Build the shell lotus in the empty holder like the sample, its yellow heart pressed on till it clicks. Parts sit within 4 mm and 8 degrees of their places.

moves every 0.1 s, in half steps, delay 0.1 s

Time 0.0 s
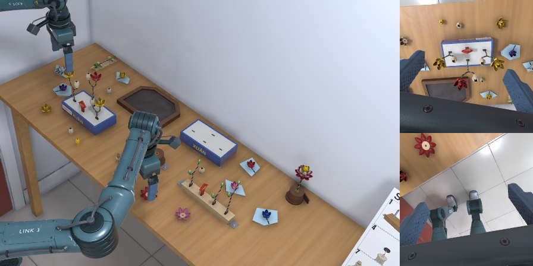C544 R488762469500600500552500415110e471718396 L418740567501600499449501586110e344699561

hold
B503499503
B512495510
B525491519
B537487528
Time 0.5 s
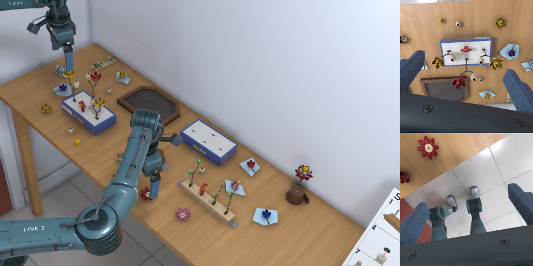C544 R492762474501600500555500416110e477718401 L419739569501600499446501584110e346699562

B547484535
B554482541
B559481544
B560480546
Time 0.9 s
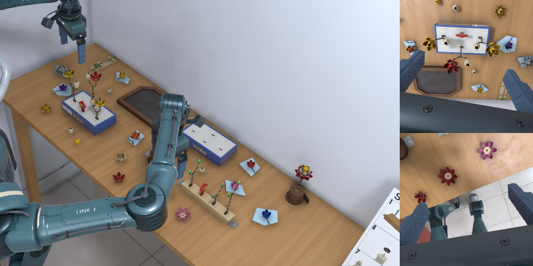C544 R507762492500600500563500422110e496718415 L425740580501600499438501578110e352699565

B559481545
B555482542
B548484536
B538487530
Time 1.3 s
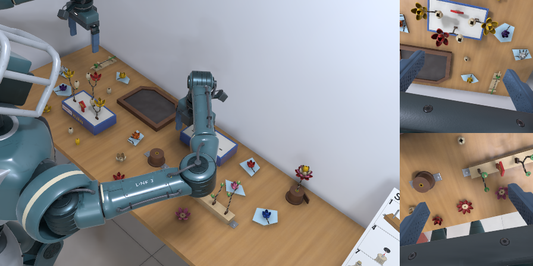C544 R526762521500600500573500432110e528718446 L432740596501600499427501569110e362699571

B527491521
B515495512
hold
hold
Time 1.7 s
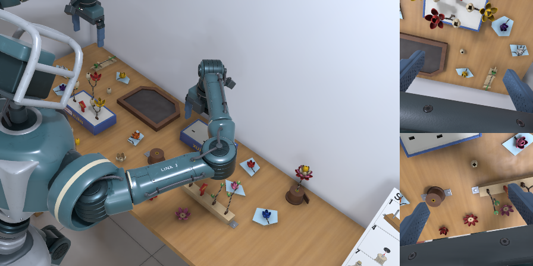C544 R530762530500600500576500435110e535718455 L433740601501600499424501565110e364699573

hold
hold
hold
hold
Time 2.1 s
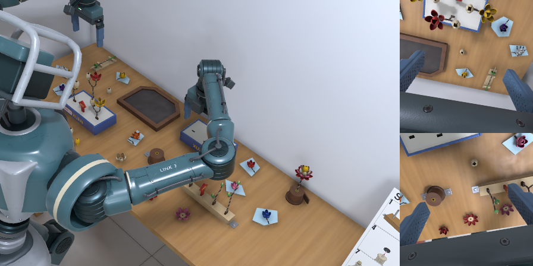C544 R529762530500600500576500435110e535718455 L433740601501600499425501566110e364699573

hold
R511502491 L500506506501492498460
R523506477 L499512513501482496460
R541512459 L499524523504466493460
R560514443 L499532531506452490460
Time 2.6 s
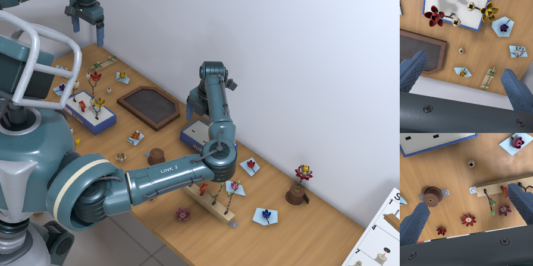C544 R533763526500600500576500435110e537719450 L433741603503600500419502558094e363700573

R574518430 L500540540507440485460
R580520421e517512422 L499544544509434484461
R577520424e512508428 L498546546509432484500
R569516433e507506443 L498544546506432484500
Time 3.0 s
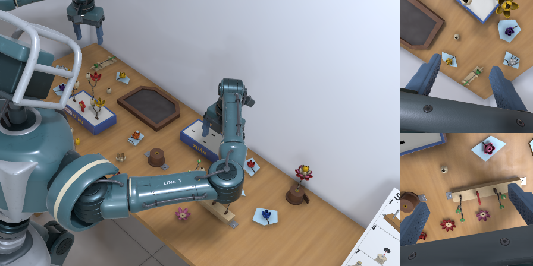C544 R546767513500600500576500435110e540721438 L433749610510599508403508523063e360704574

R549512453 L500544545504432480500
R531508471 L499544547503434476500
R513502488 L498546546501434474500e486516501
R504500495 L498544546501434474500
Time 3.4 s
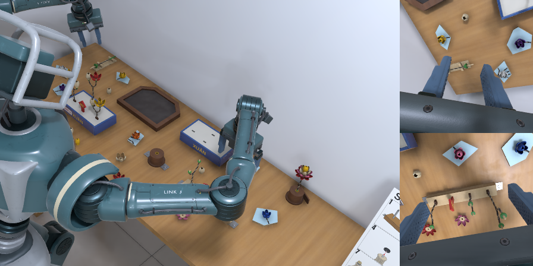C544 R558769502500600500576500435110e541723428 L433760621520596518408525468042e356709575

L499542544500434473500
L499544544498436472500
L498544546497436470500
L498544546493438468500
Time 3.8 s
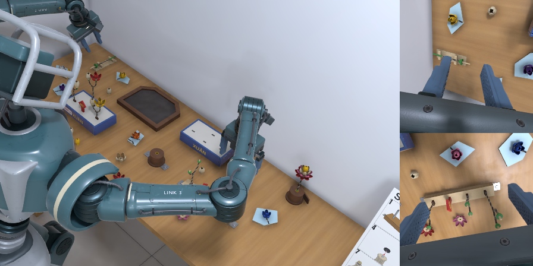C544 R558769501500600500576500435110e541723428 L433769631527592528440539430042e355713575

L498542546492438467500
L499542544493438465500e500516503
L499542544492440464500
L499544544490442462500
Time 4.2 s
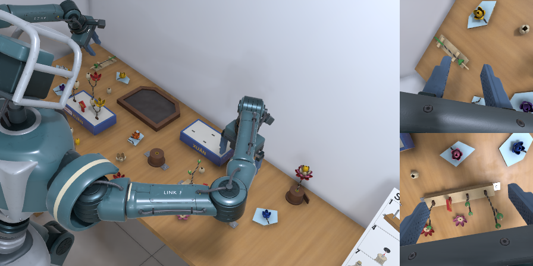C544 R558769502500600500576500435110e541723428 L433779641535587536489542410042e355718576

L498544546489442461500
L499542544487444460500
L499540544487446457500
L499540544487446457500
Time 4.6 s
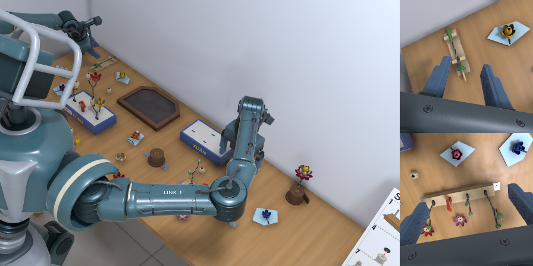C544 R558769502500600500576500435110e541723428 L432788650542579544538529412042e357724577

L499538541487450460500
L498534536488458465500
L498526527491470474500
L498514517496480483500
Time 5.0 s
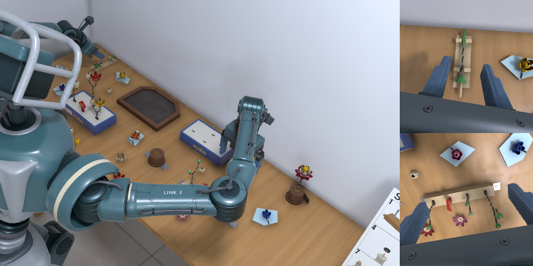C544 R558769502500600500576500435110e541723428 L432795658546573551568507427042e359728578

L499506507498490493500
hold
hold
hold
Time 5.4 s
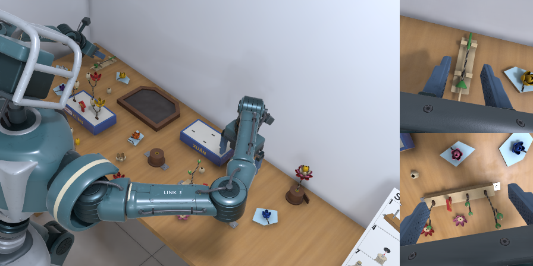C544 R558769502500600500576500435110e541723428 L432797660547571553575500434042e361730578

R500500500500500500460 L505504504500500500472
R500500500500500500460 L508512507
R500500500500500500460 L514522512500502500500
R500500500500500500460 L517528514
R500500500500500500467 L517530514
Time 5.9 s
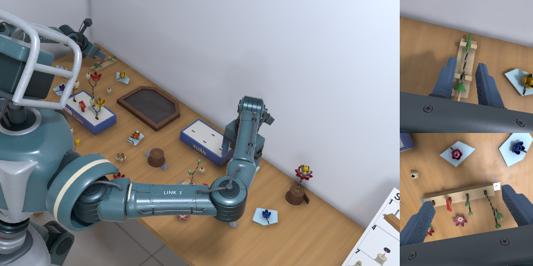C544 R558769501500600500576500435089e541723428 L434800662547571553575500433023e363732579

L515530513
L514526512500502500500
L511522509
L506518508
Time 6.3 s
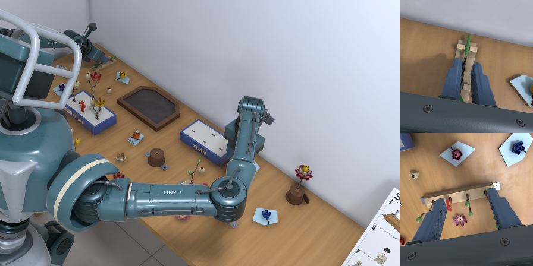C544 R558769501500600500576500435056e541723428 L437807665548571552574500433014e371740579

L503512505
hold
hold
L500500500
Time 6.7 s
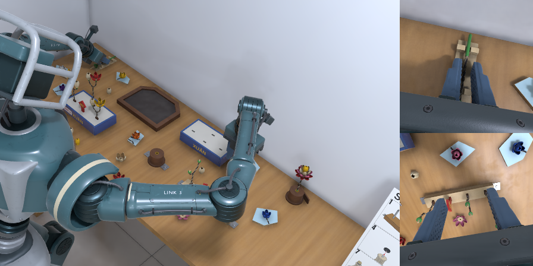C544 R558769501500600500576500435056e541723428 L438809666548571552574500433014e373741579

hold
L500500500500500500495
hold
L500500500500500500497
L500500500500500500497
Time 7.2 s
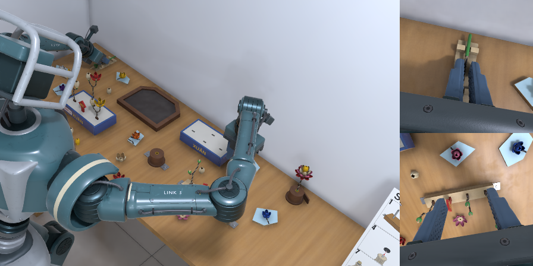C544 R558769501500600500576500435056e541723428 L438809665548571552574500433007e373741579

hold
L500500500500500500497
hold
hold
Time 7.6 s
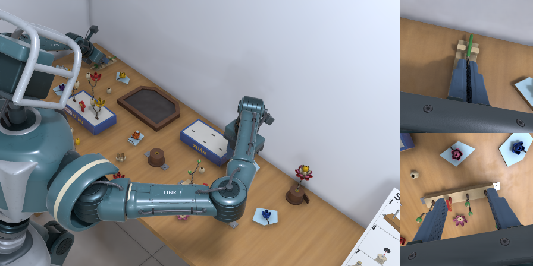C544 R558769501500600500576500435056e541723428 L438809666548571552574500433002e373741579

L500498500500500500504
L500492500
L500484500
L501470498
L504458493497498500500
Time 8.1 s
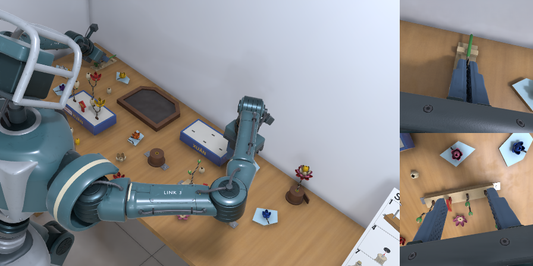C544 R558769502500600500576500435056e541723428 L438805665548571552574500433003e372739579

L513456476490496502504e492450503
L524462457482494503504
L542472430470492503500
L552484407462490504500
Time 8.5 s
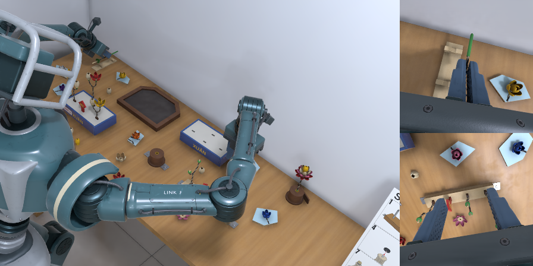C544 R558769501500600500576500435056e541723428 L443797656544578544577493436003e371729580

L561488394458490506500
L562490389456488504500
L564490386454488505500
L564490386454488505500
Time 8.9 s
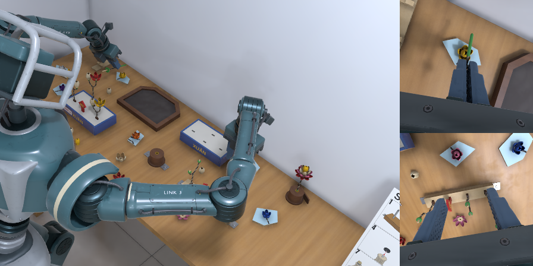C544 R558769501500600500576500435056e541723428 L454795636539589524582479446003e374723580

L564488386454490505500e547486498
L564488386455488506500e551488496
L564488386455488509500e558492495
L563488388458488511500
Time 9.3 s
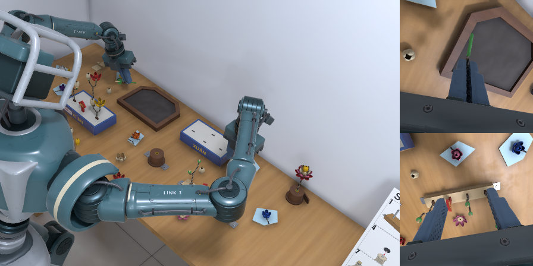C544 R558769501500600500576500435056e541723428 L469792608532595492588468465003e387720579

L562486389460488516500
L560486388460488521500
L560486388462488523500
L560486388462488523500
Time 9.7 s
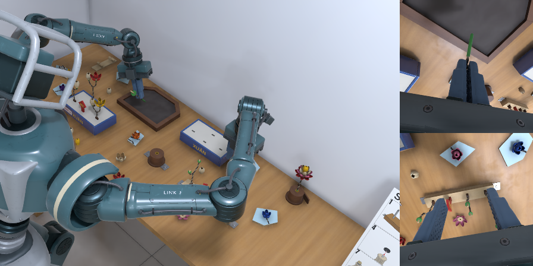C544 R558769501500600500576500435056e541723428 L480790586521593470594472480003e398720577

L560484388462488523500
L562482389462490523500
L560482391462490523500
L558486394462488523500
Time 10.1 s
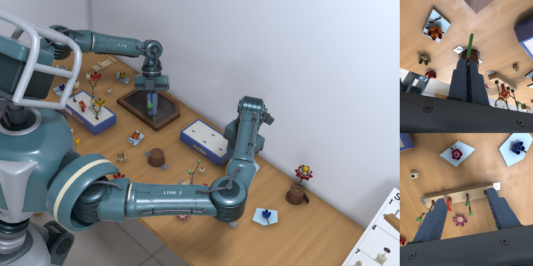C544 R558769501500600500576500435056e541723428 L493786562508584446599486494003e416724570

L548496412469490518500
L536504434478494513500
L523508462488496508500
L512510484493498505500
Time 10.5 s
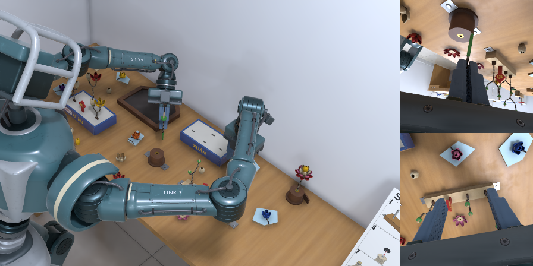C544 R558769501500600500576500435056e541723428 L502786544502572430600499502003e431732558

L503508497
L500504500
hold
hold
L494502489
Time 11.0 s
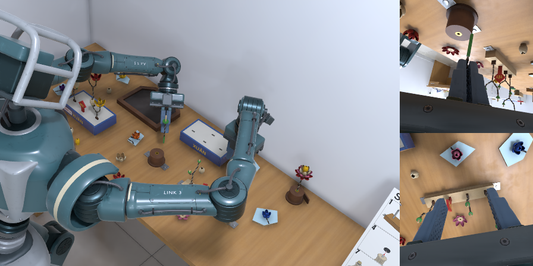C544 R558769501500600500576500435056e541723428 L502787543501571429600500502003e432734556

L486504477
L482504471
L482506469
Re500498500 L487510475e480488517
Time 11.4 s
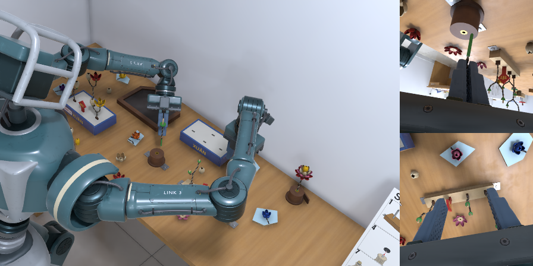C544 R558769501500600500576500435056e541723428 L500787539501571429600500502003e428732561

L490512484
L497508492501500498500
L498506496
hold
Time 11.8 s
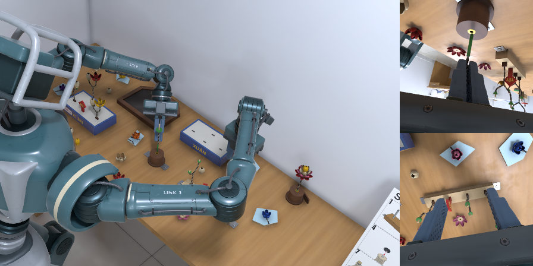C544 R558769501500600500576500435056e541722428 L498789535502571430600500502003e425730564

hold
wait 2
L500502497
L498504496
L498508499
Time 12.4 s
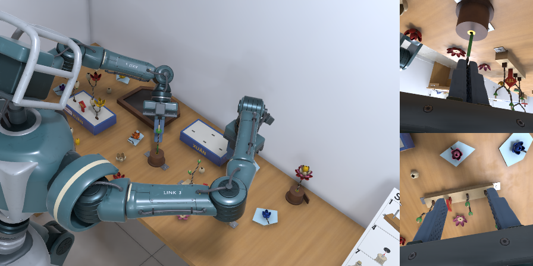C544 R558769501500600500576500435056e541722428 L497790535502571430600500502003e425731564

L499510502
L500510500
L500510500
L500510500
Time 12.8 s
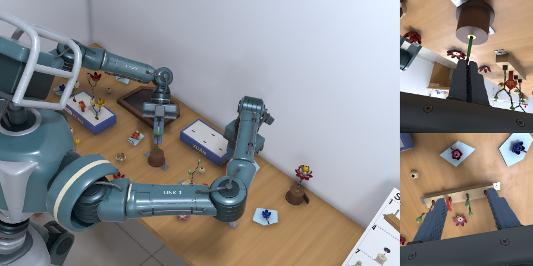C544 R558769501500600500576500435056e541722428 L497792535502571430600500502003e425732564

L500510500
L500510500
L500510500
L500510500
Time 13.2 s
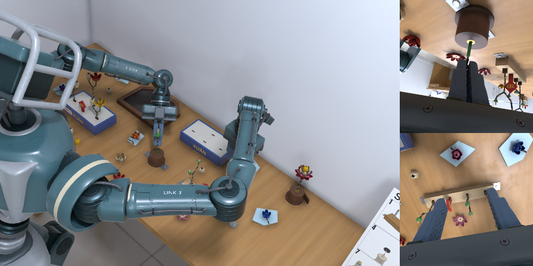C544 R558769501500600500576500435056e541722428 L497794535502571430600500502003e425733563

L500510500
L500510500
L500510500
L501512498
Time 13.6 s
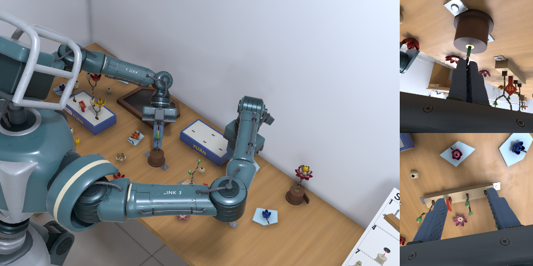C544 R558769501500600500576500435056e541722428 L497796535502571429600499502003e425734563

L501512498
L501512498
L500500500
hold
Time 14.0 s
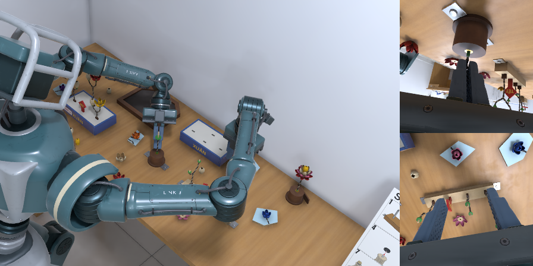C544 R558769502500600500576500435056e541722428 L497798535502571430600500502003e426735563

hold
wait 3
L500500497
hold
L500502497502500501500
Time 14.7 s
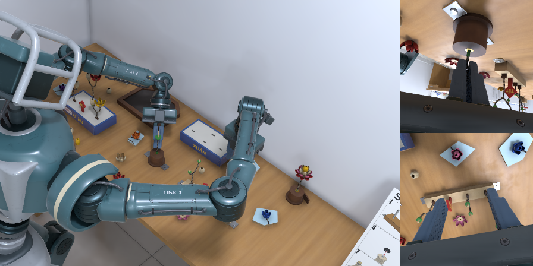C544 R558769502500600500576500435056e541722428 L497797535502571430600499502003e425735563

L500504497503500500500
L500508497
L498510496
hold
hold
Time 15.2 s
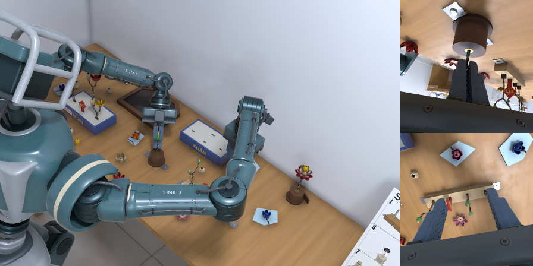C544 R558769501500600500576500435056e541722428 L497797535503572430600499503003e425735563

L500500500500500500500
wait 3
L500500500500500500510
hold
hold
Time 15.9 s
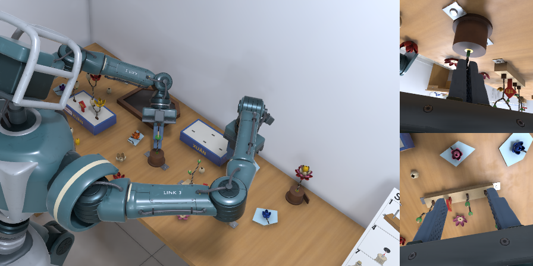C544 R558769501500600500576500435056e541722428 L497797535502572430600499503008e425735563

hold
hold
hold
L500504500502500501540
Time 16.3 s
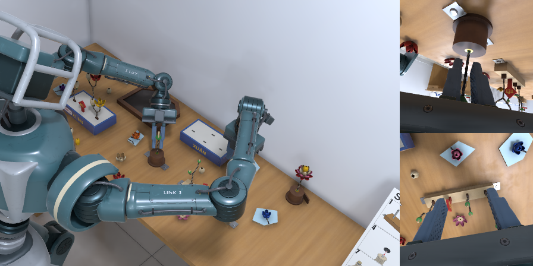C544 R558769501500600500576500435056e541722428 L497797535503572430600499503013e425735563

L498506499502500501540
L500504500502502501540
R498500499 L500498503500500500540
R490498494500494500500 L500494503500500500535
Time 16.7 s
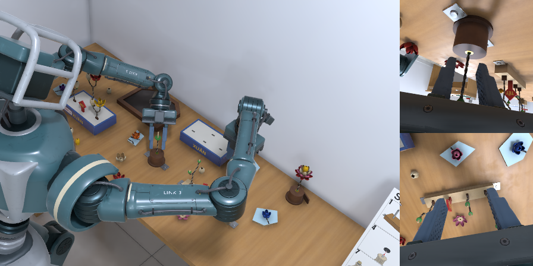C544 R558769501500600500576500435056e541722428 L497798535502572431600500502038e426735563

R476494485500486500500 L499492507
R455488469500474500500 L498480514
R435486456500462500500 L500466521
R418484445500452500500 L500454516506500500500
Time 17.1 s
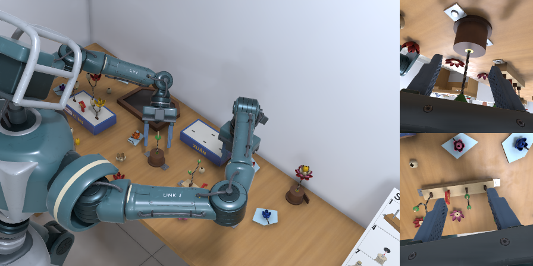C544 R551768497500600500585500447056e540723421 L497795537502572431600500502068e425733563

R409484440499446502500 L498448499513500501500
R411492441499446502500 L498446469523500501500
R418506448499446502500e491500455 L500450442530500502500
R438536459499444502500e493508462 L500462418536500502500
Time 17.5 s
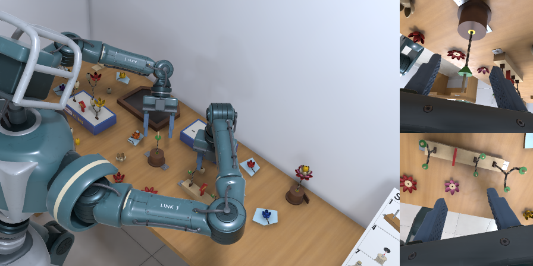C544 R532765485501600500599499483056e539723409 L497784534501580440600500502068e423719564

R458564472499444502500e495518472 L500478405538500502500
R479592484499444502500 L500500402538500502500
R492608493499444502500 L500520405538500502500
R498606499500448500500 L498544416538500502500
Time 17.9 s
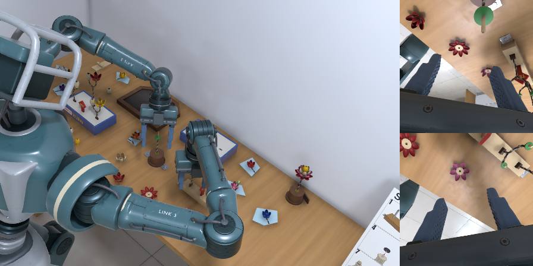C544 R524778480500600500598500519056e538727406 L496780517501592462600500502068e427707557

R500592500502456501500 L498566429538500502500
R500566500500468500500 L499578446536500502500e557506425
R500540500500480500500 L501576459531500501500e550534445
R502518501 L501558472521500500500e535542469
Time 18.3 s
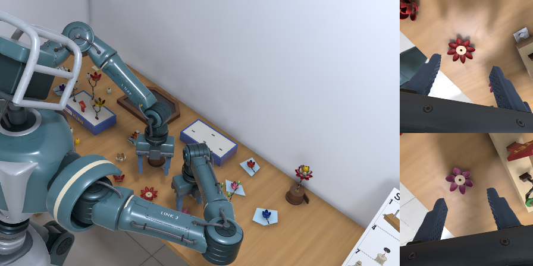C544 R524798480500600500586500552056e538733407 L495795500499600492600501502068e441704537

R500506500500498500500 L500536482513500501500e520534486
L501516493e510520495
hold
L499500502501500498500
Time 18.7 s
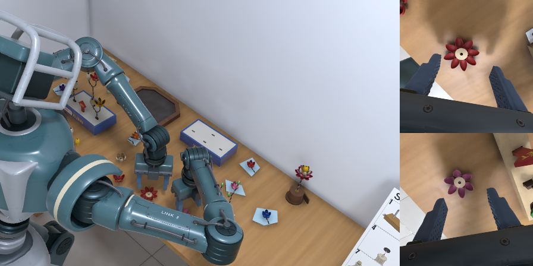C544 R524800480500600500584500554056e538733407 L495802497499600500600501502068e444709535

hold
L500500500
R500500500500500500496 L500502500500500500496
R496506502 L497506500
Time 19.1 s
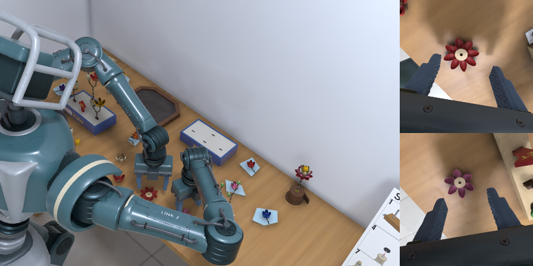C544 R524800480500600500585500553056e538733407 L495802497500600501600500502068e444708535

R492514503500502500500 L494514500499498502500e498520514
R486524504500504500500 L490524502497498500500e499530520
R486532504500504500500 L489530501e496534523
R490534502500504500500 L492530501e498534517
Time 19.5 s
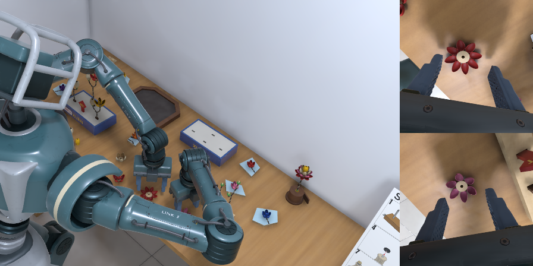C544 R522803480500600500585500552052e538734408 L494805497499600500600501503064e444712537

R494530500 L497528500e501534511
R497522500 L499522502e501528508
R500514500 L500514500e500522506
R500506500 L500506500
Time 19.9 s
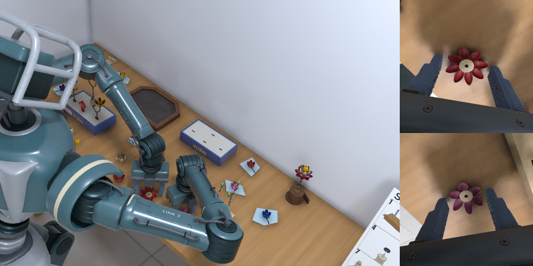C544 R521809481500600500586500551052e539737410 L493811497500600500600501503064e444720541

hold
R500500500
hold
R500500500500500500497 L500500500500500500497
hold
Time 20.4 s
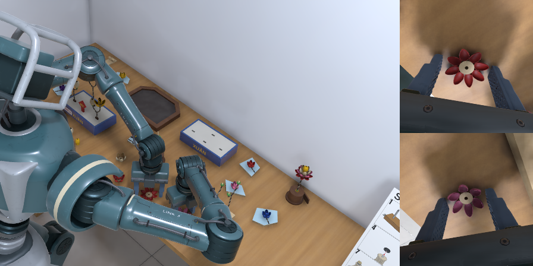C544 R521810481500600500586500551052e539737410 L493812497500600500600500503064e444720541

R500500500500500500497 L500500500500500500497
hold
R500500500500500500497 L500500500500500500497
hold
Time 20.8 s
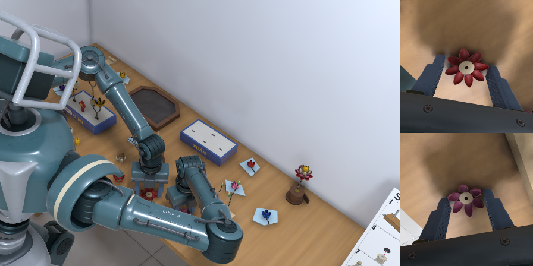C544 R521810481500600500586500551047e539737410 L493812497500600500600500503058e444720541

R500500500500500500497 L500500500500500500497
hold
R500500500500500500497 L500500500500500500497
hold
L500500500500500500497
L500494500
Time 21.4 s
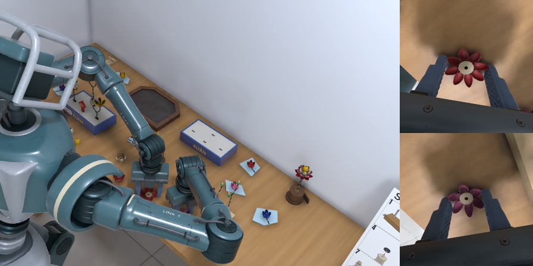C544 R521810481500600500586500551042e539737410 L493812497500600500600500503053e444720541

L500486500
L500472500
L500460500
L501448508500504500500
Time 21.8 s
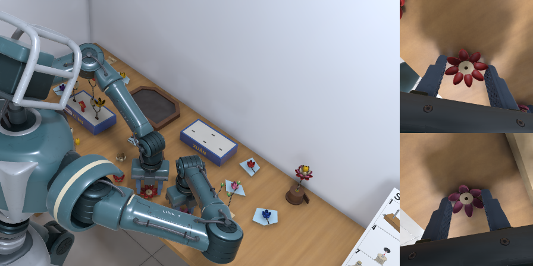C544 R521810481500600500586500551042e539737410 L493806497500600500600500503053e443716541

L500440518500506500500
L501432538500512500500
L501430554499518502500
L502426568499524502500
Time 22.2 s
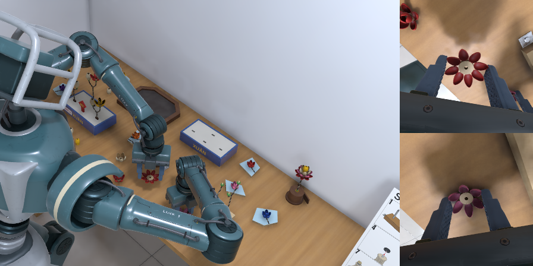C544 R521810481500600500586500551042e539737410 L493792505500600500600500494053e437709547

L503424576500528500500
L503428579500528500500
L501436575500526503500
L503454561502522501500
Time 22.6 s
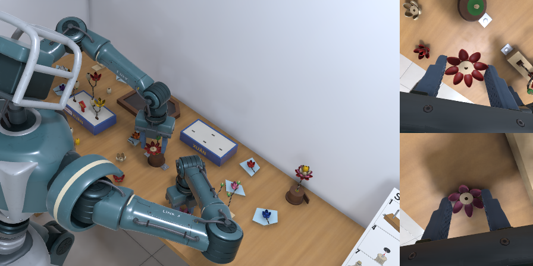C544 R521810481500600500586500551042e539737410 L494777521500600499596500474053e429705554

L502472544500516500500
L500492524500508500500
L501504511
L500506503502502501500
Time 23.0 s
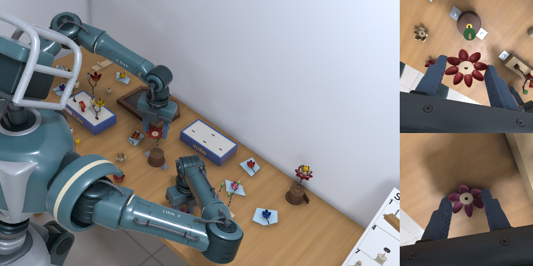C544 R521810481500600500586500551042e539737410 L495773527500600500594500466053e427704556

hold
L500500500500500500500
hold
L502500501
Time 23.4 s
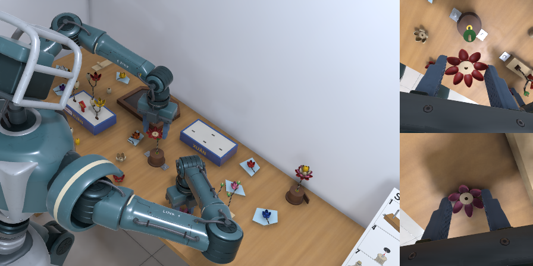C544 R521810481500600500586500551042e539737410 L495774528500600500594500466053e427704556

L502502510
L506504521
L506504529
L508506531
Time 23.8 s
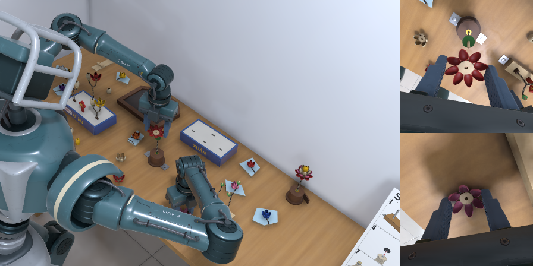C544 R521810481500600500586500551042e539737410 L496774531500600500594500466053e427706557

L506508524
L504508517
L502506510
L502504504
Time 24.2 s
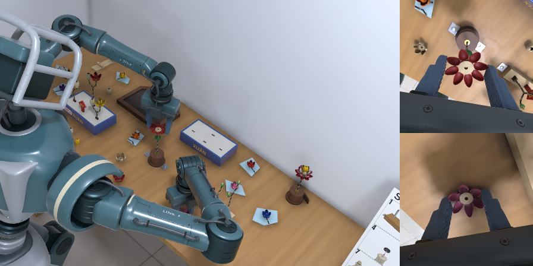C544 R521810481500600500586500551042e539737410 L497776535500600500594500466053e427707558

L500502500
hold
L500500500
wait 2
L500502500
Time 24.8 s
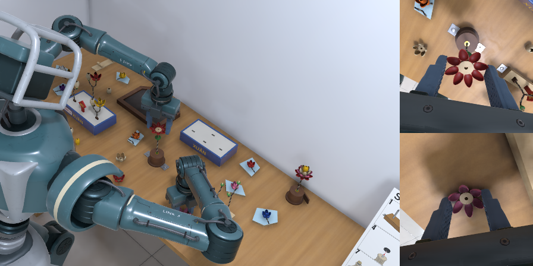C544 R521810481500600500586500551042e539737410 L497776535500600500594500466053e427707558

L500504500
L500506500
L500510500
L500512500
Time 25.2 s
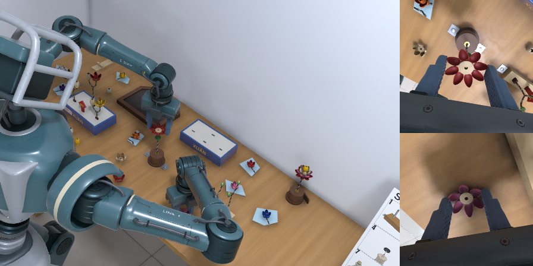C544 R521810481500600500586500551042e539737410 L497777535500600500594500466053e427708558

L500512500
L500510500
L498510499
L498512499
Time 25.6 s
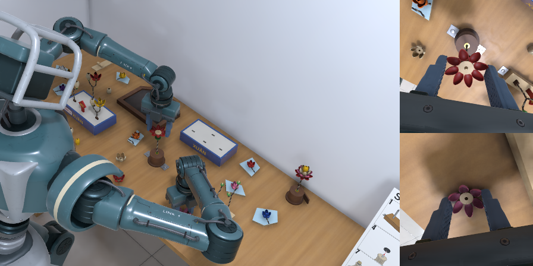C544 R521810481500600500586500551042e539737410 L497779535500600500594500466053e427709558

L500512500
L500510500
L500510500
L500510500
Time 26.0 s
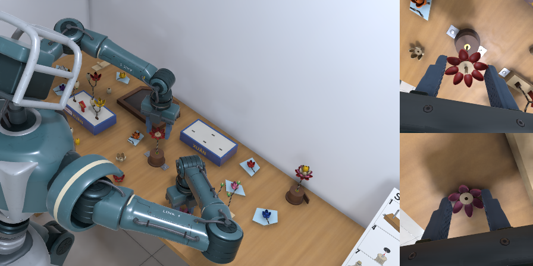C544 R521810481500600500586500551042e539737410 L497782535500600500594500466053e427710558

L500510500
L500506500
hold
hold
L500502500500500500510
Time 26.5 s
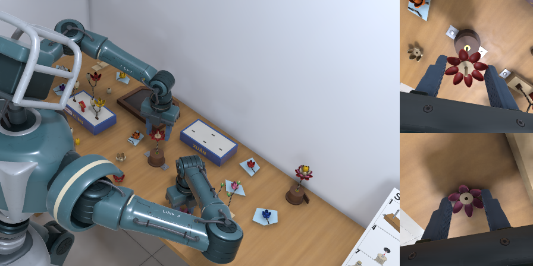C544 R521810481500600500586500551042e539737410 L497783535500600500594500466053e427711558

hold
hold
hold
R500496500 L500496500
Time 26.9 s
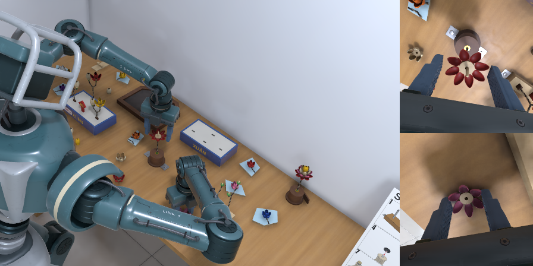C544 R521810481500600500586500551042e539737410 L497784535500600500594500466063e427711558

R500490500 L500488500
R500478500 L497478500
R500464500 L490466502500498500500
R493450505500498500500 L473464506500492500500
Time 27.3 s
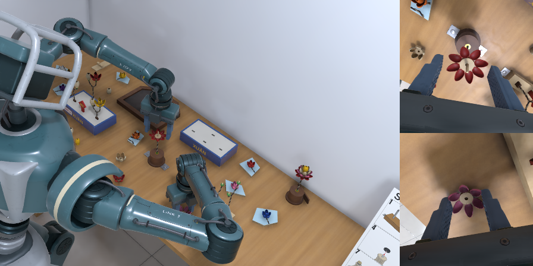C544 R521805481500600500586500551042e539735409 L496779535500600500594500467063e426708559

R481440513500496500500e505476510 L450470509500484500500
R465430522500494500500 L423484512500476500500
R448424532500492500500 L401502517500470500500
R436422540500490500500 L391520519500466500500
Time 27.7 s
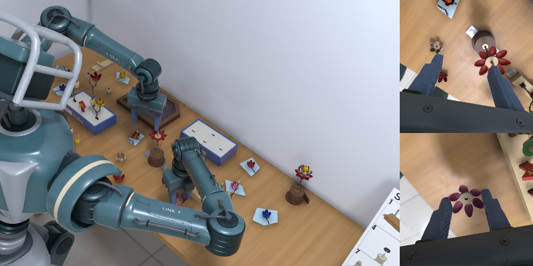C544 R514791485500600500584500554042e540730414 L481776538500600500598500483063e413703566

R431420543500488500500 L391536519500464500500e413492536
R431422546500488500500 L392546517500466500500e416498530
R436428553500488500500 L393552516500468500500e417506526
R446442565499488502500 L395556517499472502500e417514523
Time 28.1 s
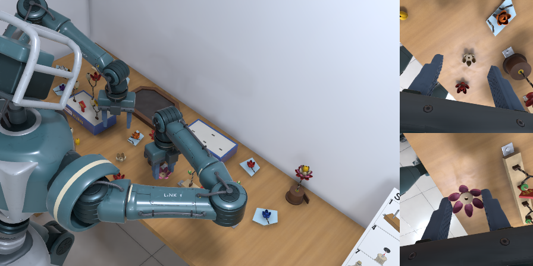C544 R499774495501600500579499562042e541723432 L457785542500600500600499508063e394702573

R459460581499488502497 L396556519499478502500
R471478597500488500500 L401554517500488500500
R482490609502488501500 L407550515502496501500e416538514
R488500614502488501500 L426540512e427544511
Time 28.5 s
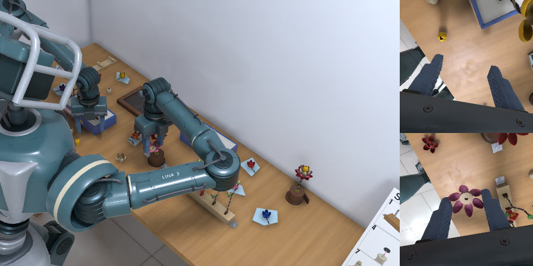C544 R493768512500600500574500568042e537720449 L438795546501600500598499519063e380706576

R491504614501490498500 L451526508e448538505
R493510600501490498500 L473514503e466526502
R496514581503492500500
R498518554503494500500 L497502500
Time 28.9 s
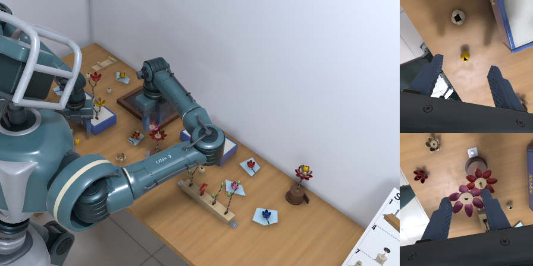C544 R491769535500600499568500573042e529720468 L429800548500600500598500519063e368714578

R500518527
R502512510 L500500500
R502506501500500500500
hold
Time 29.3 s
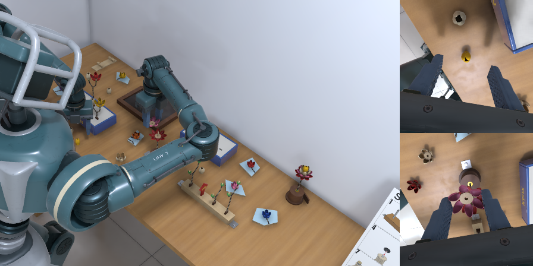C544 R491772540500600500567500575042e526722473 L429800548500600500598500519063e367715578

hold
hold
R510502495
R516502490
R520504486
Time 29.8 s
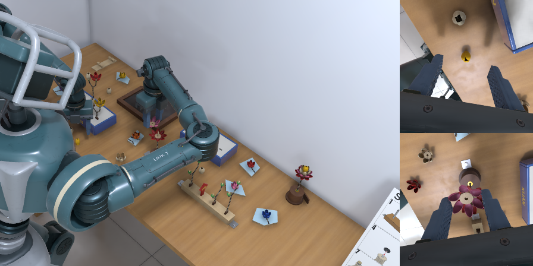C544 R491772540500600500567500575042e526722473 L429800548500600500598500519063e367715578

R520506486e512498484
R516508488e509494487
R512506492e508498488
R505504497
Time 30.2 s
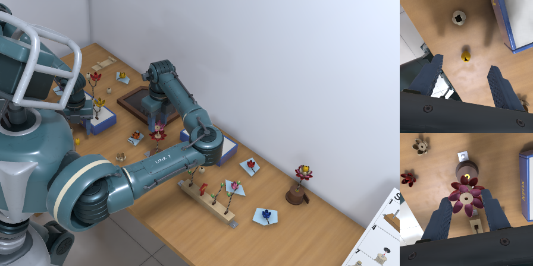C544 R495773537500600500567500575042e528722469 L429800548500600500598500519063e367714578

R501504498 L500500500
hold
hold
hold
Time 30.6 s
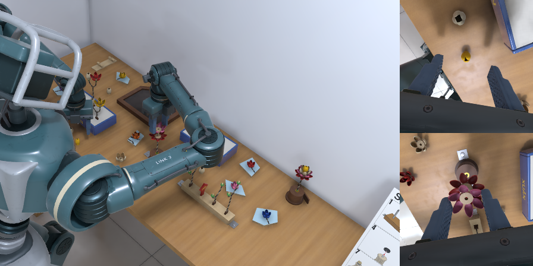C544 R496774536500600500567500575042e529722468 L429800548500600500598500519063e367714578

R500502500
R500504500
R500506500
R500508500
R500510500
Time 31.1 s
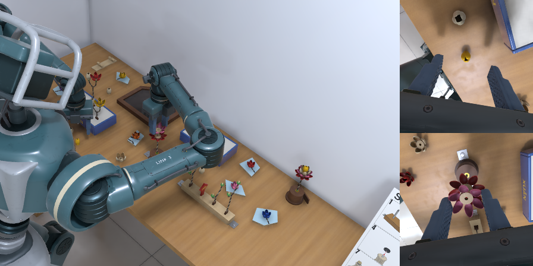C544 R496775536500600500567500575042e529723468 L429800548500600500598500519063e367714578

R501510498
R501510498
R502510501
R502510501
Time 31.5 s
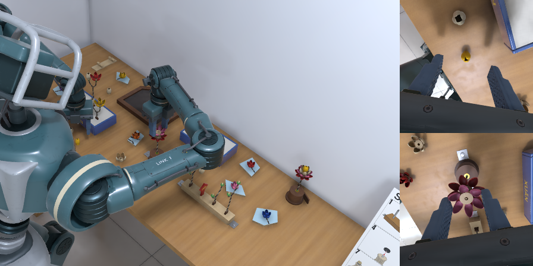C544 R496777536500600500567500575042e529724468 L429800548500600500598500519063e367714578

R500510500
R498510499
R500510500
R500508500
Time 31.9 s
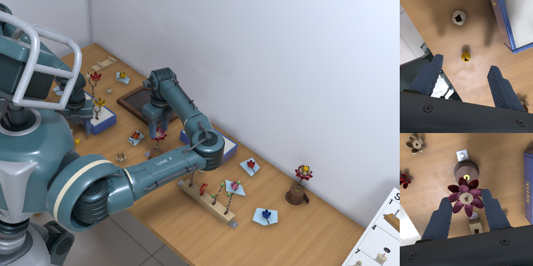C544 R496779536500600500567500575042e529725468 L429800548500600500598500519063e367714578

hold
hold
hold
R500500500500502500510 L500500500500498500497
hold
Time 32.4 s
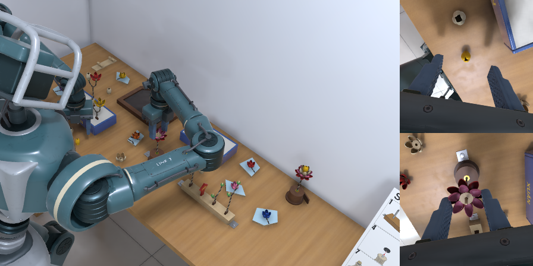C544 R496780536500600500567500574042e529725468 L429800548500600500598500519063e367714578

R500500500500500500500 L500500500500500500497
L500500500500500500497
hold
L500500500500500500497
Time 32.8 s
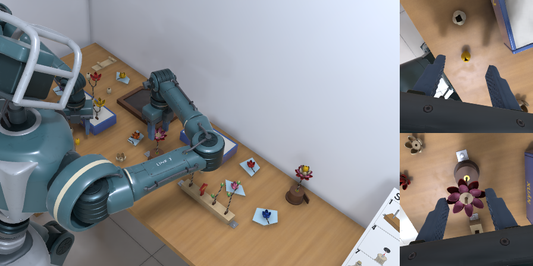C544 R496780536500600500567500574052e529725468 L429800548500600500598500519057e367714578

hold
L500500500500500500497
hold
L500500500500500500497
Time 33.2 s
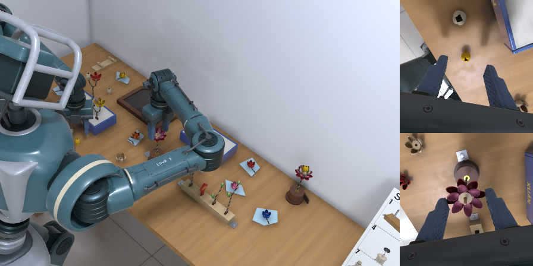C544 R496780536500600500567500574052e529725468 L429800548500600500598500519051e367714578

hold
L500500500500500500497
hold
L500500500500500500497
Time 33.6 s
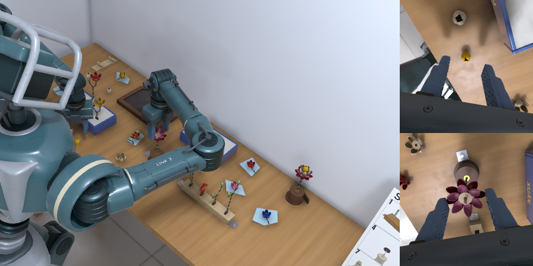C544 R496780536500600500567500574052e529725468 L429800548500600500598500519045e367714578

hold
L500500500500500500497
hold
L500500500500500500497
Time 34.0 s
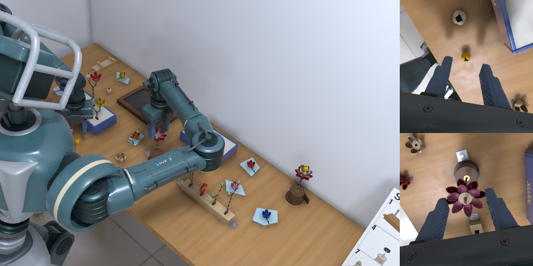C544 R496780536500600500567500574052e529725468 L429800548500600500598500519039e367714578

hold
L500500500500500500497
hold
L500500500500500500497
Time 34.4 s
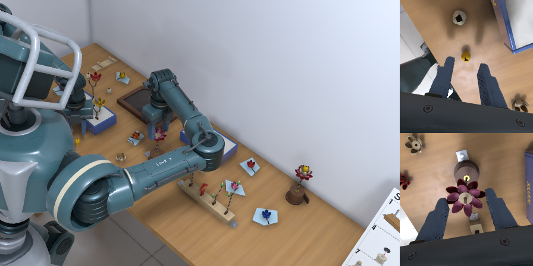C544 R496780536500600500567500574052e529725468 L429800548500600500598500519033e367714578

hold
L500500500500500500497
hold
hold
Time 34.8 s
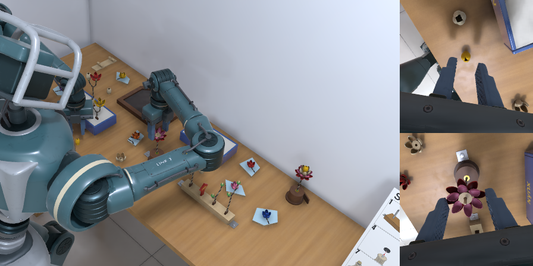C544 R496780536500600500567500574052e529725468 L429800548500600500598500519027e367714578

R500496500 L500504500
R500490500 L500510500
R497478500 L500520497498500499500
R492466501 L500528497498500499497e499530504
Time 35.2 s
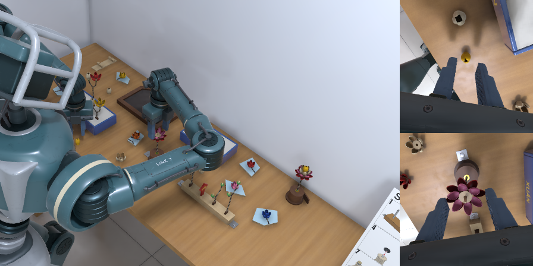C544 R496778536500600500567500574052e529724468 L429802547500600500598500519027e368716578

R474464499 L498532499e502538504
R449470495500498500500 L500530500
R427488492 L500524500
R416516490500496500500 L500518500
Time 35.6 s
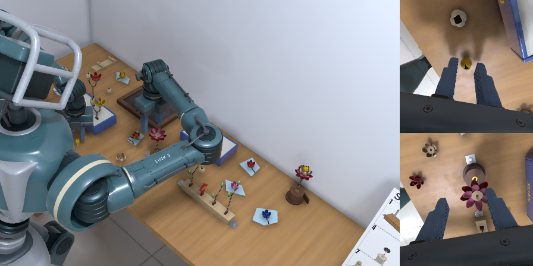C544 R486772535500600500567500575052e527721472 L429808547500600499598500519024e368722579

R420546491500496500500 L500510500
R436576495500496500500e479532530
R453592496500496500500e483542522 L500500500
R464596495e486546517
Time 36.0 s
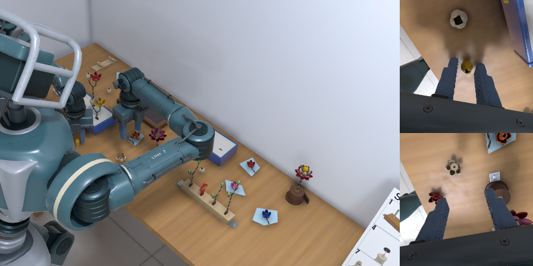C544 R473783534501600500564499576052e523725477 L429809547500600499598500520024e369722579

R474582496499498502500e485544514
R484552500500498500500e492526509
R493530499
hold
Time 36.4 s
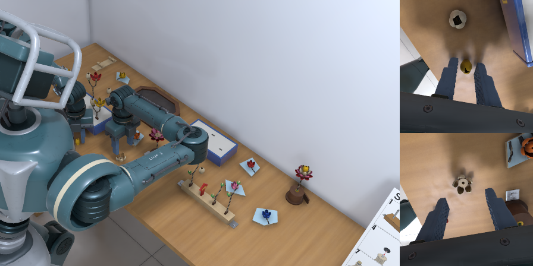C544 R468799534500600500563500577052e520734480 L429810547500600499598500519024e368723579

R500498500
hold
hold
R500504500500494500497 L500500500500500500497
R497508500500484500500
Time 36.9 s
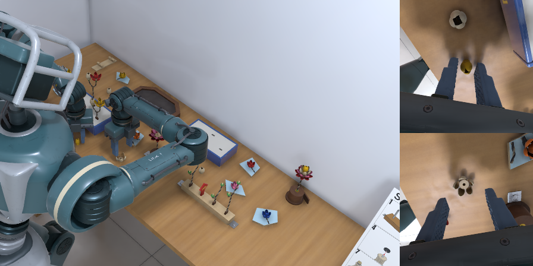C544 R468799534500600500563500577052e520734480 L429810547500600500598500520024e368723579

R494514500500472500497
R494520500499466502500 L500500500500500500497
R497524500499468502497
R497524500500474500500 L500500500500500500497
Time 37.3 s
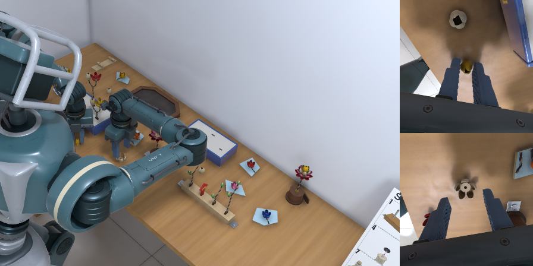C544 R467803534500600499546501589043e519737481 L429810547500600500598500519018e368723579

R497524500500484500500
R497524500 L500500500500500500497
R500518500500498500500
R500512500 L500500500500500500497
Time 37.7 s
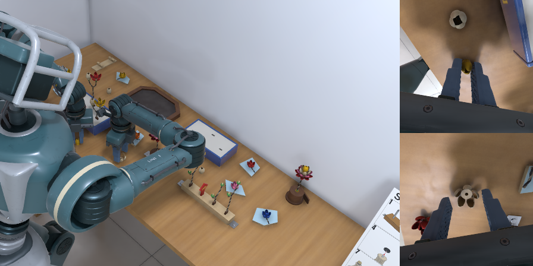C544 R466808534500600499537501593043e519739481 L429810547500600500598500519014e368723579

hold
hold
hold
R500500500500500500497
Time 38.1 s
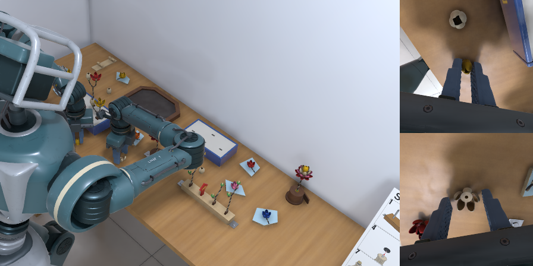C544 R467809534500600499536501593043e519740481 L429810547500600500598500519014e368723579

hold
R500500500500500500497
hold
R500500500500500500497
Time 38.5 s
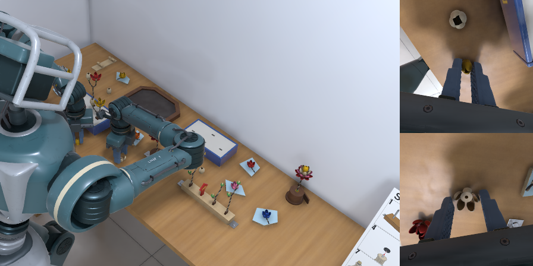C544 R467809534500600499536501593037e519740481 L429810547500600500598500519014e368723579

hold
R500500500500500500497
hold
R500500500500500500497
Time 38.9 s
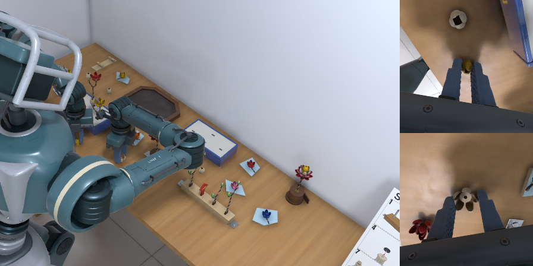C544 R467809534500600499536501593031e519740481 L429810547500600500598500519014e368723579

hold
R500496500
R500490500500500500497
R500480500
R500470500
R504456501500498500500e504472498
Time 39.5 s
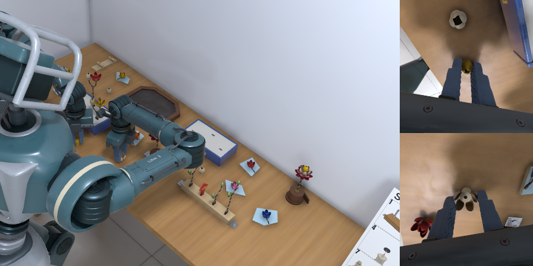C544 R466806534500600500536501593031e519738481 L429810547500600500598500519014e368723579

R510442501500492500500e508464494
R520428501500482500500e515458489
R531420501500472500500e517454483 L500502500
R540412500500464500500
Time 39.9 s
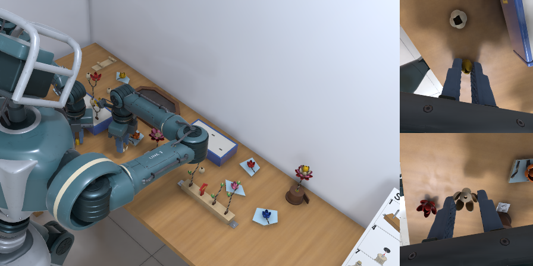C544 R470793534500600500527500596031e522729479 L429810547500600500598500519014e368723579

R546404502500460500500
R551416502500458500500
R556430503500458500500
R551454502500464500500
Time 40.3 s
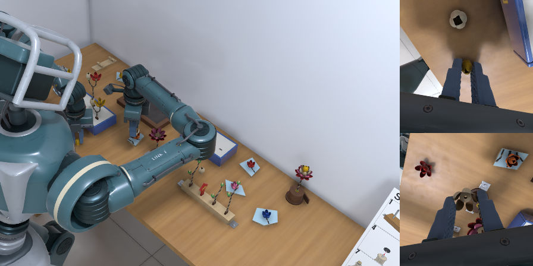C544 R480774534500600500498500600031e526721473 L429810547500600500598500519014e368723579

R544480501500474500500
R531500501500484500500
R516510500500492500500
R504510501
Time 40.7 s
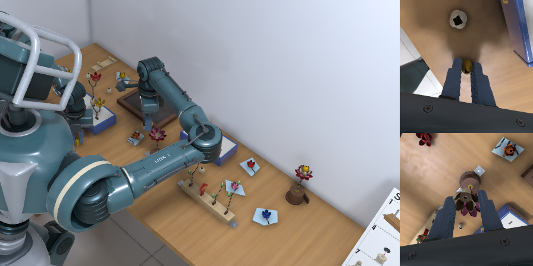C544 R488770534500600500480500598031e528721470 L429810547500600500598500519014e368723579

hold
hold
hold
R511502502500498500500
R523502504
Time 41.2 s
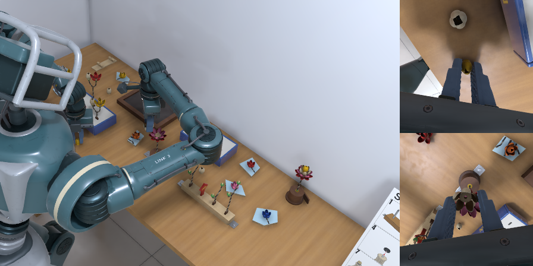C544 R488771534500600500480500598031e528722470 L429810547500600500598500519014e368723579

R530504508500498500500
R529506509500496500500e503496497
R523508507
R516508503
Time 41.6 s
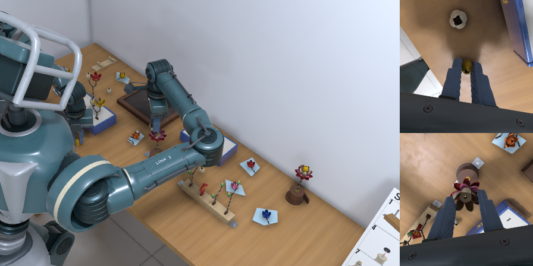C544 R494772536500600500478500597031e529722469 L429810547500600500598500519014e368722579

R510508501
hold
R500502500
hold
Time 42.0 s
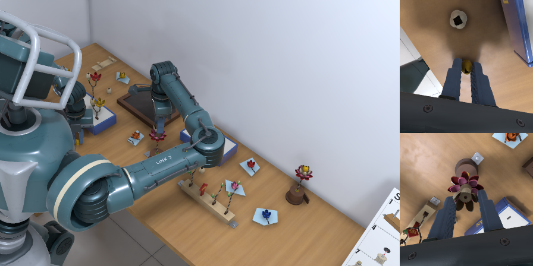C544 R496773536500600500477500597031e529722468 L429810547500600500598500519014e369722579

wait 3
R497502500
R497506500
R498508499
R500508500
R500508500
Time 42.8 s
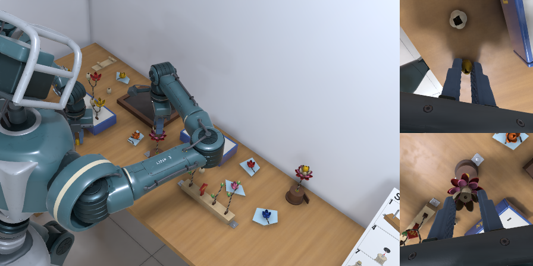C544 R496774536500600500477500597031e529723468 L429810547500600500598500519014e369722579

R500510500
R500510500
R502510501
R500510500
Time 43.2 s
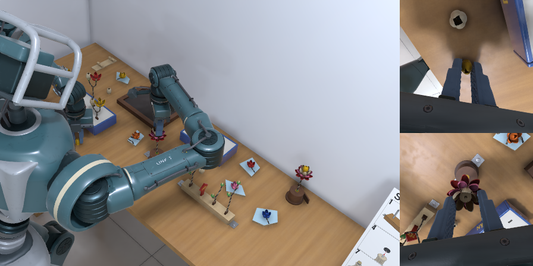C544 R496776536500600500477500597031e529724468 L429810547500600500598500519014e369722579

hold
hold
hold
R500502500500500500511
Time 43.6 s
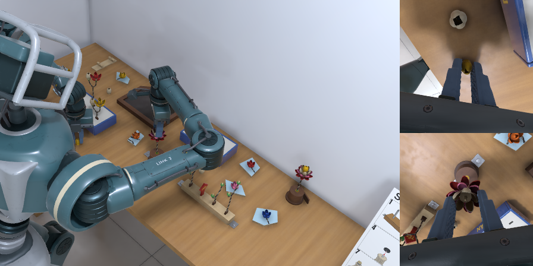C544 R496777536500600500477500597031e529724469 L429810547500600500598500519014e369722579

hold
hold
hold
R500496500 L500496500
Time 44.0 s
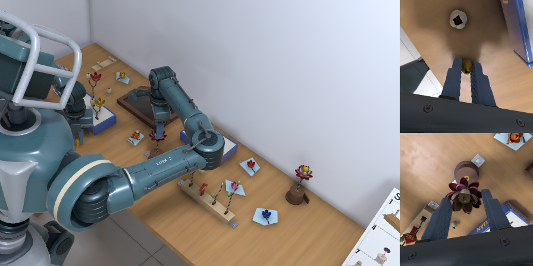C544 R496778536500600500477500597042e529724469 L429810547500600500598500519014e369722579

R500488500 L500490500
R503478497 L500480500
R505468494 L500466500
R513464479 L510454498500498500500
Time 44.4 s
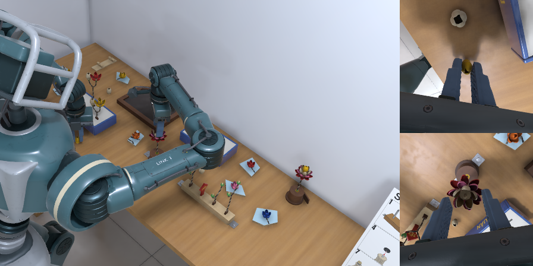C544 R496775536500600500477500597042e529723468 L429807547500600499598500519014e368721579

R525468459 L524446494
R541480435 L543442487500496500500
R552492416e539496412 L565440483500494500500e566464497
R560500404e538498395 L581440480500492500500e582460494
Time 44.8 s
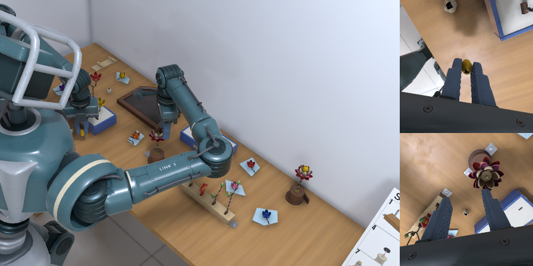C544 R502769525500600500477500597042e534721460 L435795545501600500598499522014e370716579

R562502398 L591440478500492500500e586462490
R562502398 L595440476500492500500
R561502399 L596440475500492500500
R561502399 L593442475500492500500
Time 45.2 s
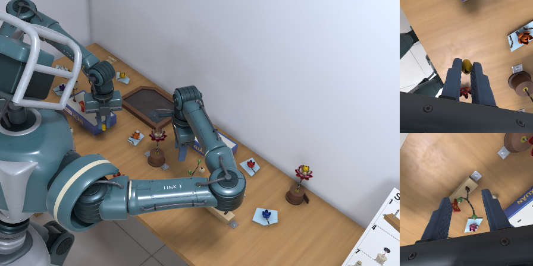C544 R515769503500600501477499597042e540722435 L455782540500600500596500527014e389708576

R561502399 L595442476500492500500
R560502404498500499500 L596446478500490500500
R555502413 L599456475498490499500
R543502432 L599472475500492497500
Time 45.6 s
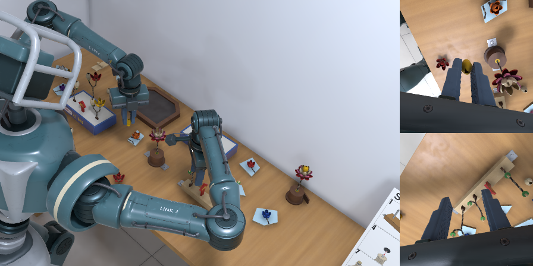C544 R529770480500600500477500597042e538726405 L478769534500600499594501535014e411703567

R528500456 L600486476501492498500
R515500476 L591500478500494500500
R506500490 L574512482500494500500
L549516489
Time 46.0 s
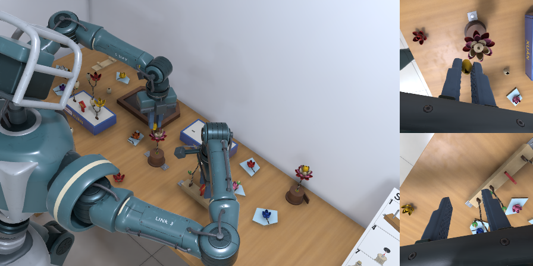C544 R533770473500600500477500597042e536726399 L496768529499600499592501539014e425704558

L524516497
L507512501
hold
hold
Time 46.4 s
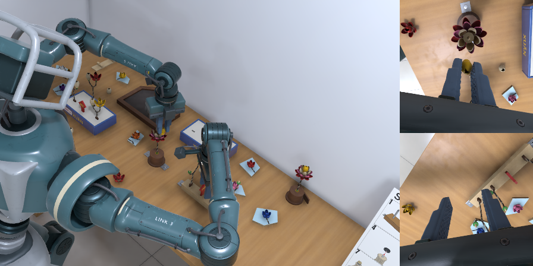C544 R533770473500600500477500597042e535726399 L500770528500600500592501540014e430707554

L500500500
hold
L496500505
L491502513500504500500
L487504521500506500500
L485506527500506500500
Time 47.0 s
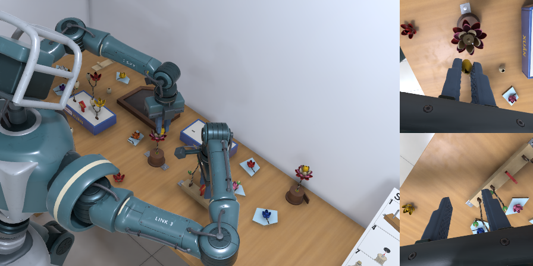C544 R533770473500600500477500597042e535726399 L500770529500600500592500539014e429707555

L486508522500506500500
L488512516500504500500
L494514510
L498512506
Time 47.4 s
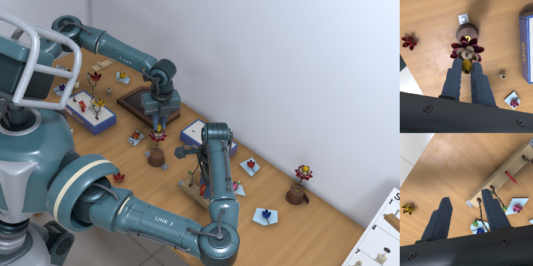C544 R533770473500600500477500597042e535726399 L497772534500600500594500535014e426708558

hold
hold
hold
L500502500
L500504500
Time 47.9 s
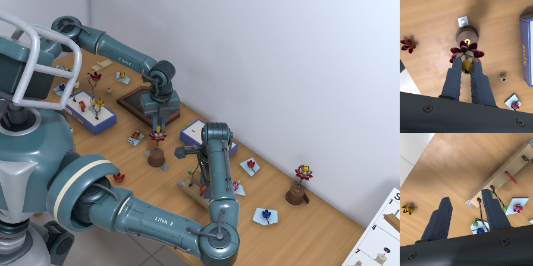C544 R533770473500600500477500597042e535726399 L497774534500600500594500535014e426708559

L501506498
L500506497
L500508500
L499508502
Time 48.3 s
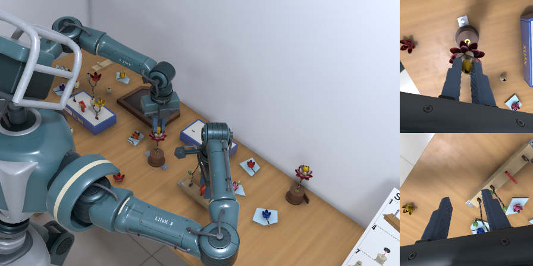C544 R533770473500600500477500597042e535726399 L497775534500600500594500535014e426709559

L499506502
L500502500
hold
hold
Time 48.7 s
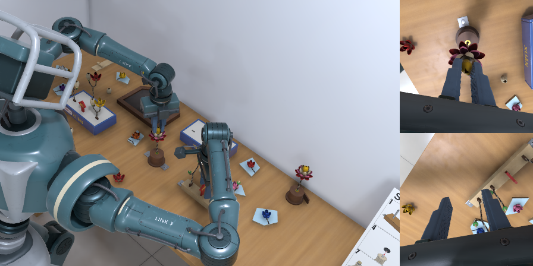C544 R533770473500600500477500597042e535726399 L497776534500600500594500535014e426709559

hold
L500500500500502500507
hold
L500500500500500500500
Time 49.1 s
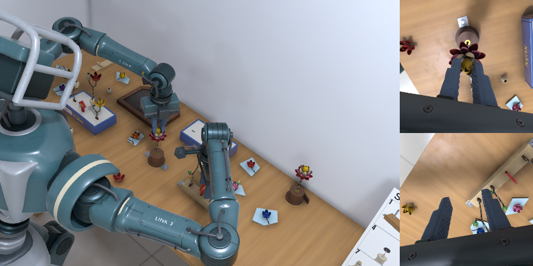C544 R533770473500600500477500597042e535726399 L497776534500600500594500534021e426710559

hold
L500498500
L500494500
L500488500
L500484500
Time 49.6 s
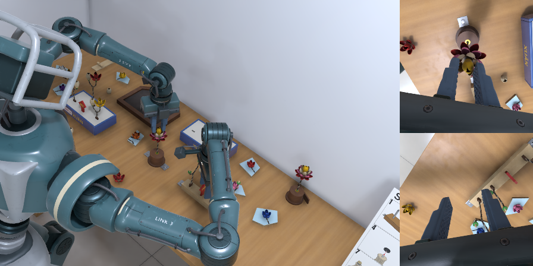C544 R533770473500600500477500597042e535726399 L497775534500600500594500535021e426709559

L500484500
L500488500
hold
L500498500
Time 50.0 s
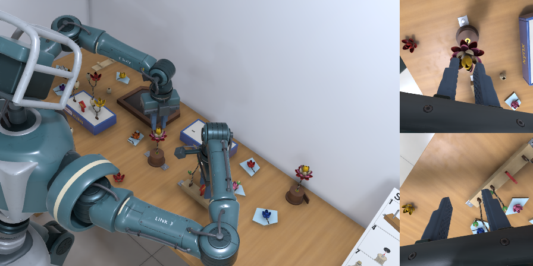C544 R533770473500600500477500597042e535726399 L496772534500600500594500535021e426708559

hold
hold
L500500500500500500479
hold
hold
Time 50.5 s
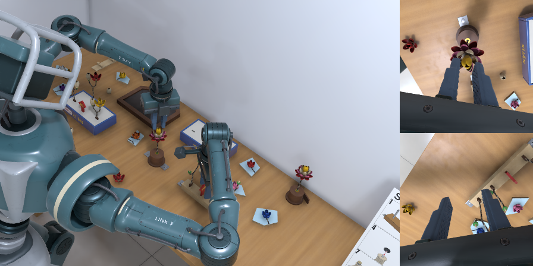C544 R533770473500600500477500597042e535726399 L496772534500600500594500535014e426708559

hold
hold
hold
L501504498
L503510497
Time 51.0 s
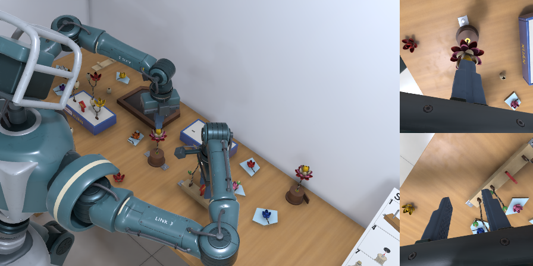C544 R533770473500600500477500597042e535726399 L496772534500600500594500535000e426708559

L503516497
L501518498
L500522500
L500528500
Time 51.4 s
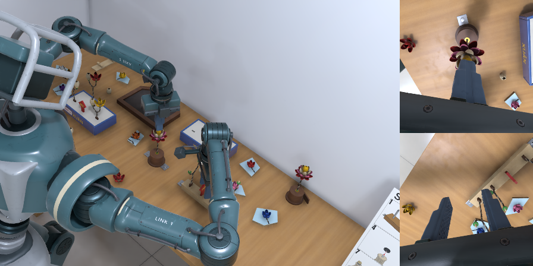C544 R533769473500600500477500597042e535726399 L497774534501600500594499535000e427709558

L499530502
hold
L497524503
L496516505
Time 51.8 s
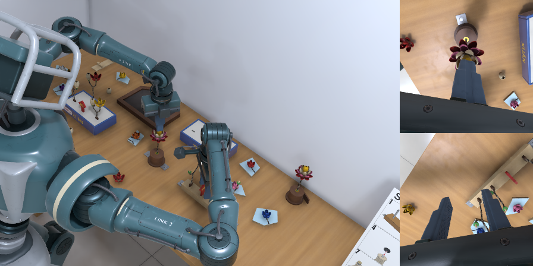C544 R533770473500600500477500597042e535726399 L497774534501600500594499535000e427709558

L496510507
R502500501 L496508510
L498506509
L499504504
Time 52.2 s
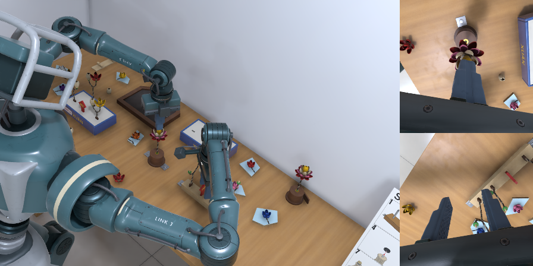C544 R533770473500600500477500597042e535727399 L497774535500600500594500535000e426709559

L499490502
L499464502
L500456500
L500474500
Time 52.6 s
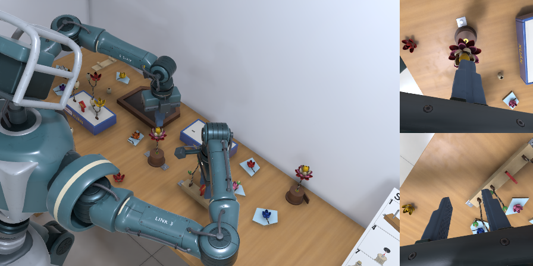C544 R533770473500600500477500597042e535727399 L497768536500600500594500535000e426706558

hold
hold
hold
L499492502500500500540
L496482507500500500540
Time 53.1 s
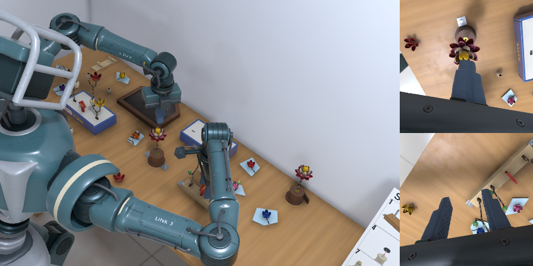C544 R533770473500600500477500597042e535727399 L497767536500600500594500535000e425706558

L491462519500500500540
L487446531500500500540
L483436541500500500540
L483436544500500500540
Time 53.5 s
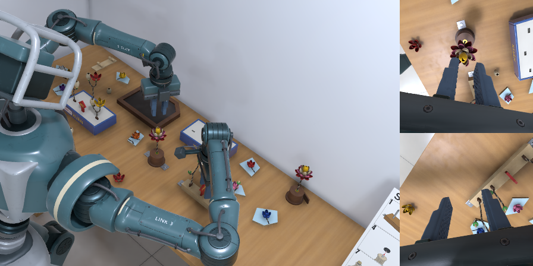C544 R533770473500600500477500597042e535727399 L495758540500600500594500535031e421701560

L487450534500500500535
L492468522
L495486512
hold
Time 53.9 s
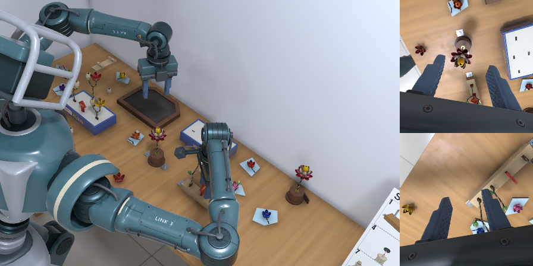C544 R533770473500600500477500597042e535727399 L493749547500600500594500534067e419699560

hold
hold
hold
hold
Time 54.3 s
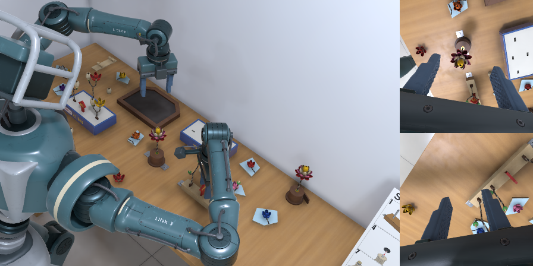C544 R533770473500600500477500597042e535727399 L493749547500600500594500534070e419699560

hold
hold
hold
hold
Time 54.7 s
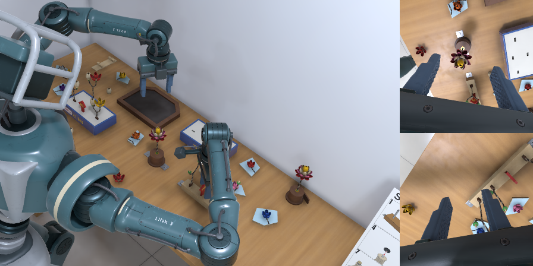C544 R533770473500600500477500597042e535727399 L493749547500600500594500534070e419699560

done
